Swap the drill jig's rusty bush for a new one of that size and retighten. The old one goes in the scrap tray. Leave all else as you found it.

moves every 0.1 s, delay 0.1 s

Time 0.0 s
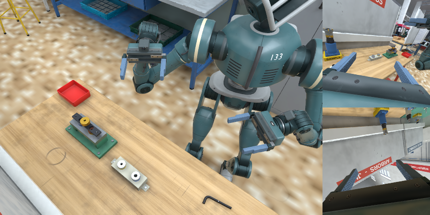C550 R486613375494511401600496493110e480681441 L560649349402507481481502598110e660700380

hold
B500499500
B500497498
B501493496
B501489494
B502485493
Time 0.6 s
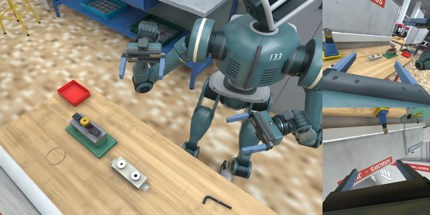C550 R485613376493511401600496493110e479681442 L559649349402507482482502598110e659700380

B502483491
B502480490
B502476488
B503473486
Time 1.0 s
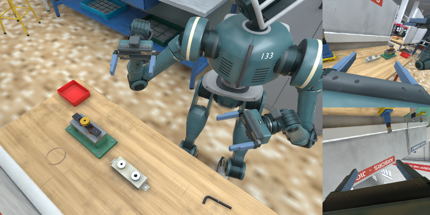C550 R476613381491511401599496490110e472681447 L550649352402507484484502599110e650700380

B503470485
B503468484
B503467483
B504465481
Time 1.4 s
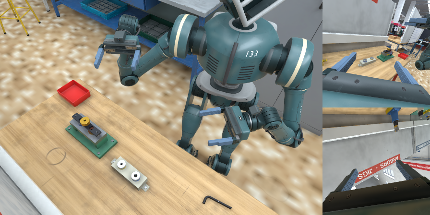C550 R462613389486511402599496486110e461681455 L534649357401507488489502599110e636700381

B504463480
B504461480
B504460480
B504459479
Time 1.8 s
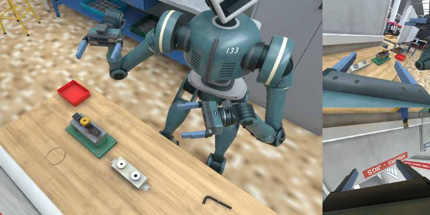C550 R444613400481511402598496480110e447681466 L514649364400507494494502600110e617700383

B504459479
B503459479
B503460479
B504460479
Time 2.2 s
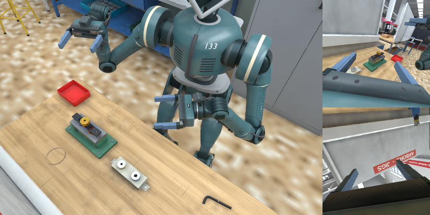C550 R425613414475511404597496474110e432681480 L493649374400507500500502600110e597700386

B504460480
B504461481
B504463481
B503466482
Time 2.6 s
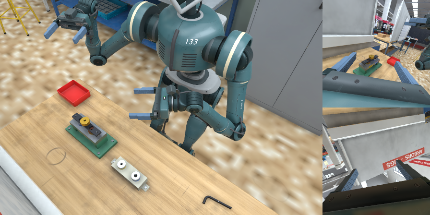C550 R408613428469511405595496469110e418681494 L473649384400507506506502600110e577700390

B503468483
B503469484
B503472485
B503475487
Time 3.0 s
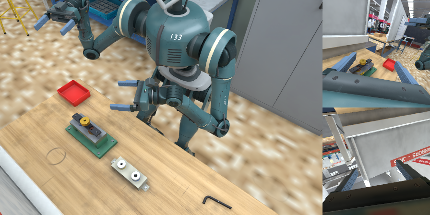C550 R394613441465510407593496464110e408681506 L457649394401507511511502599110e561700394

B502478489
B502480490
B502483491
B502487493
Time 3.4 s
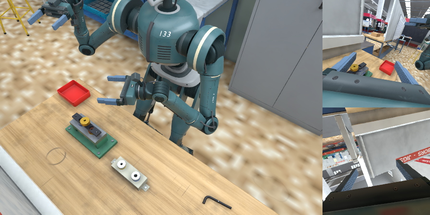C550 R384613451461511408592496461110e401681515 L446649401401507514514502599110e550700398

B501491495
B500495498
hold
hold
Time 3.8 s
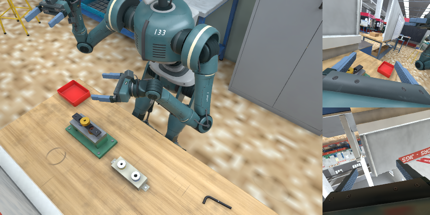C550 R380613455460511409591496459110e398681519 L441649404402507516516502599110e545700400

R501500499500500500495 L501500499500500500494
R502503496502500499500 L502500497500500498500
R505506491504500498492 L505500494499500496493
R509511483509500496500 L510501487498501492500
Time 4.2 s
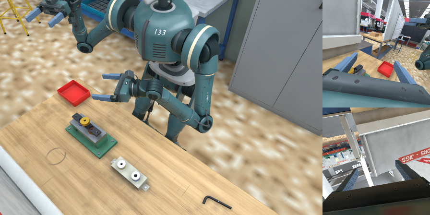C550 R381613454460512409591496459105e397681519 L441649404402508516516502599104e546700399

R513517475513499495495 L515502481498501487494
R518522468516499493500 L520502476497501484500
R523526465517500492495e477465494 L523501473497501482494
R524527465518501492500e476465481 L524501471497501481500
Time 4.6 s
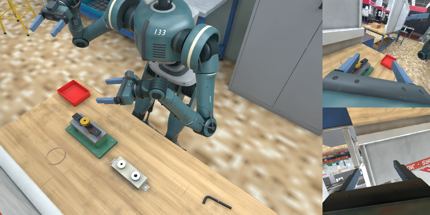C550 R386620444462529412591496460095e391672521 L447650397405525516517503598091e548693388

R524528464519500492495 L524502471497501481493
R524526464519499492500e482467463 L524502472496501481500
R525526464519499492495e486465462 L525501472496501481494
R524526465518500492500e491466462 L525501472497501481500
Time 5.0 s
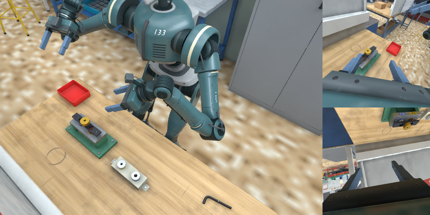C550 R396631429466555424591497458085e382657509 L457651385415551516519502598078e552680375

R524526465519500492495e494468460 L525501472497501481494
R525526465519499491500e499470458 L526501471496501481500
R525526465519499491495e503470459 L526501471496501481494e512464483
R525525466518499491500e506470460 L526500472497501482500e518458484
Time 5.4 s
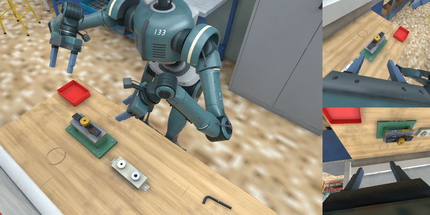C550 R405642415474577442590498456075e380644493 L467651373433573513521502598066e554668367

R525524466518499492495e509469461 L526500472497501482500e517458487
R525524466518499492500e514471458 L524500474497501483500e510464490
R525524465519500491495e520480455 L520500477497501485500e506470493
R525524466518500491500e524485455 L514500484498500490500e503480496
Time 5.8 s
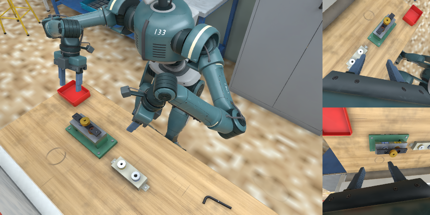C550 R415652400484592464590499456065e384631476 L478652361454588511523500597060e560651361

R524524467518499492500e528491455 L509500490499500494500e503488498
R522522470516499492500 L504500496499500497500e502494499
R519520475513500493500 L501500499
R514514483509500495500
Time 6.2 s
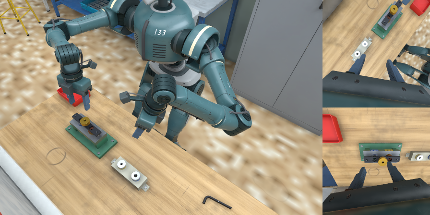C550 R425662387495599490590500456060e395627457 L482652356464593509523500597060e562645360

R508509490506500497500e514497486 L500500500
R504504495
hold
hold
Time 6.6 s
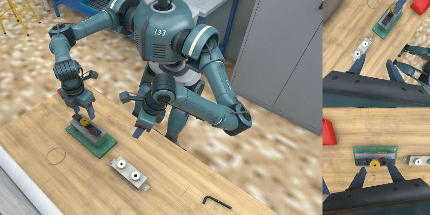C550 R429666382500600500590500456060e402627450 L482652356464593508523500597060e562645360

hold
R497510499500500500495
R495519499500500500490
R495524499
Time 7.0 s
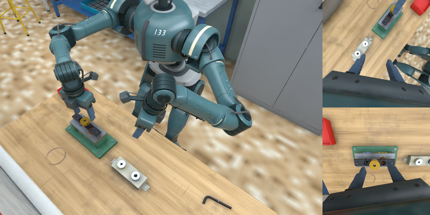C550 R428669381500600500590500456056e402628450 L482652356464593508523500597060e562645360

R496521499500500500497
R497517499
R497512499
R498508500
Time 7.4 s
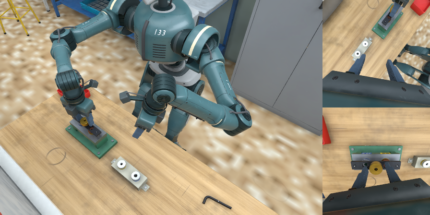C550 R426677381500600500590500456049e401632451 L482652356464593508523500597060e562645360

R499504500
hold
hold
R500500500500500500460
R500500500500500500460
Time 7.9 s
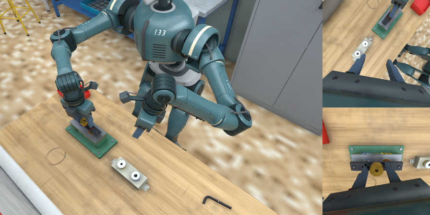C550 R426678381500600500590500456049e401633451 L482652356464593508523500597060e562645360

R500500500500500500460
R500500500500500500464
hold
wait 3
R500500500500479500500
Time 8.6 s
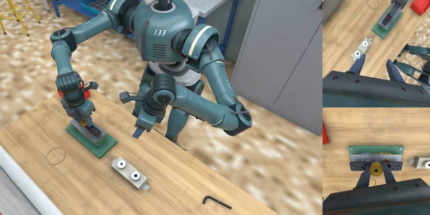C550 R426678381500600500590500456034e401633451 L482652356464593508523500597060e562645360

R500500500500458500500
R500500500500449500500
R499500500499448500500
R499500500499448500500
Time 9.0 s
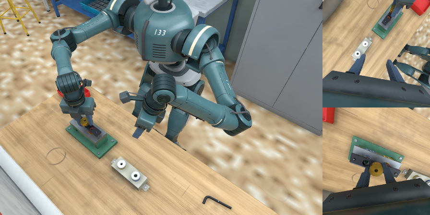C550 R426678381500600500600500501034e401633451 L482652356464593508523500597060e562645360

R499500500499448499500
R499500500500448499500
R499500500500447499500
R499500500500448499500
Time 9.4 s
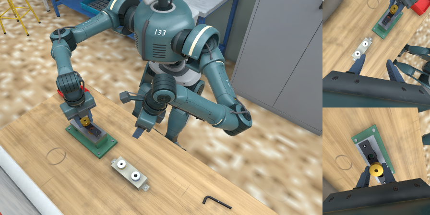C550 R426678381500600500573500569034e401632451 L482652356464593508523500597060e562645360

R499500500500448499500
R499500500500448499500
R499500500500448499500
R499500500500448499500
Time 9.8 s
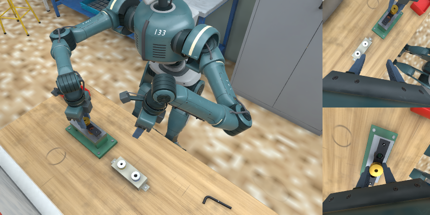C550 R426678381500600500506500600034e401631451 L482652356464593508523500597060e562645360

R499500500500448499500
R499500500500448499500
R499500500499448499500
R499500500499448499500
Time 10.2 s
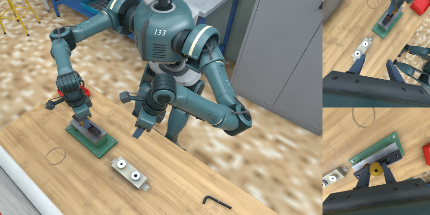C550 R426678381500600500437500578034e401631451 L482652356464593508523500597060e562645360

R499500500499447499500
R499500500499448499500
R499500500499452499500
R500500500499469499500
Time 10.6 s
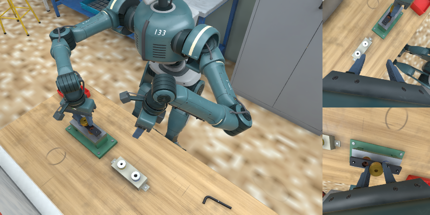C550 R426678381499600501401499514034e401631451 L482652356464593508523500597060e562645360

R500500500499487499500
hold
hold
R499500500500504499511
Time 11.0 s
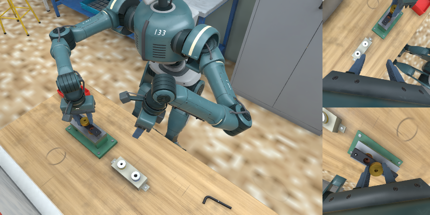C550 R426678381499600500401499486034e401630451 L482652356464593508523500597060e562645360

R499500500500511499500
R500500500500528500500
R501500500500544500500
R501500500500553500500
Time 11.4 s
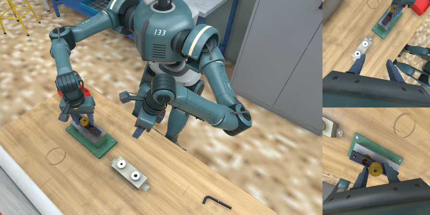C550 R426678381500600500400500505045e401631451 L482652356464593508523500597060e562645360

R500500500500555500500
R500500500500556500500
R500500500501555500500
R500500500501555500500
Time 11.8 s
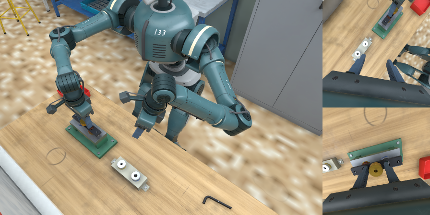C550 R426678381500600500432500573045e400631451 L482652356464593508523500597060e562645360

R500500499500555500500
R501500499500555501500
R500500500501555501500
R500500500501555500500
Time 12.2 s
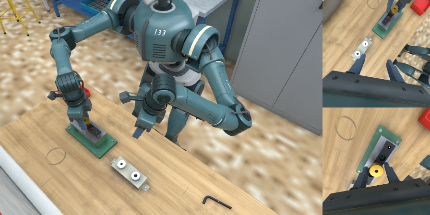C550 R426678381500600500504500600045e401631451 L482652356464593508523500597060e562645360

R500500500500555500500
R500500500500555500500
R500500500500555501500e500505501
R500500500500555501500
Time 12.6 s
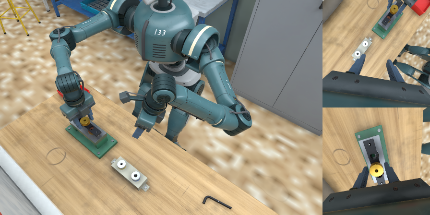C550 R426678381500600500574500568045e401631451 L482652356464593508523500597060e562645360

R500500500501555500500
R500500500501555500500
R500500500501555500500
R500500500500555501500
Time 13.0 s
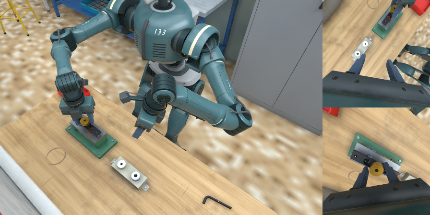C550 R426678381500600500600500495045e401633451 L482652356464593508523500597060e562645360

R500500500500555501500
R500500500500555500500
R500500500501555500500
R500500500501555500500
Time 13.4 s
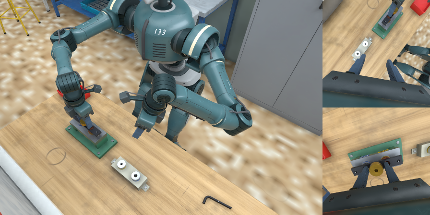C550 R426678381500600500567500426045e401633451 L482652356464593508523500597060e562645360

R500500500501554500500
R500500500500555501500
R500500500500555501500
R500500500501555500500
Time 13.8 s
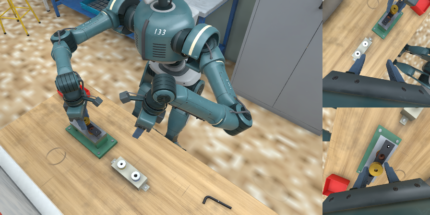C550 R426678381500600500495500400045e401634451 L482652356464593508523500597060e562645360

R500500500501552500460
R500500500500534500460
R500500500500511500460
R500500500500481500463
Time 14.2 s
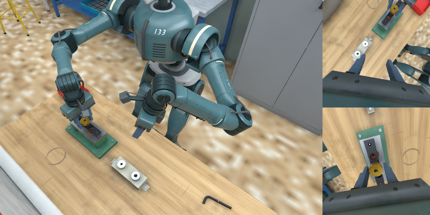C550 R426678381500600500434500425037e401635451 L482652356464593508523500597060e562645360

R499500500500458500500
R499500500500446500500
R499500500499444500500
R499500500499444500500
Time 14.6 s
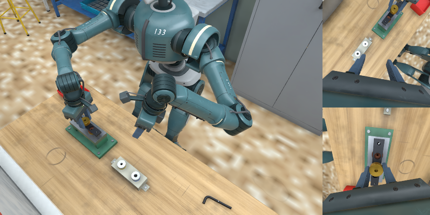C550 R426678381500600500475500403035e401634451 L482652356464593508523500597060e562645360

R499500500499444499500
R499500500499444499500
R499500500499444499500
R499500500499444500500
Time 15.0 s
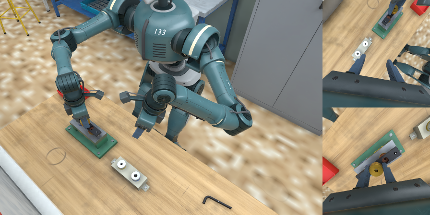C550 R426678381500600500552500415035e401633451 L482652356464593508523500597060e562645360

R499500500499444500500
R500500500499444499500
R500500500499445499500
R500500500499444499500
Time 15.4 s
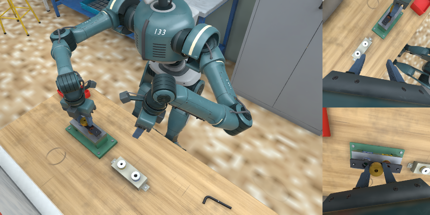C550 R426678381499600500597501478035e401632451 L482652356464593508523500597060e562645360

R500500500500444499500
R500500500500444499500
R500500500500444499500
R500500500500444499500
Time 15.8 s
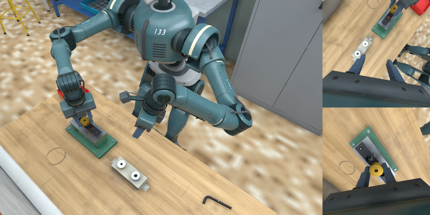C550 R426678381499600500584501554035e401631451 L482652356464593508523500597060e562645360

R500500500500444499500
R500500500500444499500
R500500500500443499500
R500500500500444499500
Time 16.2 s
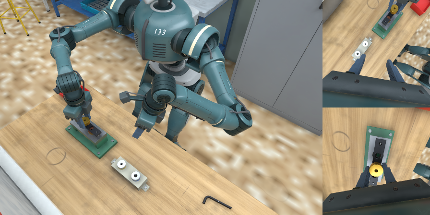C550 R426678381500600500519500598035e401631451 L482652356464593508523500597060e562645360

R500500500500444499500
R500500500500443500500
R500500500499443500500
R500500500499443499500
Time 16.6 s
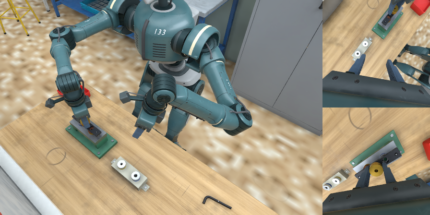C550 R426678381500600500443500582035e401630451 L482652356464593508523500597060e562645360

R500500500500444499500
R500500500500444499500
R500500500499448499500
R500500500499466499500
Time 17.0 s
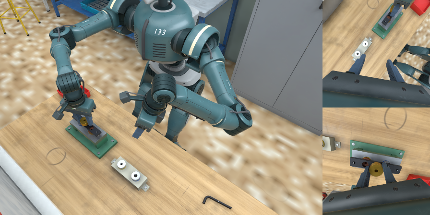C550 R426678381499600500401499516035e401630451 L482652356464593508523500597060e562645360

R499500500500487499500
hold
hold
R500500500500504500510
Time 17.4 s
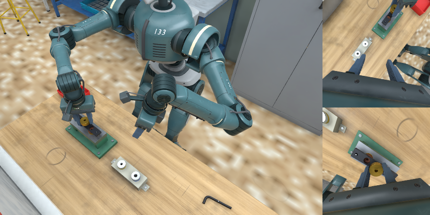C550 R426678381500600500401499486035e401630451 L482652356464593508523500597060e562645360

R500500500500511500500
R500500500501528499500
R500500500501545499500
R500500500500554500500
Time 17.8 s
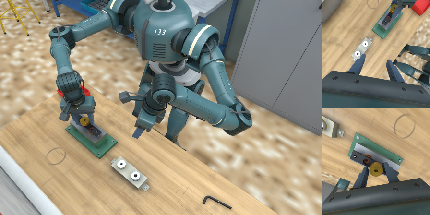C550 R426678381500600500400500504045e401630451 L482652356464593508523500597060e562645360

R500500500500555501500
R500500500501555500500
R500500500501555500500
R500500500500555500500
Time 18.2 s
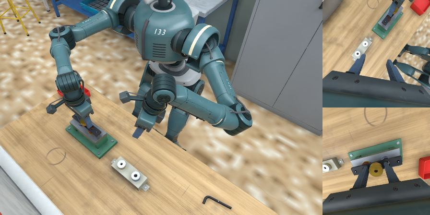C550 R426678381500600500432500573045e401630451 L482652356464593508523500597060e562645360

R500500500500555501500e500505501
R500500500500555500500
R501500500501555500500
R500500500501555500500
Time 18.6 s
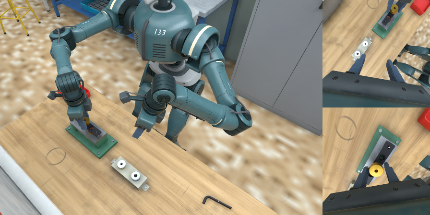C550 R426678381500600500504500600045e401632451 L482652356464593508523500597060e562645360

R500500500500555501500
R500500500500556501500
R500500500500556500500
R500500500501556500500
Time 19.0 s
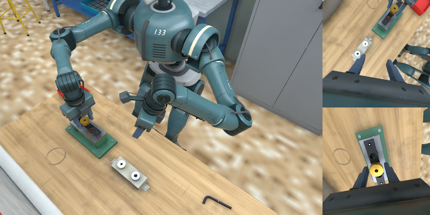C550 R426678381500600500573500568045e401632451 L482652356464593508523500597060e562645360

R500500500501555500500
R500500500500554500500
R500500500500555501500
R500500500501555501500
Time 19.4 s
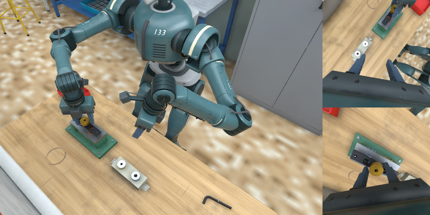C550 R426678381500600500600500496045e401632451 L482652356464593508523500597060e562645360

R500500500501555500500
R500500500500555500500
R500500500500555500500
R500500500500555500500
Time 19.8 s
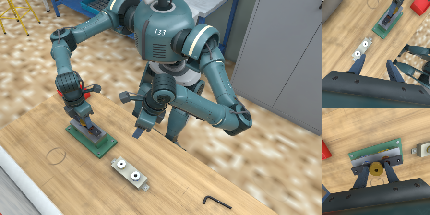C550 R426678381500600500567500426045e401633451 L482652356464593508523500597060e562645360

R500500500501555501500
R500500500501555501500
R500500500501556500500
R500500500500556500500e500507501
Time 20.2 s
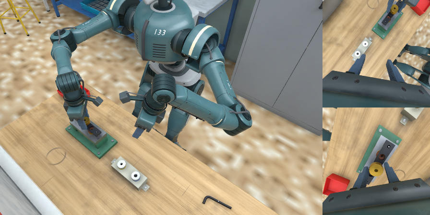C550 R426678381500600500495500400045e401633451 L482652356464593508523500597060e562645360

R500500500500552500460
R501500500500534500460
R500500500500511500460
R500500500500481500464
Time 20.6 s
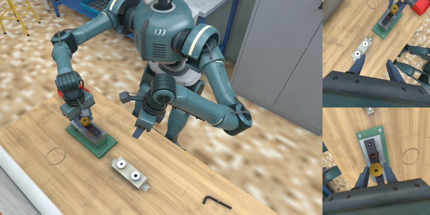C550 R426678381500600500433500426036e401635451 L482652356464593508523500597060e562645360

R500500500500458500500
R500500500500446500500
R500500500500444500500
R500500500500444500500
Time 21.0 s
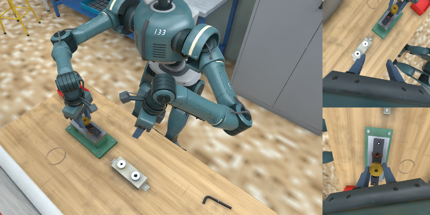C550 R426678381500600500474500403035e401634451 L482652356464593508523500597060e562645360

R500500500499444499500
R500500500499443499500
R500500500499443499500
R500500500499444500500
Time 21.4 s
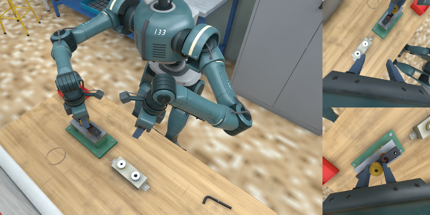C550 R426678381500600500552500414035e401633451 L482652356464593508523500597060e562645360

R500500500499444499500
R500500500499444499500
R500500500499445499500
R500500500499444499500
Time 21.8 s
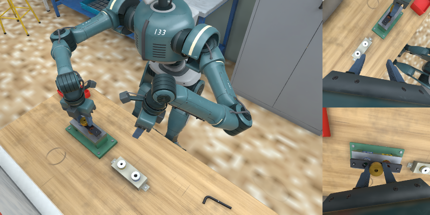C550 R426678381500600500597501477035e401632451 L482652356464593508523500597060e562645360

R500500500499444499500
R500500500500444499500
R499500500500444499500
R499500500500444499500
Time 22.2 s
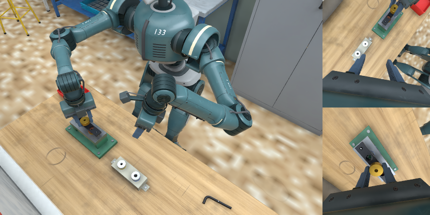C550 R426678381499600500584501554035e401632451 L482652356464593508523500597060e562645360

R499500500500444499500
R499500500500444499500
R499500500500444499500
R499500500500445500500
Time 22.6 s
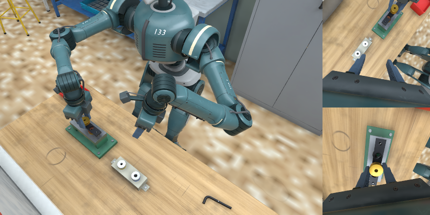C550 R426678381500600500519500598035e401631451 L482652356464593508523500597060e562645360

R499500500500445500500
R499500500500444500500
R499500500500443500500
R499500500500443499500
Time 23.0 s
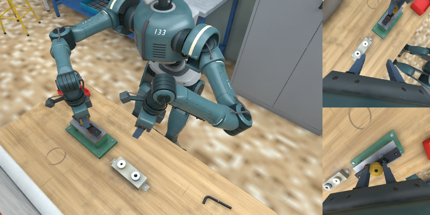C550 R426678381500600500444500583035e401631451 L482652356464593508523500597060e562645360

R499500500499443499500
R499500500499444499500
R499500500499448499500
R499500500500467500500
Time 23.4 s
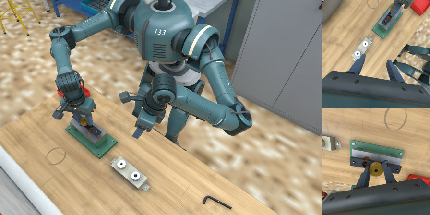C550 R426678381500600500401500516035e401630451 L482652356464593508523500597060e562645360

hold
R500500500500498499500
hold
hold
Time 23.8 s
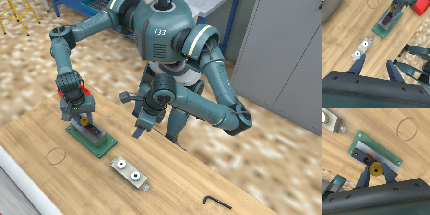C550 R426678381500600500401500486035e401630451 L482652356464593508523500597060e562645360

R499500500500504500510
R499500500500511500500
R500500500500528500500
R501500500500544499500
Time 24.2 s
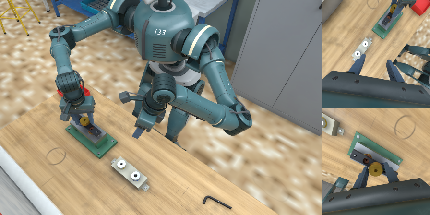C550 R426678381499600500400499498045e401630451 L482652356464593508523500597060e562645360

R501500500500552500500
R500500500500555500500
R500500500500555500500
R500500500501555500500
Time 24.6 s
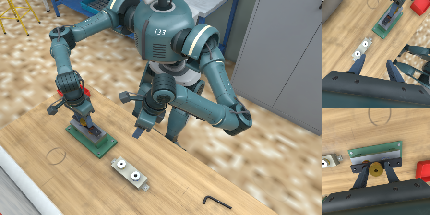C550 R426678381500600500425500566045e401630451 L482652356464593508523500597060e562645360

R500500500501555500500
R500500500500554500500
R500500500500555501500
R500500500501555501500
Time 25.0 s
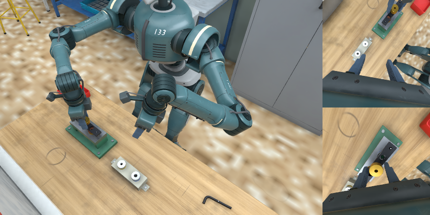C550 R426678381500600500493500600045e401630451 L482652356464593508523500597060e562645360

R500500499501556500500
R500500499500555500500e500504501
R500500500500555500500
R500500501500555501500
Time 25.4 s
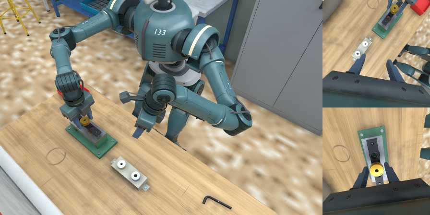C550 R426678381500600500567500574045e401631451 L482652356464593508523500597060e562645360

R500500500501555501500
R500500500501555500500
R500500500500555500500
R500500500500555501500
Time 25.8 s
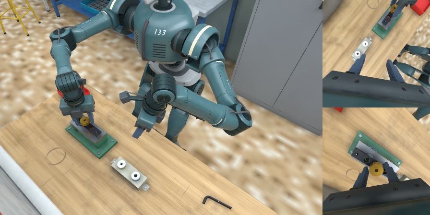C550 R426678381500600500600500505045e401632451 L482652356464593508523500597060e562645360

R500500500500555501500
R501500500501555500500
R500500500501556500500
R500500500500554500500
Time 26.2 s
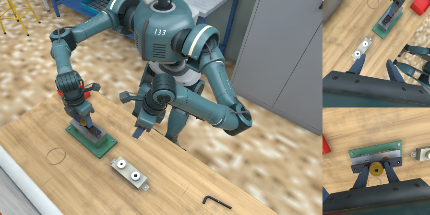C550 R426677381500600500574500433045e401632451 L482652356464593508523500597060e562645360

R500500500500555500500
R500500500500555500500
R500500500501555500500e501504499
R500500500501555501500
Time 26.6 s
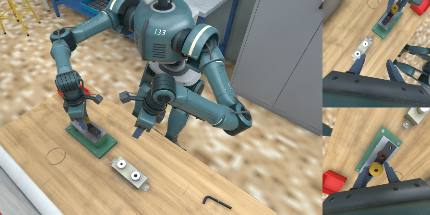C550 R426677381500600500505500400045e401633451 L482652356464593508523500597060e562645360

R500500500501555501500
R500500500500552500460
R500500500500535500460
R500500500500512500460
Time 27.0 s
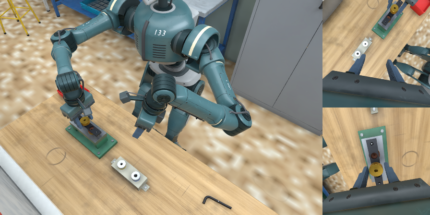C550 R426678381500600500436500423040e401634451 L482652356464593508523500597060e562645360

R500500500500481500464
R500500500500457500500
R500500500500446500500
R500500500499444499500
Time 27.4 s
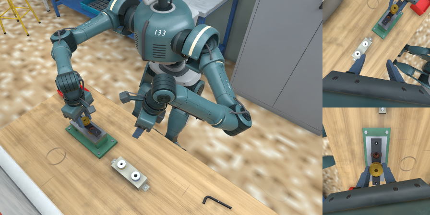C550 R426678381500600500465500406034e401634451 L482652356464593508523500597060e562645360

R500500500499444499500
R500500500499444499500
R500500500499444499500
R500500500499444499500
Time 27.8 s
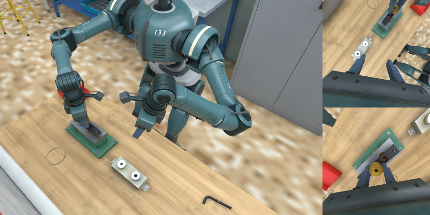C550 R426678381500600500543500410034e401633451 L482652356464593508523500597060e562645360

R500500500499444499500
R500500500499444499500
R500500500499444499500
R500500500499444499500
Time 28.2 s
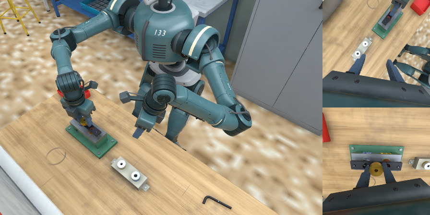C550 R426678381499600500595501468034e401632451 L482652356464593508523500597060e562645360

R500500500499444498500
R500500500500444498500
R499500500500444499500
R499500500500444499500
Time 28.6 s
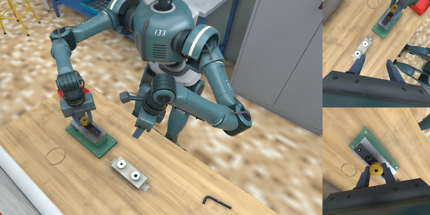C550 R426677381499600500589501546034e401631451 L482652356464593508523500597060e562645360

R499500500500444499500
R499500500500444499500
R499500500500444499500
R499500500500444499500
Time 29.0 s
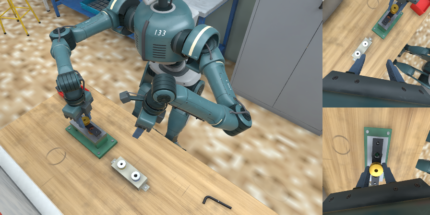C550 R426677381499600500529501596034e401631451 L482652356464593508523500597060e562645360

R499500500500444499500
R499500500500445499500
R499500500500444499500
R499500500500444499500
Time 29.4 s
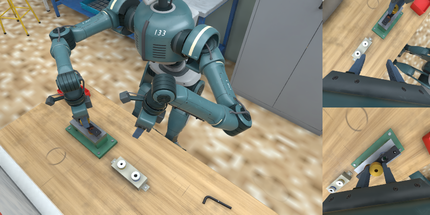C550 R426677381499600500452500588034e401631451 L482652356464593508523500597060e562645360

R499500500500444499500
R499500500500444499500
R499500499500444499500
R499500499500448499500
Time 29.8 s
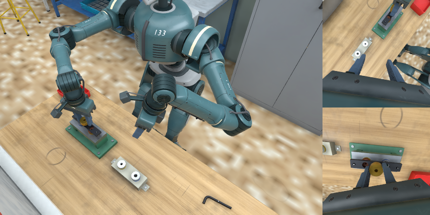C550 R426677381499600500403499526034e401630451 L482652356464593508523500597060e562645360

R499500499500466499500
hold
hold
hold
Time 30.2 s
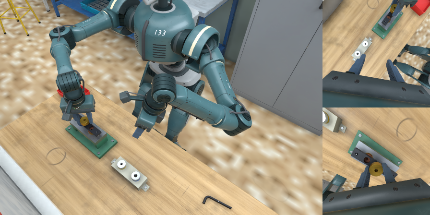C550 R426677381499600500401499486034e401630451 L482652356464593508523500597060e562645360

R500500499500504499511
R500500499500511499500
R500500500500528499500
R500500501501545500500
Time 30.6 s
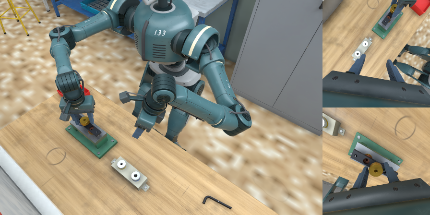C550 R426677381500600500400500496045e401630451 L482652356464593508523500597060e562645360

R500500500501554500500
R501500500500555500500
R501500500500555500500
R500500500501555500500
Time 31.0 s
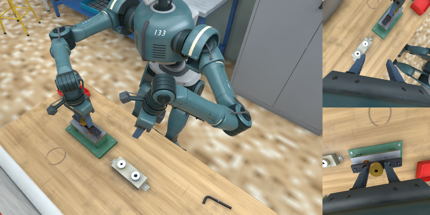C550 R426677381500600500425500566045e401630451 L482652356464593508523500597060e562645360

R500500500501555500500
R500500500500554501500
R500500500500555501500
R500500500500555500500
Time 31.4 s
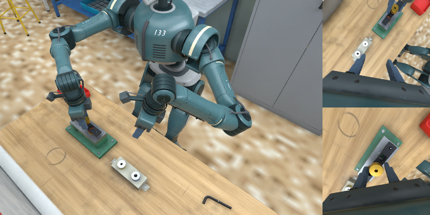C550 R426677381500600500494500600045e401630451 L482652356464593508523500597060e562645360

R500500500501555500500
R500500500501555500500
R500500500500555500500e500505500 Le499500500
R500500500500555501500
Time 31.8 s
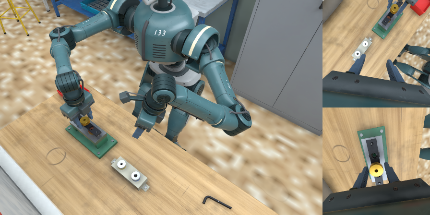C550 R426677381500600500567500575045e401630451 L482652356464593508523500597060e562645360

R500500500501555501500
R500500500501555500500
R500500500500555500500
R500500500500555500500
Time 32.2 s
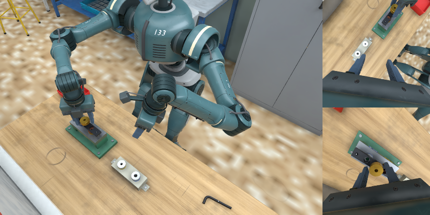C550 R426677381500600500600500506045e401632451 L482652356464593508523500597060e562646360

R500500500500555501500
R500500500501555501500
R500500500501556500500
R500500500500555500500
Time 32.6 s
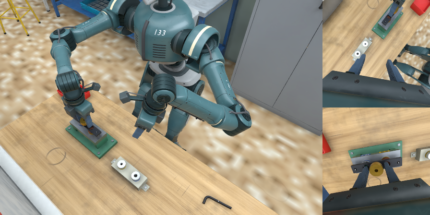C550 R426677381500600500574500433045e401632451 L482652356464593508523500597060e562646360

R500500500500555500500
R500500500501555500500
R500500500501556500500
R500500500501555500500
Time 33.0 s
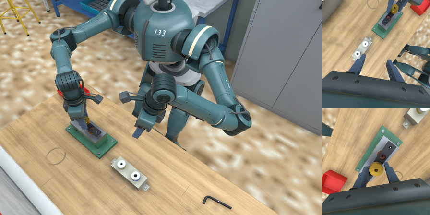C550 R426677381500600500504500400045e401633451 L482652356464593508523500597060e562646360

R500500500500555501500
R500500500500551501460e500505501
R501500500500534500460
R500500500500511500460
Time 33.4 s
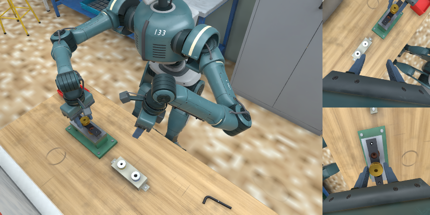C550 R426677381500600500436499423037e401634451 L482652356464593508523500597060e562646360

R500500500500481500500
R500500500500458500500
R500500500500446500500
R500500500500444499500
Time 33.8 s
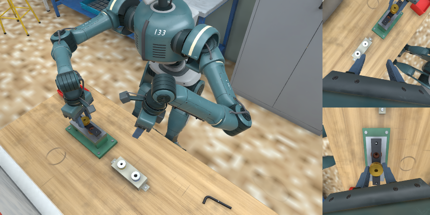C550 R426677381500600500465500406035e401634451 L482652356464593508523500597060e562645360

R500500500500444499500
R500500500500444500500
R500500500499445500500
R500500500499444499500
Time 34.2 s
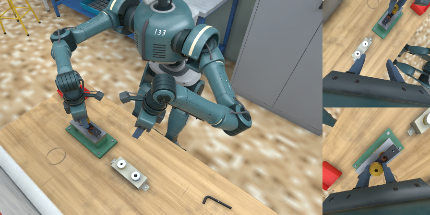C550 R426677381500600500543500410035e401633451 L482652356464593508523500597060e562645360

R500500500499444499500
R500500500499443499500
R500500500499444499500
R500500500499444499500
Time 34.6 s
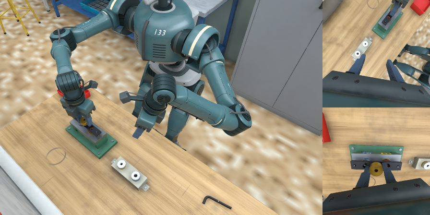C550 R426677381499600500595501468035e401632451 L482652356464593508523500597060e562645360

R500500500499444499500
R500500500500444499500
R500500501500444499500
R500500501500444499500
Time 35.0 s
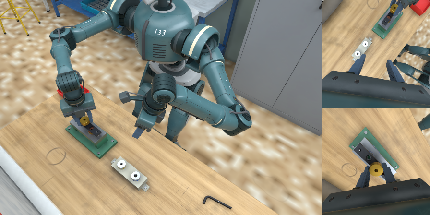C550 R426677381499600500589501545035e401631451 L482652356464593508523500597060e562645360

R500500501500444499500
R500500500500444499500
R500500500500444499500
R499500500500444499500
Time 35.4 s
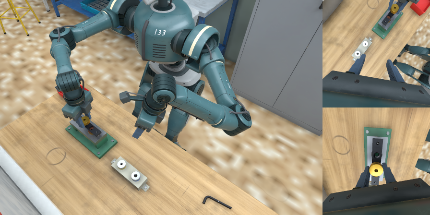C550 R426677381500600500529500596035e401631451 L482652356464593508523500597060e562645360

R499500500500444499500
R499500500500444500500
R499500500500444500500
R499499500500444500500
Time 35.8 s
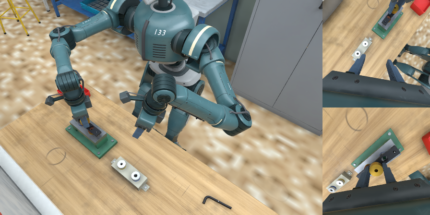C550 R426677381500600500452500588035e401630451 L482652356464593508523500597060e562645360

R499498500499443500500
R500497500499444499500
R500497500500444499500
R500498500500448500500
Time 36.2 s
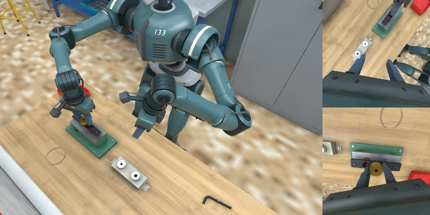C550 R426676381500600500403500526035e401630451 L482652356464593508523500597060e562645360

R500499500500467500500
R500499500500487500500
hold
hold
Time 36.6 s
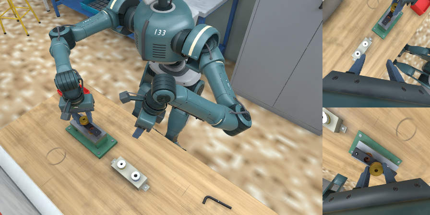C550 R426676381500600500401500486035e401629451 L482652356464593508523500597060e562645360

R500496500
R500491500 L499500501500500500497
R499484500499500500500 L494501502500501500500
R496479501499501500500 L488503505500503500496e493496498
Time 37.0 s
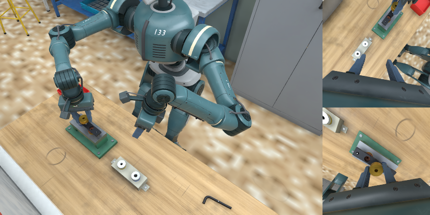C550 R426674381500600500401500487035e401629451 L482652357464593508523500597057e562645360

R487478503498504501500 L476506510500506500500e487492496
R478480505496508502500 L465508515500508501500e476494495
R465486508494511502500 L456510518501510501500e463500495
R456492510493514502500 L450511520501511501496
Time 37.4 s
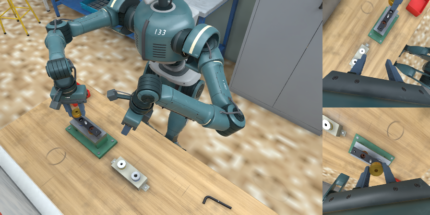C550 R420665382498600496400498494035e398624454 L471655361465593512532500595056e556644358

R450497511492516503500 L447512521500511501500
R448497512491517503500 L447513522500512501500
R448498513491518503500 L449515522500512501500
R447498513491518503500 L450517521500512501500
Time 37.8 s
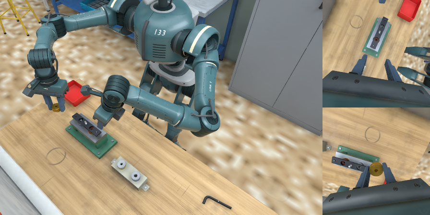C550 R399663387492599485402495518035e389624466 L449660370467592519548499588052e536645358

R447498512491518504500 L456518518500510501500
R448497512491517504500 L464518515500509501500
R447497512491517503500 L475515511500506501500
R448497512491517503500 L484510506500504501500
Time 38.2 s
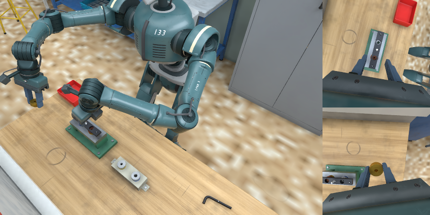C550 R377663392482595475410494543035e383626478 L432667378470592524561499579052e519646362

R453498512492516503500 L493505502
R460497510493514503500
R470498507495510502500
R482498504497506502500 L500499500
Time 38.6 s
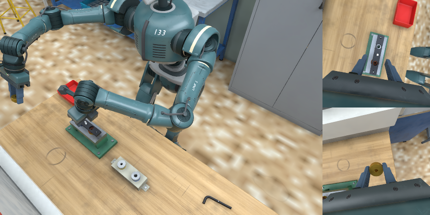C550 R358662397473591470421497562035e380627486 L429669379470592524562500578052e515647364

R492499502
R497499501
hold
hold
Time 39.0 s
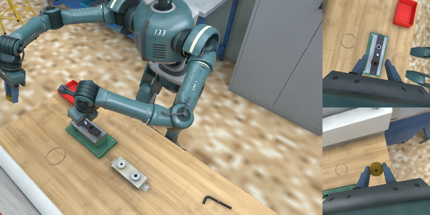C550 R354662398471591469424497564035e380627488 L429669379469592524562500578052e515647364

L498510503500500500495
L496521506500500500492
L495526507
L495522506
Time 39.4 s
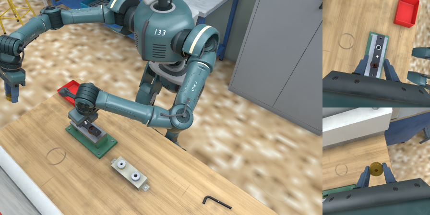C550 R355662398471591469424497564035e380627488 L428674380470592525562500578044e515649364

L496517505
L497513504
L498508502
L499504501
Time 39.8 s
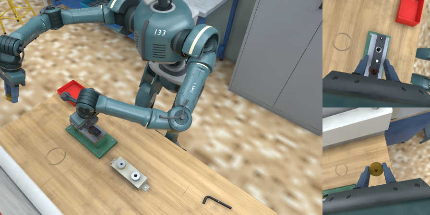C550 R355662398471591469423497564035e380627488 L426681382469592525562500578044e515653366

hold
hold
L500500500500500500460
L500500500500500500460
L500500500500500500460
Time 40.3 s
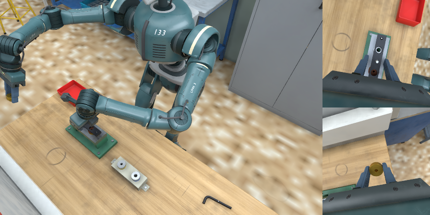C550 R355662398471591469423497564035e380627488 L426682382469592525562500578043e515653366

L501500500500500500466
hold
hold
L500500500
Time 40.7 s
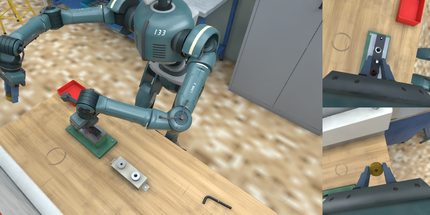C550 R355662398471591469423497564035e380627488 L426682382469592525563500578026e515653366

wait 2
L500492500
L500484500
L501472502
L505468506
L514477518
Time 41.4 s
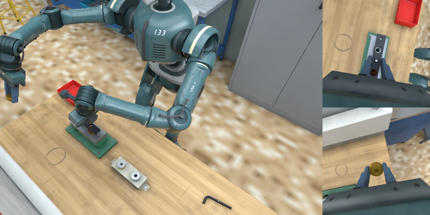C550 R355662398471591469423497564035e380627488 L426676382470592525562500578026e514651365

L522496528
L527516533e518520499
L528529534500500499500
L525538531
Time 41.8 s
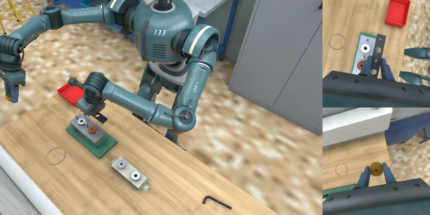C550 R355662398471591469423497564035e380627488 L434673392469592524562500578026e519652364

L522544526
L515546518
L509546511
L504538505
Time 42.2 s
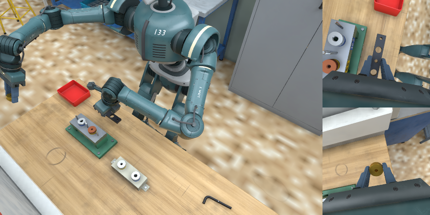C550 R355662398471591469423497564035e380627488 L443690403469592524562500578026e527663365

L502527501
L501516500
L500507499
hold
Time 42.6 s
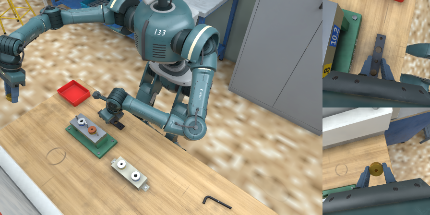C550 R355662398471591469423497564035e380627488 L444702405469592525562500578026e531668368

hold
L500500500500500500500
hold
hold
hold
L500499500
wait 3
L500499500500500500514
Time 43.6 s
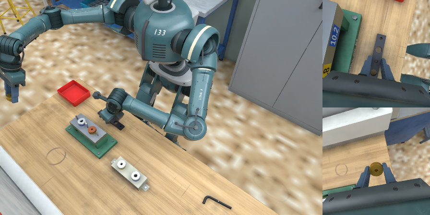C550 R355662398471591469423497564035e380627488 L444702405469592525562500578026e531668368

L500500500
hold
hold
L500500500500500500503
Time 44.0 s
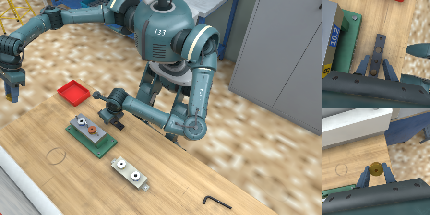C550 R355662398471591469423497564035e380627488 L444702405469592525563500578040e531668368

L500498500
L500494500500500500503
L500483501
L500469501
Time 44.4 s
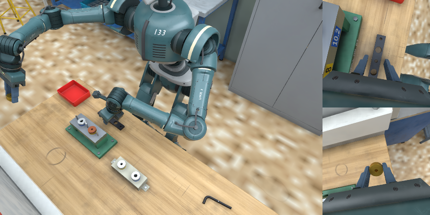C550 R355662398471591469423497564035e380627488 L444701405469592525562500578046e531668367

L499459497
L498454491500500500505
L496456482501500500500
L494460473501501501503
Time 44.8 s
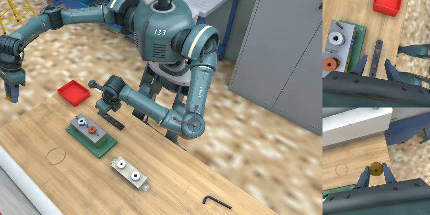C550 R355662398471591469423497564035e380627488 L444684402469592524562500578051e527661365

L492469464
L491478456
L490488454
L491495457501499501500
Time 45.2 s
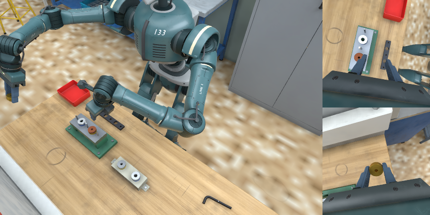C550 R355662398471591469423497564035e380627488 L440672386469592525563500578054e526653362

L493499467
L496501477
L497501489
L499501496
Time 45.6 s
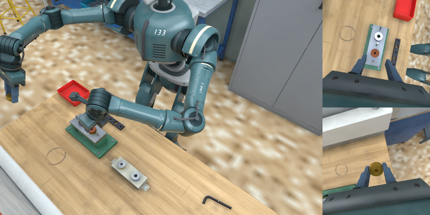C550 R355662398471591469423497564035e380627488 L438672374468591526562499578054e525650361

hold
hold
L499502501500500500497
L496510503
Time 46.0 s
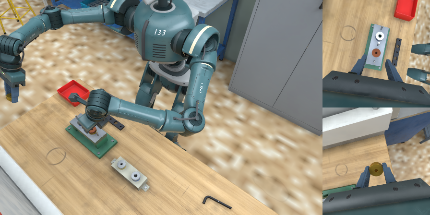C550 R355662398471591469423497564035e380627488 L437672373468591526562500578053e525650361

L492520506
L491525507
L492523506500500500497
L494518505
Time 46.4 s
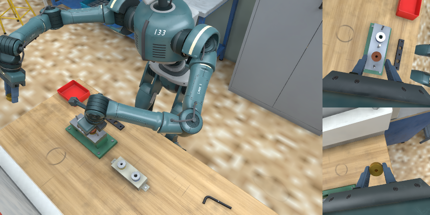C550 R355662398471591469423497564035e380627488 L434680376468591526562499578048e524653363

L495513504
L497508502
L499504501
hold
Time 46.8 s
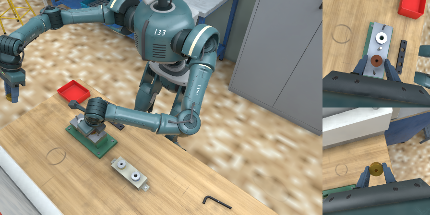C550 R355662398471591469423497564035e380627488 L433685377468591526563500578048e523656364

L500500500
L500500500499500500460
L500500500499500500460
L500500500500500500460
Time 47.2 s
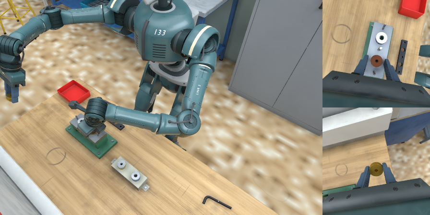C550 R355662398471591469423497564035e380627488 L433685377468591525563500578041e523656364

L500500499500500500464
hold
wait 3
L500495500
L500488500
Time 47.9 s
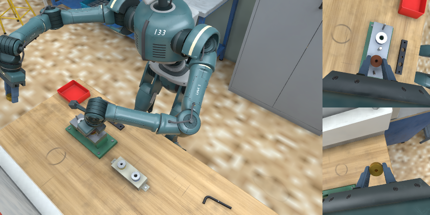C550 R355662398471591469423497564035e380627488 L433685377468591526563500578031e522656364

L500475500
L499464501
L496458506500499500500
L492461514501497500500
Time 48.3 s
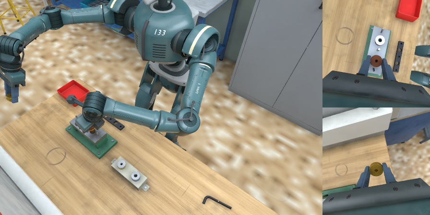C550 R355662398471591469423497564035e380627488 L433676377468591525562500578031e521651363

L485474527501493500500
L479490537500490500500e475499510
L473501545499488500500
L471505549500487500500
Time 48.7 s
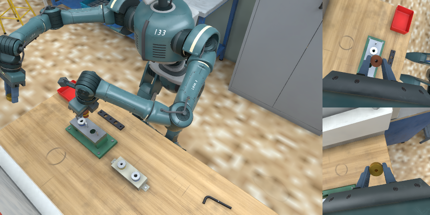C550 R355662398471591469423497564035e380627488 L427665387466591523555500584031e513646365

L471506550500487500500
L471507550500487500500
L472511547500487500500
L473516546500486500500
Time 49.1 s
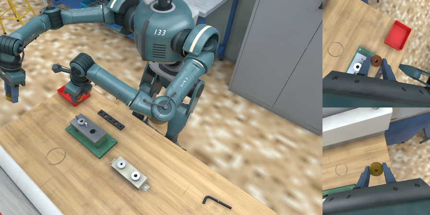C550 R355662398471591469424497564035e380627488 L415668407462591516539500592031e500647372

L474522545500486500500
L475526543500487500500
L476527541500487500500e474512535
L478525538500488500500e477509534
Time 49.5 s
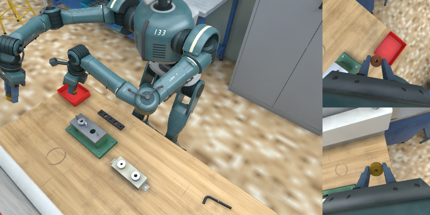C550 R355662398471591469423497564035e380627488 L404676426460591508520500598031e487648384

L484519528500491500500e483506527
L490512517500495500500
L496505508
L499501502500499500500
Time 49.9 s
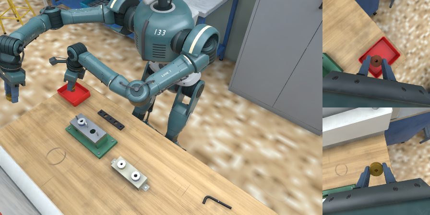C550 R355662398471591469423497564035e380627488 L396684439459591503507500600031e480651396

hold
hold
L500505500
L500512500
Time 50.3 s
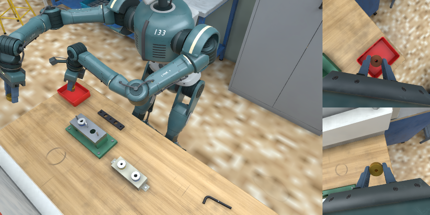C550 R355662398471591469423497564035e380627488 L396685439459591502506500600031e479651396

L501521500
L501526500
L500523500
L500517500
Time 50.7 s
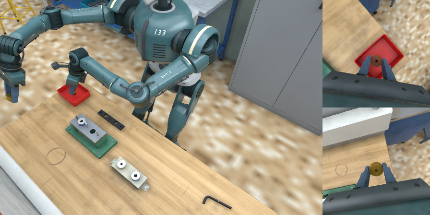C550 R355662398471591469423497564035e380627488 L396692439459591503507500600031e480655397

L500509499
L501505499
L501506499
hold
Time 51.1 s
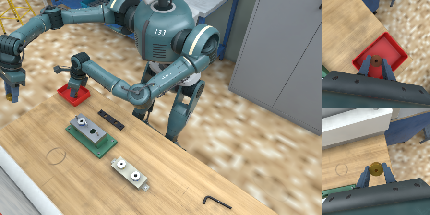C550 R355661398471591469423497564035e380627488 L396696439458591503507500600031e481657397

hold
L500500500500500500500
hold
hold
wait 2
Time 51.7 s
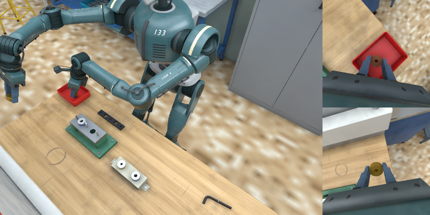C550 R355662398471591469423497564035e380627488 L396696439458591503507500600031e481657397

hold
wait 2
L500500500500500500515
hold
hold
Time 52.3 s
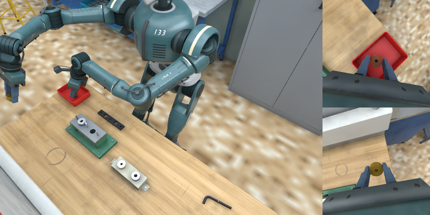C550 R355662398471591469423497564035e380627488 L396696439458591503507500600041e481657397

hold
L501499500
L503497500
L507492498500500499500
L512481495
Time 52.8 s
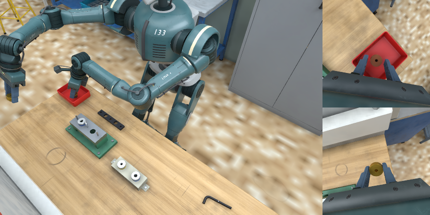C550 R355662398471591469423497564035e380627488 L397696439458591503507500600046e481657396

L516471491
L521468482500499500500
L525470472500499500503
L527475461
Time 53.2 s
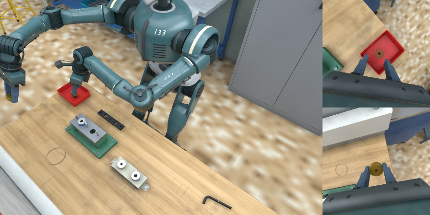C550 R355662398471591469423497564035e380627488 L403686435459591502506500600046e484653390

L528480455501499500500
L529484453
L531487454500499500500
L535491455499499499500e538502474
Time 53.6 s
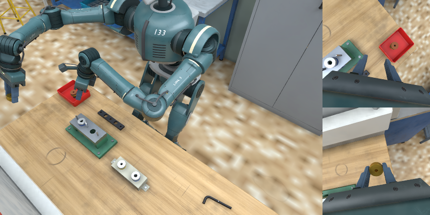C550 R355662398471591469423497564035e380627488 L415677418458591502505499600049e496651376

L538495457500499499500
L540498459500499500500
L542499459500498500503
L543500459
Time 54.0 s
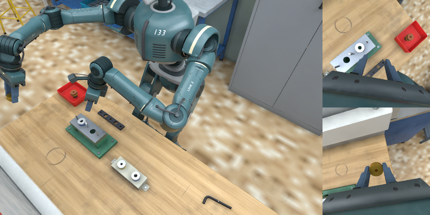C550 R355662398471591469423497564035e380627488 L430674400459591501503500600049e514652366

L543501459
L542502459500499500500
L539503458500498500500
L535506456
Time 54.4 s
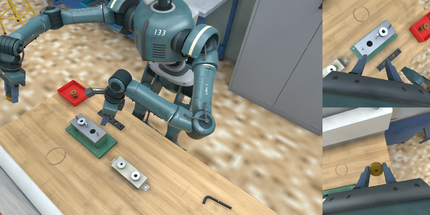C550 R355662398471591469423497564035e380627488 L448674382459591501501500600052e537653360

L531509453500499500500
L527512451500499500500
L525514451500498500500
L522514455
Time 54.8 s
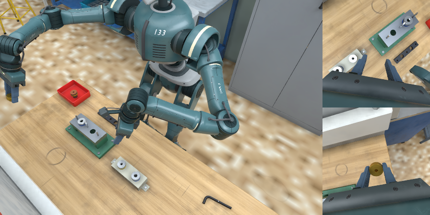C550 R355662398471591469423497564035e380627488 L461678363459591500500500600052e555652360

L519512462
L513508473
L508505483500499500500
L503502492
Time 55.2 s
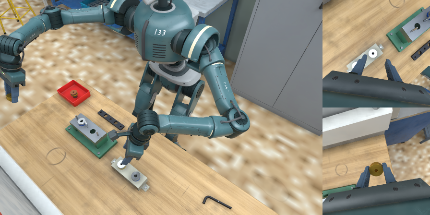C550 R355662398471591469423497564035e380627488 L469683347459591500499500600052e563652362

hold
hold
L499501501
L495510501
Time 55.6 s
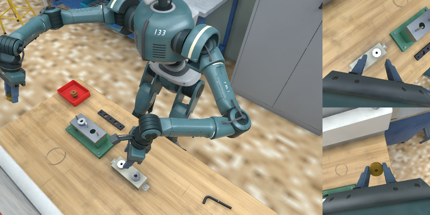C550 R355662398471591469423497564035e380627488 L470683345459591499498500600052e563652362

L490520500500500500496
L488524500
L489522500
L492517501
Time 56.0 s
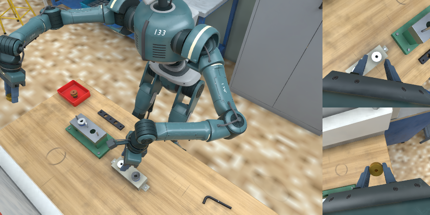C550 R355662398471591469423497564035e380627488 L466691345459591500498499600048e561655362

L494513500
L496507500
L498504500
hold
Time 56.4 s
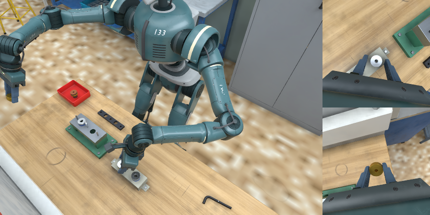C550 R355662398471591469423497564035e380627488 L463696345459591500498499600048e559657363

hold
L500499500499500500460
L500499500500500500460
L500500500500500500460
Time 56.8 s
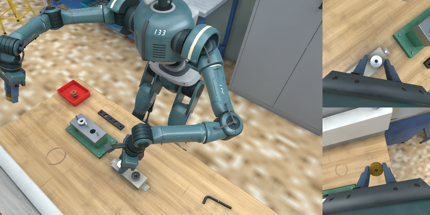C550 R355662398471591469423497564035e380627488 L463696346459591499498500600042e559657363

L500500500500500500462
L500500500
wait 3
L500496500
L500489500
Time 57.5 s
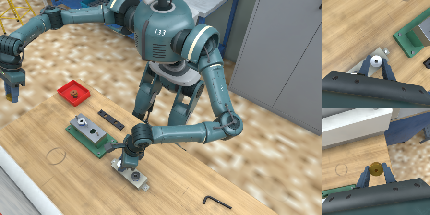C550 R355662398471591469423497564035e380627488 L463696346459591499498500600031e559657363

L500476500
L500466501
L496458505500503500500
L491457509500506500500
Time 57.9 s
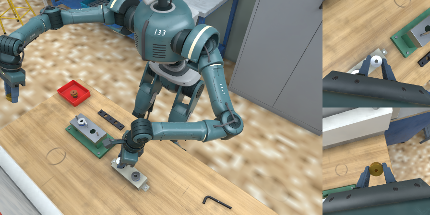C550 R355662398471591469423497564035e380627488 L463688345459591499498500600031e558654361

L485461516500511500500
L480467522500515500500
L475475526500518501500
L472482528500519501500
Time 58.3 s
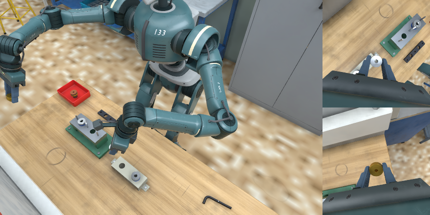C550 R355662398471591469424497564035e380627488 L458672351460591505512500599031e549649359

L470489531500519500500
L469494532500519500500
L468498533500519500500
L470501531500519501500
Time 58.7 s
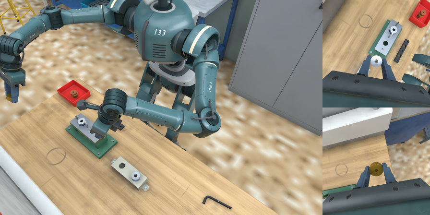C550 R355662398471591469423497564035e380627488 L446666364463591515538500592031e535647359

L473505528500517501500
L478511523500513500500
L486519515500508500500
L493526507500504500500
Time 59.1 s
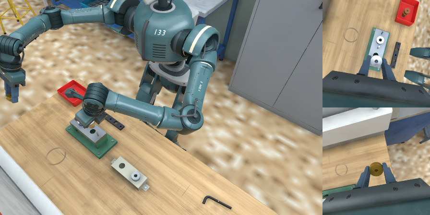C550 R355662398471591469423497564035e380627488 L434669375467591524559500580031e522647361

L498524502
L500517500
hold
L501502500
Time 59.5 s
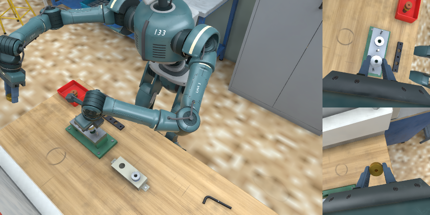C550 R355662398471591469423497564035e380627488 L432678377468591525562500578031e521651363

hold
hold
L500501499
L500503499
L500505499
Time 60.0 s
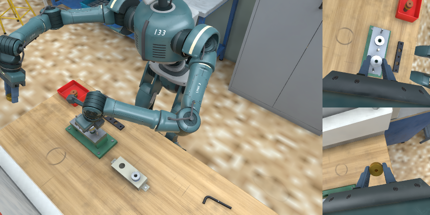C550 R355662398471591469423497564035e380627488 L433679377468591525562500578031e522652363

L500505499
L500505499
L500506500
L500507500
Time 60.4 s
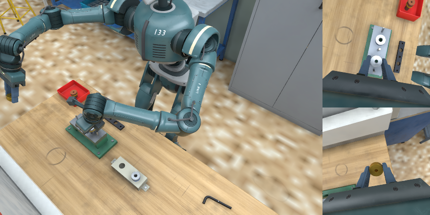C550 R355662398471591469423497564035e380627488 L433680377468591525562500578031e522652363

L500508499
L500505499
L500505499
L500506499
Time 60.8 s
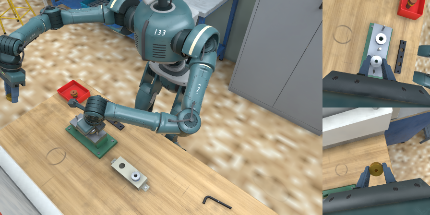C550 R355662398471591469423497564035e380627488 L433683377468591526562500578031e522654363

L500506499
L500505499
L500503499
hold
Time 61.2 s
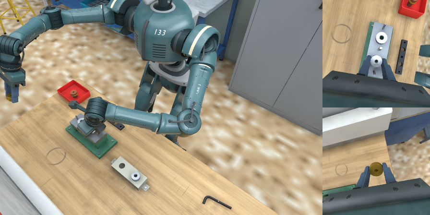C550 R355661398471591469423497564035e380627488 L433685377468591525563500578030e523655363

hold
L500500500
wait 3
L500500499500500500516
hold
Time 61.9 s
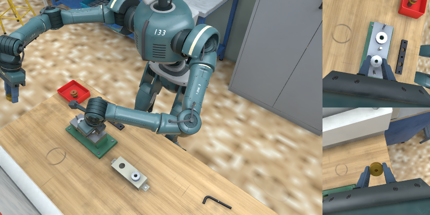C550 R355662398471591469423497564035e380627488 L433685377468591525562500578030e523655363

hold
L500500501
hold
L500496500
L500491500
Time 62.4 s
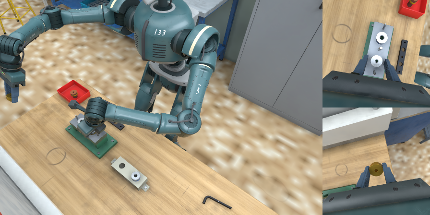C550 R355662398471591469423497564035e380627488 L433685377468591525562500578046e523655363

L500479502
L502470504500500500503
L507468511
L513474520500500500503
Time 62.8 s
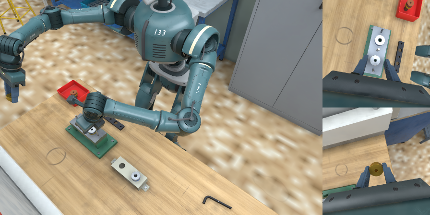C550 R355662398471591469423497564035e380627488 L433678378468591525562500578047e522651362

L518490529
L521506536500501499500
L522523536
L519533532500500499500
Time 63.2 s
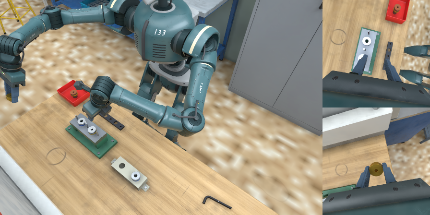C550 R355662398471591469423497564035e380627488 L440672389468591525562500578050e526651361

L515538524499500499503
L512538519499500499500
L508530513
L505519508
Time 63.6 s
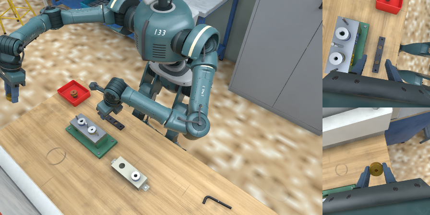C550 R355662398471591469423497564035e380627488 L446687400469592524563501578053e531659363

L502508504
L501503501
hold
hold
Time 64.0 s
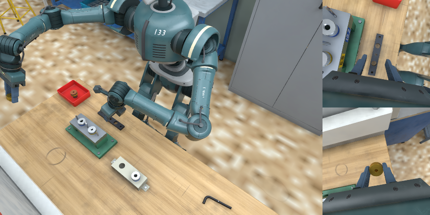C550 R355662398471591469423497564035e380627488 L448692402469592524563500578053e533661364

L497509502500500499495
L494518504500500499491
L492522506
L493520505
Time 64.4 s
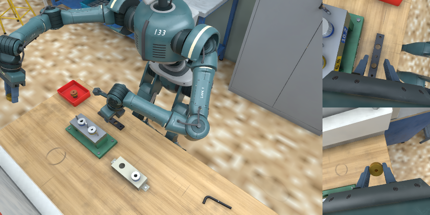C550 R355662398471591469423497564035e380627488 L446697403470592525563500578044e532663364

L495516504
L496511503
L497507501
hold
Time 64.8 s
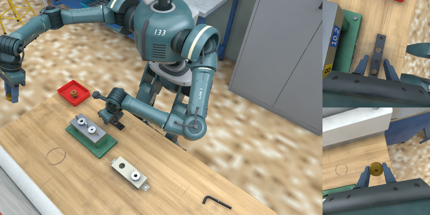C550 R355662398471591469423497564035e380627488 L444703405470592525563500578044e530666366

L500502500
hold
L500502500500500500460
L500502500500500500460
L500502500501500500460
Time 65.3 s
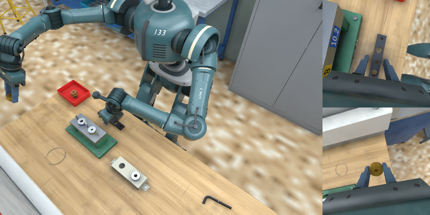C550 R355662398471591469423497564035e380627488 L444703404469592524563501578038e530666366

L501502502501500499466
hold
hold
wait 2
L501496501
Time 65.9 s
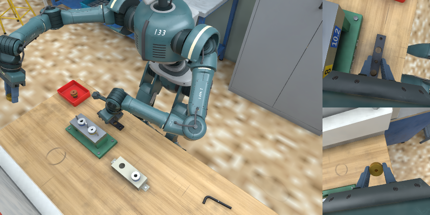C550 R355662398471591469423497564035e380627488 L444703405469592524562500578026e530666366

L501487501
L500470500
L499457499
L495449494500500501500
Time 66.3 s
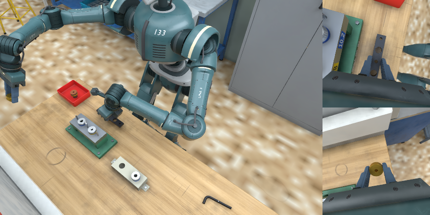C550 R355662398471591469423497564035e380627488 L444695405470592524562500578026e529664365

L490448488
L483455479
L477463471
L473475466
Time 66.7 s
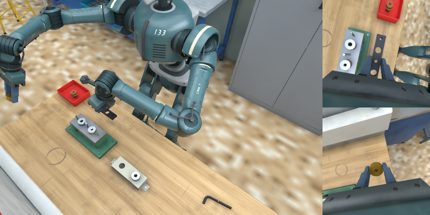C550 R355662398471591469424497564035e380627488 L439676398470592524562500578026e523654363

L472486464500500501500
L476499469
L482507477
L490509487
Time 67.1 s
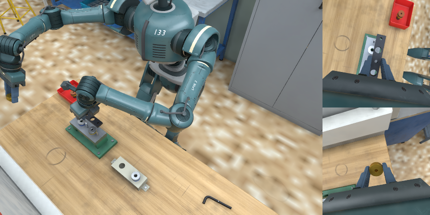C550 R355662398471591469423497564035e380627488 L428672385470592525563500578026e515647364

L496507494
L500504499
hold
hold
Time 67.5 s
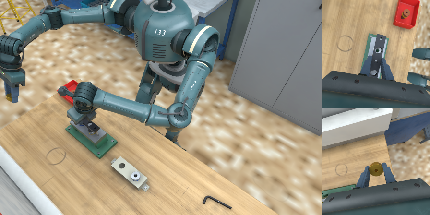C550 R355662398471591469423497564035e380627488 L426674382470592524563500578026e514648364

L500500500
hold
L500502500
L500503501
L500505500
L500505500
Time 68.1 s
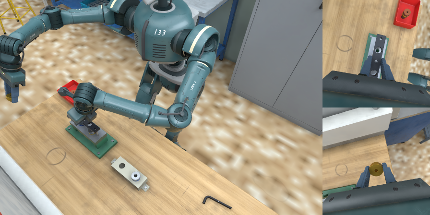C550 R355662398471591469423497564035e380627488 L426675382469592524563500578026e514648365

L501505500
L501506500
L500506500
L500505500500501500500
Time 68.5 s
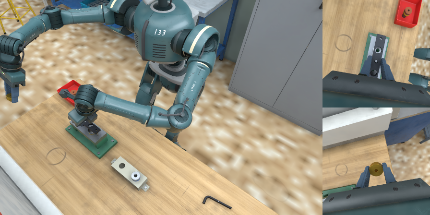C550 R355662398471591469423497564035e380627488 L426678382470592524562500578026e515650365

L500504500
L500505500
L500505500
L500505499
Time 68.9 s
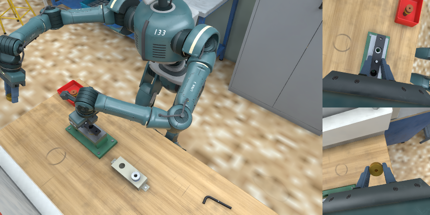C550 R355662398471591469423497564035e380627488 L426680382470592525563500578026e515651365

L500505499
L500505499
hold
L500503499
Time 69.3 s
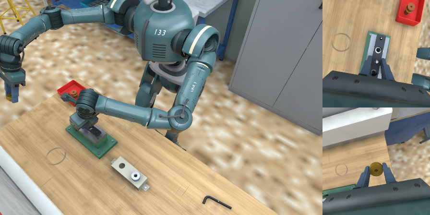C550 R355661398471591469423497564035e380627488 L426682382470592524563500578026e515651365

hold
hold
L500500500
hold
hold
hold
L500499500
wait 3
L500500500500500500516
hold
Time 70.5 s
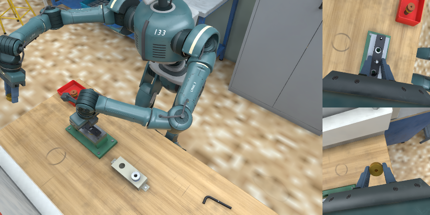C550 R355662398471591469423497564035e380627488 L426682382470592525563500578026e515651365

hold
hold
R502500500 L501499500
R506500499500498499500 L502496498
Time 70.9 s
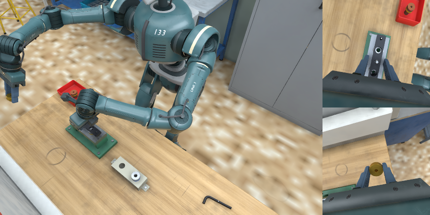C550 R355662398471591469423497564035e380627488 L426682382470592525563500578042e515651365

R512500497502496499500 L505490496500500500503
R523501494504492498500 L511481493500499500500
R535502491506489498500 L519473490500497500507
R545502489507486498500 L529470485500494500500
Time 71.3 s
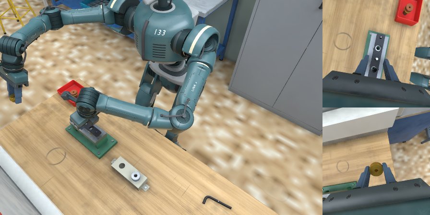C550 R360662397474592470420497560035e380627486 L428678381470592524563500578042e517650364

R549502489508484497500 L538473483500491500511
R551503488509483497500 L546479481500488500500
R551503488509483497500 L550484480500486500504
R551503488509483497500 L553487480501485499500
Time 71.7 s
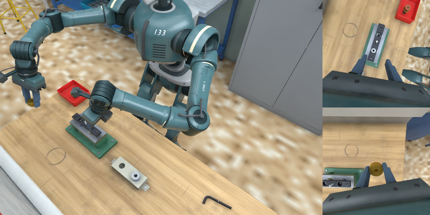C550 R379663392484596476409494540035e383626478 L443667374466592520552501585053e531646359

R551503488509483497500 L553487480501485499503
R550503488509483497500 L553487480500486500500
R550502488508483497500 L551487480500486500500
R550502489508484496500 L547489483500487500500
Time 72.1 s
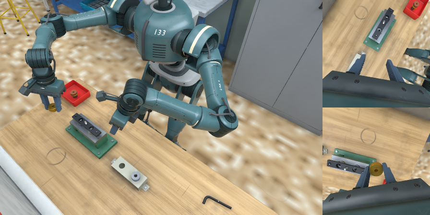C550 R400665387492599486401494516035e389625466 L465661365463592513533500594060e553644358

R548503490508485497500 L539491486500489499500
R541507491507487497500 L527493489500493499500
R532511492505489498500 L516496493500496500500
R520514495504493498500 L507498497500498500500
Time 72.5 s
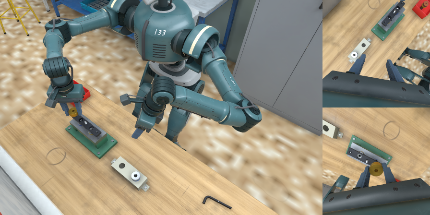C550 R420666382498600496400498494035e398625455 L482657359461592507518500598060e569641361

R511514498502496499500 L503499499
R504511499 L500500500
R501508500
R500504500500500500500
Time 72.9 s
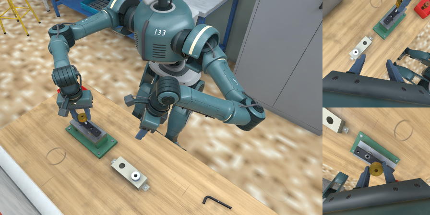C550 R426672381500600500401500486035e401628451 L484657358461592506516500599060e571641362

L500500500
hold
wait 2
R501502500
R501504500
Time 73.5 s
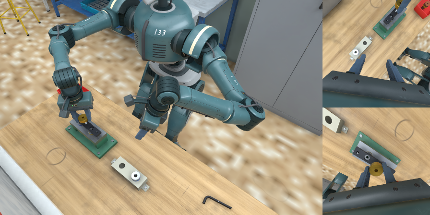C550 R426673381500600500401500486035e401628451 L483657358461592506516500599060e571641362

R501506500
R501505500
R500505500
R500505500
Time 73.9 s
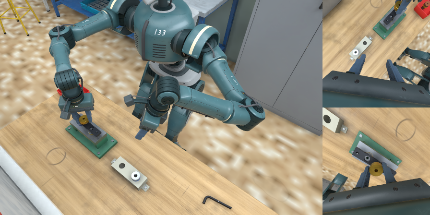C550 R426675381500600500401500486035e401629451 L483657358461592506516500599060e571641362

R500506500
R500505500
R499504500
hold
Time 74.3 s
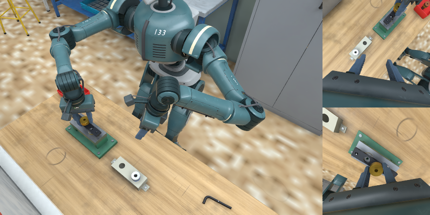C550 R426677381500600500401500486035e401630451 L483657359461592506516500599060e571641362

R500500500
hold
hold
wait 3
R499500500500523500500
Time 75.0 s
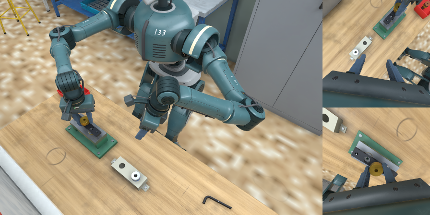C550 R426677381500600500401500486035e401630451 L483657358461592506516500599060e571641362

R499500500500545500500
R499500500501556500500
R499500500501557500500
R499500500501557501500
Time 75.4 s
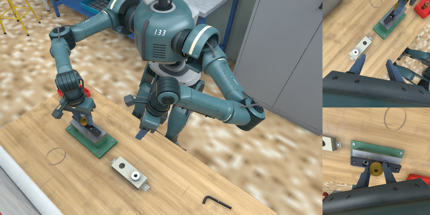C550 R426677381500600500407500536035e401630451 L483657358461592506516500599060e571641362

R499500500501558501500
R499501500501557501500
R499501500501557501500
R499501500501557501500
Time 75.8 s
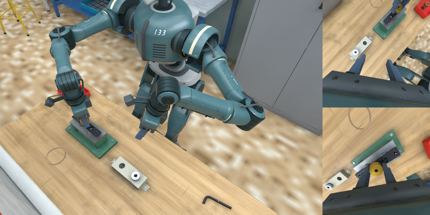C550 R426677381500600500463500593035e401630451 L483657358461592506516500599060e571641362

R499501500501558501500
R499501500501558500500
R499501500501557500500
R499501500501557500500
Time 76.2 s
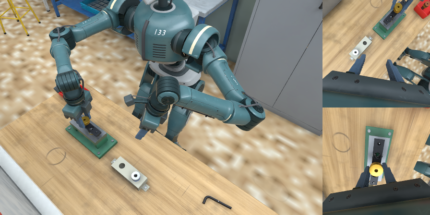C550 R426677381500600499542501591035e400631451 L483657358461592506516500599060e571641362

R499501500502557500500
R499501500502557500500
R499501500501557500500
R499501500501558500500
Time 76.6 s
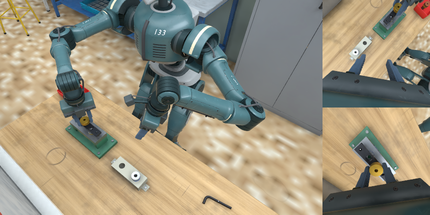C550 R426677381500600500595500532035e401631451 L484657358461592506516500599060e571641362

R499501500501558500500
R499501500501557500500e501506499 Le500499500
R499501500501557500500
R499501500501557500500
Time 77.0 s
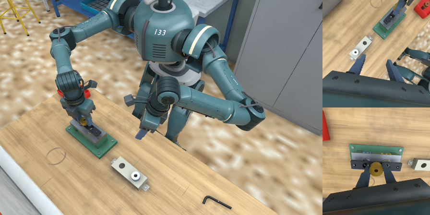C550 R426677381500600500588500452035e401632451 L483657358461592506516500599060e571641362

R499501500501557500500
R499501500501558501500
R499501500501557501500
R499501500501558501500
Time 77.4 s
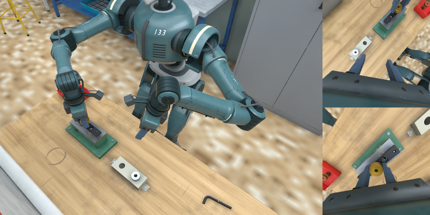C550 R426677381500600500526500403035e401633451 L483657358461592506516500599060e571640362

R499501500501558500500
R499501500501557500500
R499501500501553500500
R499501500501535500500
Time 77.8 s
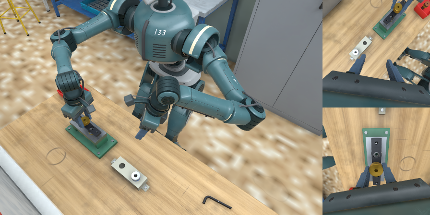C550 R426677381500600499447499415035e401634451 L483657358461592506516500599060e571640362

R499501500501514500500
hold
hold
R500500500500500500500
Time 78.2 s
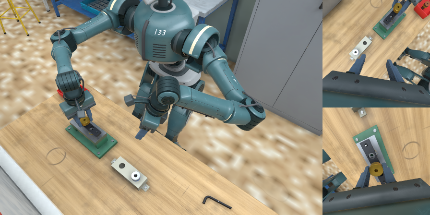C550 R426677381500600499423499436035e401634451 L483657358461592506516500599060e571640362

hold
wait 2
R500501500501496500510
R499502500501488500500
R499501500501472500500
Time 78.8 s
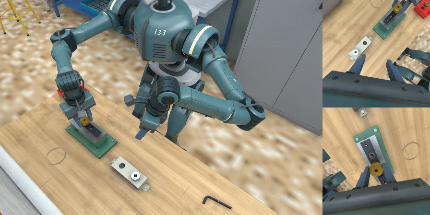C550 R426677381500600499426499433040e401634451 L483657358461592506516500599060e571640362

R500500500500455500500
R501499500500447499500
R501499500500445499500
R500499500499445500500
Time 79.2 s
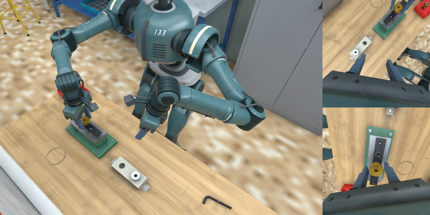C550 R426678381500600500479501402045e401633451 L483657358461592506516500599060e571640362

R500499500499444500500
R500500500499444500500
R500500500500445499500
R500500500500445499500
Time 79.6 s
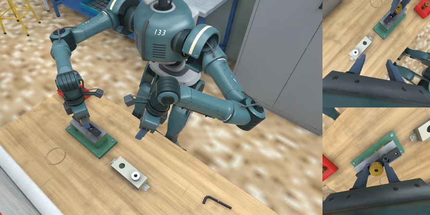C550 R426677381500600500556500417045e401632451 L483657358461592506516500599060e571640362

R500500500499445500500
R500500500499445500500
R500500500500445500500
R500500500500445500500
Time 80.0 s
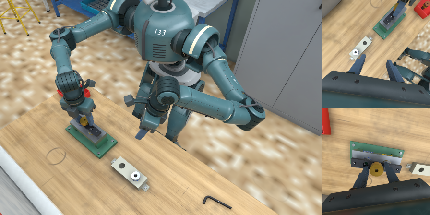C550 R426677381500600500598500481045e401632451 L483657358461592506516500599060e571640362

R500500500499444500500
R500500500499444499500
R500500500500445499500
R500500500500445500500
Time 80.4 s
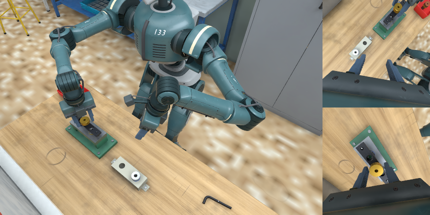C550 R426677381500600500582500557045e401631451 L483657358461592506516500599060e571640362

R500500500499444500500
R500500500499444500500
R500500500500445500500
R500500500500445500500
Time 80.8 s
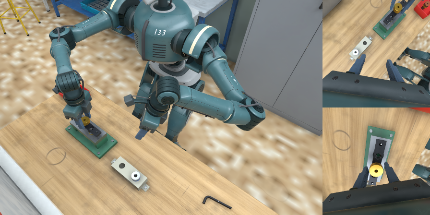C550 R426677381500600500517500599045e400631451 L483657358461592506516500599060e571640362

R500500500500444499500
R500500500500445499500
R500500500500445500500
R500500500499444500500
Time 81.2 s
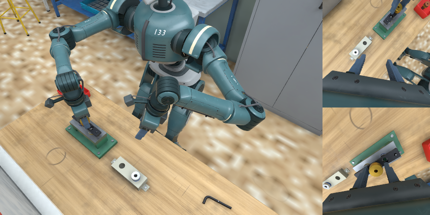C550 R426677381500600500442500581045e401630451 L483657358461592506516500599060e571640362

R500500500499448500460
R500500500500466500460
R500500500500489500460
R499500500501519500465
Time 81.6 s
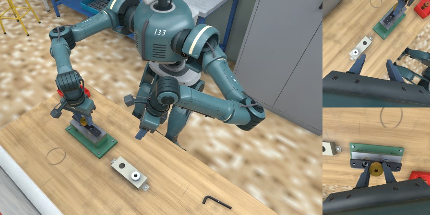C550 R426677381500600500406500534035e401630451 L483657358461592506516500599060e571640362

R499500500501542500500
R499500500501555500500
R499500500500557501500
R499500500500557501500
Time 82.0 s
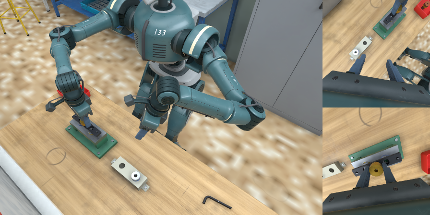C550 R426677381500600500441500581035e401630451 L483657358461592506516500599060e571640362

R499500500501557501500
R499500501501556500500
R499500501501556500500
R499500501501557501500
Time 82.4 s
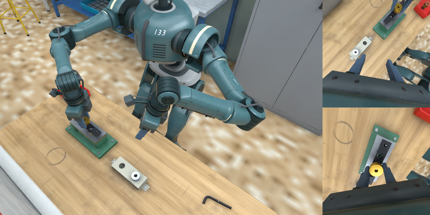C550 R426677381500600499517500599035e400630451 L483657358461592506516500599060e571640362

R499500501501557501500
R499500501501556500500
R499500501501556500500
R499500501501556500500
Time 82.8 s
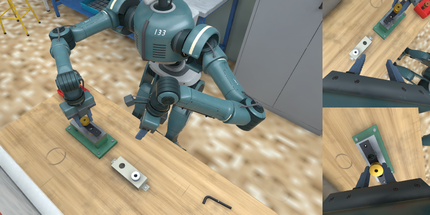C550 R426677381500600499583501556035e400631451 L483657358461592506516500599060e571640362

R499500501502557500500e502504499
R499500501502556500500
R499500501501557500500
R499500500500556500500
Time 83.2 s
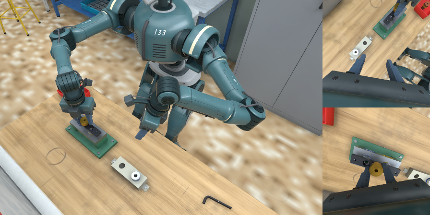C550 R426678381500600500598500479035e401632451 L483657358461592506516500599060e571640362

R499500500501557500500
R499500500501557500500
R499500501501557500500
R499500501500557501500
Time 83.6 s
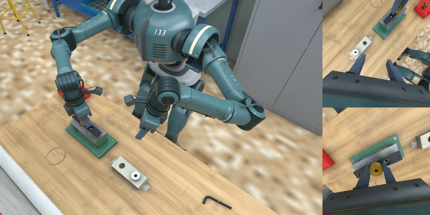C550 R426678381500600500552500414035e401632451 L483657358461592506516500599060e571640362

R499500501501556501500
R499500500501556500500
R499500500501557500500
R499500501501556500500
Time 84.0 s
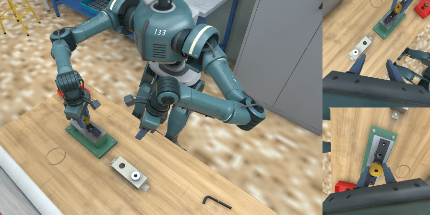C550 R426678381500600499474499403035e401633451 L483657358461592506516500599060e571640362

R499500501501553500500
R499500501501534500500
hold
R499500500501502500500
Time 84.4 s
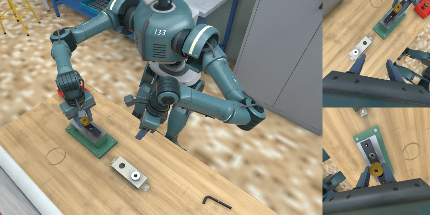C550 R426678381500600499424499435035e400633451 L483657358461592506516500599060e571640362

hold
hold
R499500501501496500510
R499500501501489500500
R500500500501472500500
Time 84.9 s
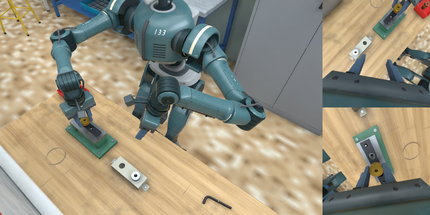C550 R426678381500600499425499434037e401633451 L483657358461592506516500599060e571640362

R501500499500455500500
R501500500500446499500
R500500500500444499500
R500500500499444500500
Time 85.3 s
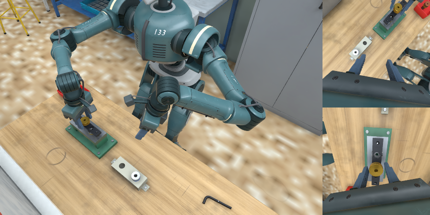C550 R426678381500600500470500405045e401633451 L483657358461592506516500599060e571640362

R501500500499445500500
R500500501500445500500
R500500500500445499500
R500500500499444499500
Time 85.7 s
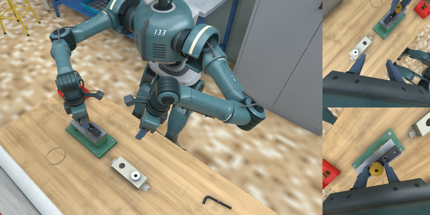C550 R426678381500600500547500412045e401632451 L483657358461592506516500599060e571640362

R500500500499445500500
R500500500499445500500
R500500500500445500500
R500500500500444500500
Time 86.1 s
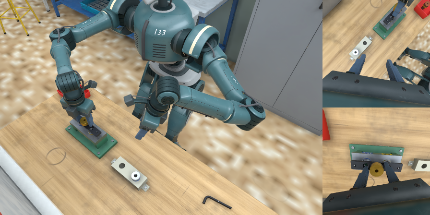C550 R426678381500600500596500471045e401631451 L483657358461592506516500599060e571640362

R500500500500444500500
R500500500499445499500
R500500500499445499500
R500500500500445500500
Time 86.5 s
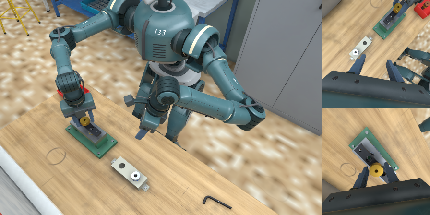C550 R426678381500600500587500549045e401631451 L483657358461592506516500599060e571640362

R500500500500444500500
R500499500500444499500
R500500500499445499500
R500500500499445500500
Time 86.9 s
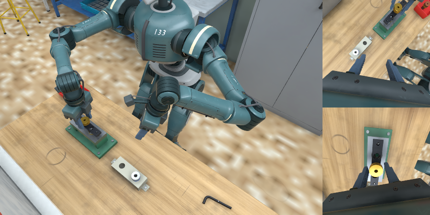C550 R426678381500600500527500596045e401631451 L483657358461592506516500599060e571640362

R500500500499445500500
R500500500500445500500
R500500500500445500500
R500500500500445500500
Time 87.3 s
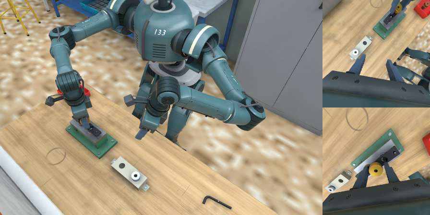C550 R426678381500600500450500587045e400630451 L483657358461592506516500599060e571640362

R500500500500448499460
R500500500500465500460
R500500500500488500460
R499500500500519500465
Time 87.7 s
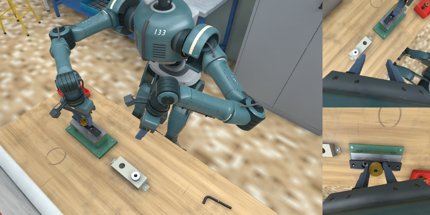C550 R426678381500600500407500536035e401630451 L483657358461592506516500599060e571640362

R499500500500543500500
R499500500501555501500
R499500500501557500500
R499500500501556501500
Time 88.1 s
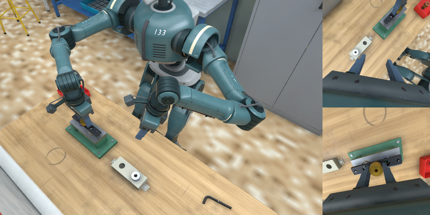C550 R426678381500600500433500574034e401630451 L483657358461592506516500599060e571640362

R499500500501557501500
R499500500501556501500
R499500501501557501500
R499500501501556501500
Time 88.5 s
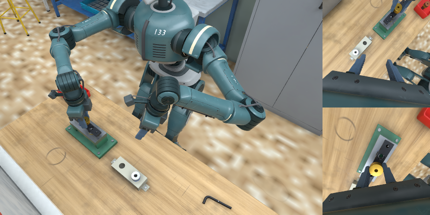C550 R426678381500600499508501600034e400630451 L483657358461592506516500599060e571640362

R499500501502557500500e500503499
R499500501502557500500
R499500501502556500500
R499500501502556500500
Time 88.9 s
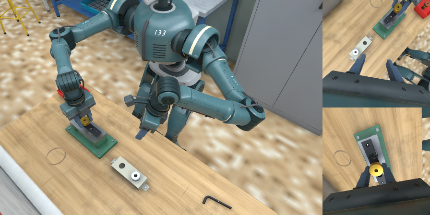C550 R426678381500600499577501563034e400631451 L484657358461592506516500599060e571641362

R499500501502556500500
R499500501501556500500
R499500501501557500500
R499500501501557500500
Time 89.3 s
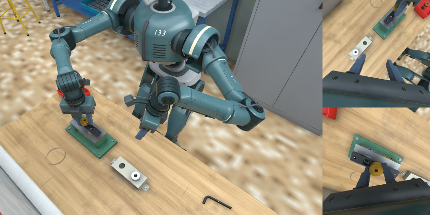C550 R426678381500600499599500489034e401631451 L483657358461592506516500599060e571641362

R500500501501556500500
R500500501501556500500
R500500501501557500500e501506500
R500500501501557500500
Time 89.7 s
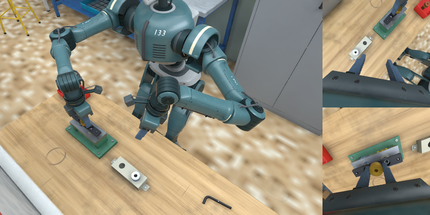C550 R426678381499600499560500420034e401631451 L483657358461592506516500599060e571641362

R500500501501556499500
R500500501501556499500
R500500501501556500500
R500500500501556500500
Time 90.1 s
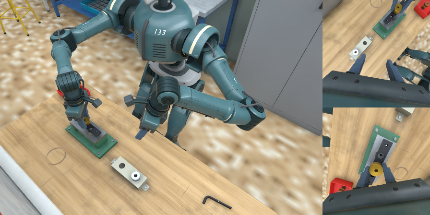C550 R426678381500600499484499401034e401633451 L483657358461592506516500599060e571640362

R500500500501553500500
R500500500501534500500
R500500500501514500500
hold
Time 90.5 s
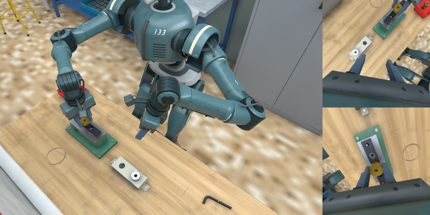C550 R426678381499600499425499434034e401634451 L483657358461592506516500599060e571640362

hold
R500500500501496499511
R500500500501489499500
R500500500501472500500
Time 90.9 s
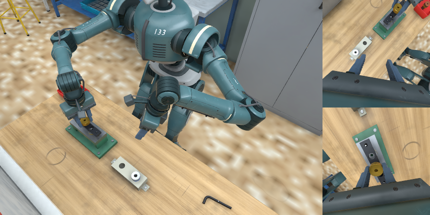C550 R426678381500600499425499434036e401634451 L483657358461592506516500599060e571640362

R500500500500455500500
R500500500500446500500
R500500500500445500500
R500500500500445500500
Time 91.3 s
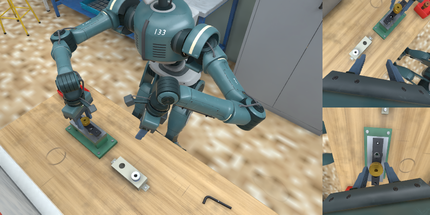C550 R426678381500600500470500405045e401633451 L483657358461592506516500599060e571640362

R500500500499444499500
R500500500499445499500
R500500500500444500500
R500499500500444500500
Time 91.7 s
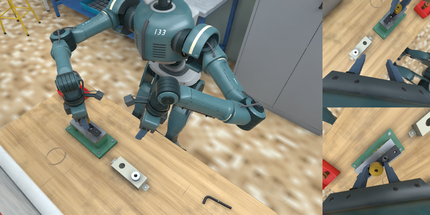C550 R426678381500600500547500412045e401633451 L483657358461592506516500599060e571640362

R500500500500444500500
R500500501499445499500
R500500501499444499500
R500500500499444500500
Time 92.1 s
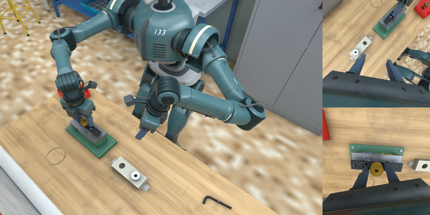C550 R426678381500600500596500471045e401632451 L483657358461592506516500599060e571640362

R500500499500445500500
R500500500500445500500
R500500500500445500500
R500500500499445499500
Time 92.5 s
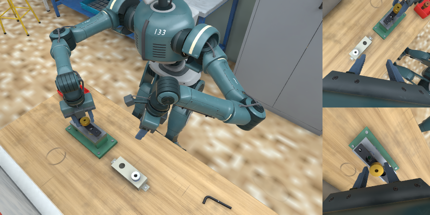C550 R426678381500600500587500549045e401631451 L483657358461592506516500599060e571640362

R500500500499445499500
R500500500499444500500
R500500500500444500500
R500500500500445500500
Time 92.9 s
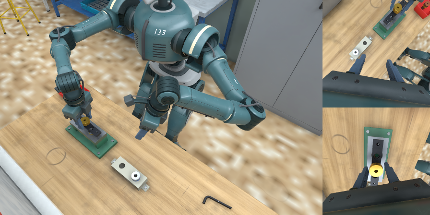C550 R426678381500600500527500596045e400631451 L483657358461592506516500599060e571640362

R500500500500445500500
R500500500500445499500
R500500500500444499500
R500500500499444500500
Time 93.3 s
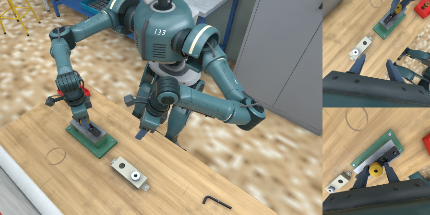C550 R426678381500600500450500587045e401630451 L483657358461592506516500599060e571640362

R500500500499447500460
R500500500500465500460
R500500500500489500460
R499500500500519500500
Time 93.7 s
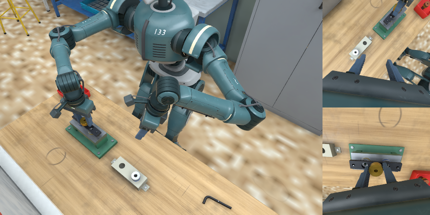C550 R426678381500600500406500535035e401630451 L483657358461592506516500599060e571640362

R499500500500543500500
R499500500501554500500
R499500500501557500500
R499500500501557500500
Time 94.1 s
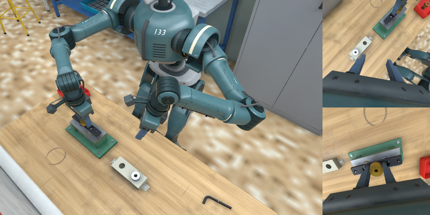C550 R426678381500600500433500574034e400630451 L483657358461592506516500599060e571640362

R499500500501558501500
R499500501501557500500
R499500501501557500500
R499500501502556500500
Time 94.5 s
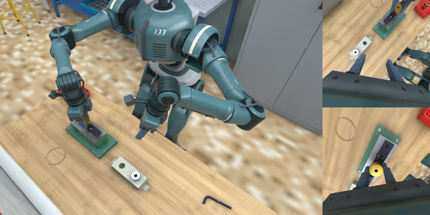C550 R426678381500600499508501600034e400631451 L483657358461592506516500599060e571640362

R499500501502556500500
R499500501502556500500
R499500501502556500500
R499500501502557500500e501503500
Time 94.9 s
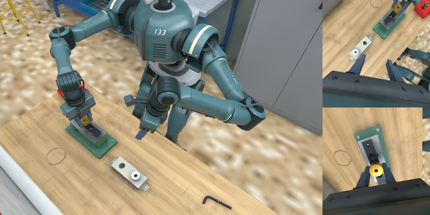C550 R426678381500600499577501564034e400631451 L483657358461592506516500599060e571640362

R499500501501557500500
R499500501501557500500
R499500501501557500500
R499500501501557500500
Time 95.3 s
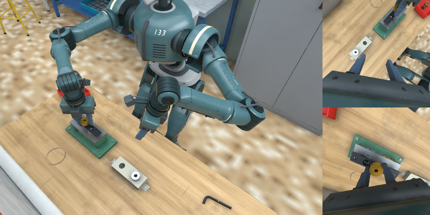C550 R426678381500600499599500489034e400632451 L483657358461592506516500599060e571640362

R500500501501557500500
R500500501501556499500
R500500501501556499500
R500500501501556500500
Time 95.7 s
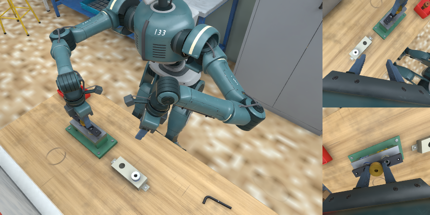C550 R426678381500600499560500420034e400632451 L483657358461592506516500599060e571640362

R500500501501556500500
R500500501501557500500
R500500501501557500500e501504499
R500500501501557500500
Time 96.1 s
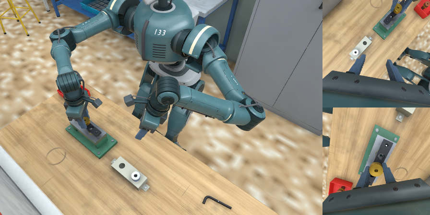C550 R426678381500600499484499401034e400632451 L483657358461592506516500599060e571640362

R500500500501553500500
R500500500501534499500
hold
hold
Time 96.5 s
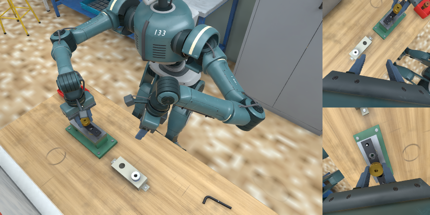C550 R426678381499600499425499434034e401634451 L483657358461592506516500599060e571641362

R500500500501500499500
R500500500501499499511
R500500500501496499500
R500500500501490499500
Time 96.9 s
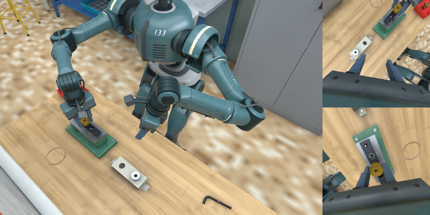C550 R426678381499600499424499435040e401634451 L483657358461592506516500599060e571641362

R500499500500473500500
R500499500500455500500
R500500500500446500500
R500501500500444499500
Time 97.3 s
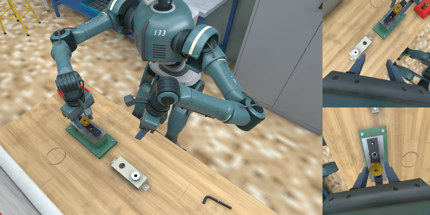C550 R426678381500600500452500412045e401633451 L483657358461592506516500599060e571641362

R500501500499445499500
R500500501499444500500
R500500501499444500500
R500500500500445500500
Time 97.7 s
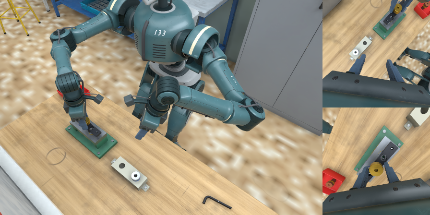C550 R426678381500600500529500404045e401633451 L483657358461592506516500599060e571641362

R500500500500445500500
R500500500500445500500
R500500500499445499500
R500500500499445499500
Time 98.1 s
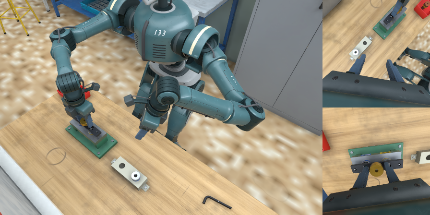C550 R426678381500600500589500453045e401632451 L483657358461592506516500599060e571641362

R500500500500444500500
R500500500500444500500
R500500500499445500500
R500500500499445499500
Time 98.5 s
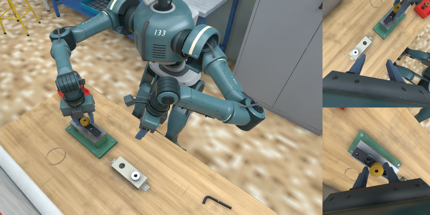C550 R426678381500600500595500530045e401631451 L483657358461592506516500599060e571641362

R500499500500445500500
R500500499500444500500
R500500500500444500500
R500500500500444499500
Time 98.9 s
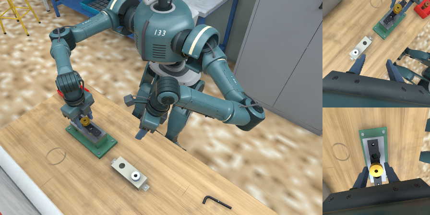C550 R426678381500600500545500589045e401631451 L483657358461592506516500599060e571641362

R500500500499445499500
R500500500499445499500
R500500500500444500500
R500500500500445500500
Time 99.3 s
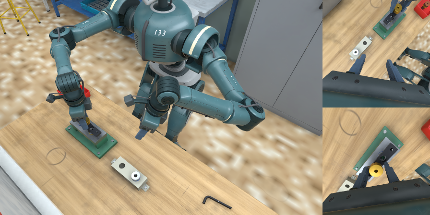C550 R426678381500600500468500595045e400631451 L483657358461592506516500599060e571641362

R500500500500444500500
R500500500499448500460
R500500500500465500460
R500500500500485500460
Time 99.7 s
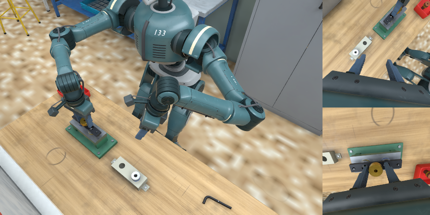C550 R426678381500600500411500545045e401630451 L483657358461592506516500599060e571641362

R500500500500497500464
hold
R499500500500500500500
hold
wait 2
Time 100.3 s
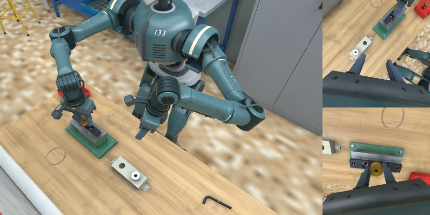C550 R426678381500600500405500533034e401630451 L483657358461592506516500599060e571641362

R499500500500523500500
R499500500500545500500
R499500500500555500500
R499500500501557500500
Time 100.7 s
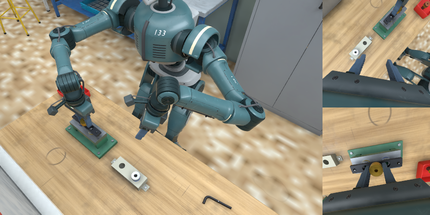C550 R426678381500600500425500567034e401631451 L483657358461592506516500599060e571641362

R499500501501558500500
R499500501501558500500
R499500501501557500500
R499500501501558500500
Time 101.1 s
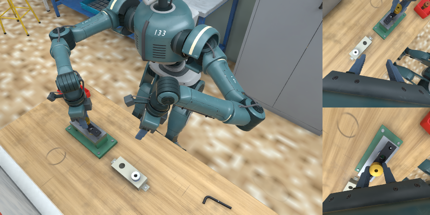C550 R426678381500600499497501600034e400631451 L483657358461592506516500599060e571641362

R499500501502557500500
R499500501502557500500
R499500501502558500500
R499500501502557500500
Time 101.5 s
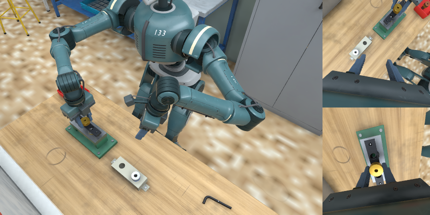C550 R426678381500600499570501572034e400631451 L483657358461592506516500599060e571641362

R499500501502558500500
R499500501501558500500e501505499 Le499500500
R499500501501557500500
R499500501501557500500
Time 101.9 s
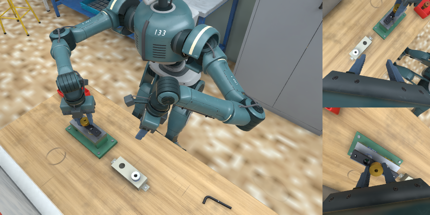C550 R426678381500600499600500499034e400632451 L483657358461592506516500599060e571641362

R499500501501557500500
R499500501501558500500
R499500501501557500500
R499500501501557500500
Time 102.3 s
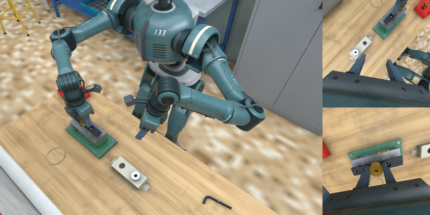C550 R426678381499600499568500427034e401633451 L483657358461592506516500599060e571641362

R499500501501557499500
R499500501501557499500
R499500501501558500500
R500500500500485500500
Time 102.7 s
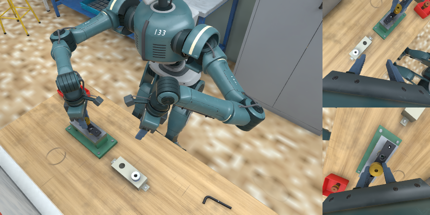C550 R426678381500600499497499400035e400633451 L483657358461592506516500599060e571641362

hold
hold
hold
hold
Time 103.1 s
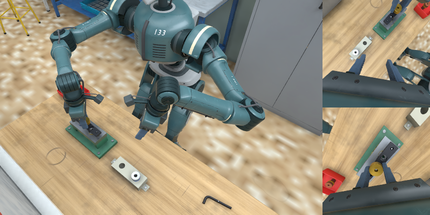C550 R426678381500600499519499402035e401633451 L483657358461592506516500599060e571641362

R500500500500514500500
R500500500500528501500
R500500500500536501500
R500500500500538500500
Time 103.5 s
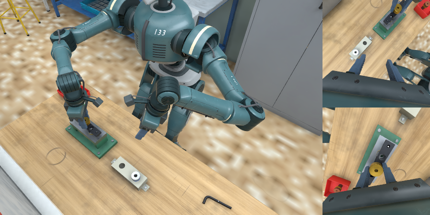C550 R426678381499600499496499400036e401633451 L483657358461592506516500599060e571641362

R500500500500539500500
R500500500500536500500
R500500500500522500500
R500500500500509500500
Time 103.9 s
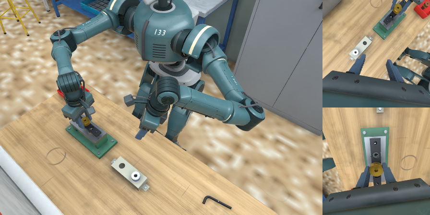C550 R426678381499600499449499414035e401633451 L483657358461592506516500599060e571641362

hold
hold
R500500500500502500515
hold
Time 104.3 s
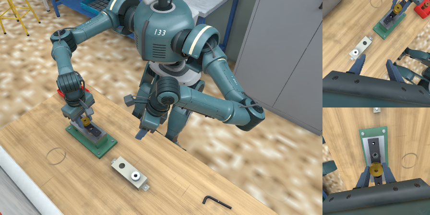C550 R426678381499600499446499416036e401633451 L483657358461592506516500599060e571641362

hold
hold
R500499500
R500494500
R500488501500500500507
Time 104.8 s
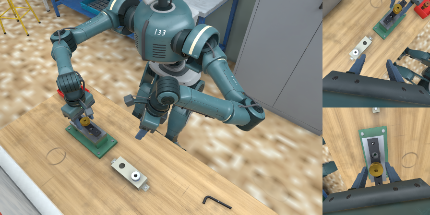C550 R426678381499600499445499417050e401633451 L483657358461592506516500599060e571641362

R498480503499499501500
R495475508498497502511
R492474516495495503500
R488477524493492504507
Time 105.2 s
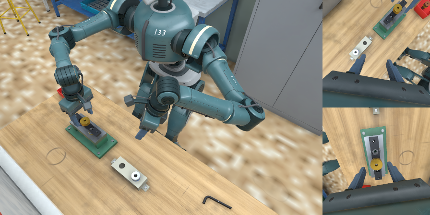C550 R425671382498600498446497416065e400630452 L483657358461592506516500599060e571641362

R484482530491490506500
R482485534490489507508
R482488536490488507500
R482488536490488507500
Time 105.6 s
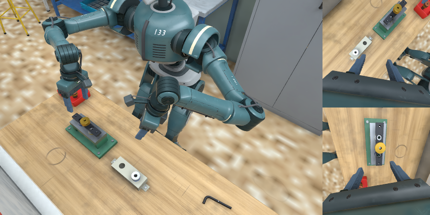C550 R419663394491598484459482411080e389627466 L483657358461592506516500599060e571641362

R484489532491489507500
R487491528492491506500
R491493520494494504500
R494496513497496502500
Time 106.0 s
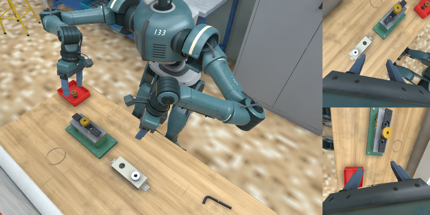C550 R413658408485594469476466409080e381627484 L483657358461592506516500599060e571641362

R497498506499498501500
hold
hold
hold
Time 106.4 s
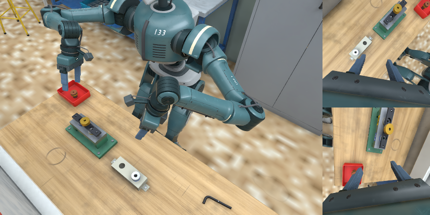C550 R411657411484592465480463409080e379627490 L483657358461592506516500599060e571641362

hold
hold
hold
hold
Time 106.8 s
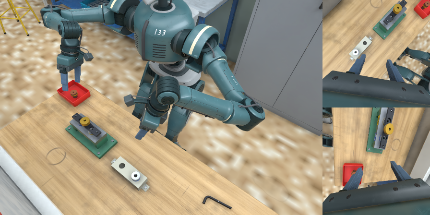C550 R411657411484593466480463409080e379627489 L483657358461592506516500599060e571641362

hold
hold
hold
hold
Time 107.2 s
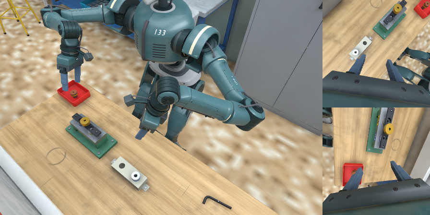C550 R411657411484593466480463409080e379627489 L483657358461592506516500599060e571641362

done
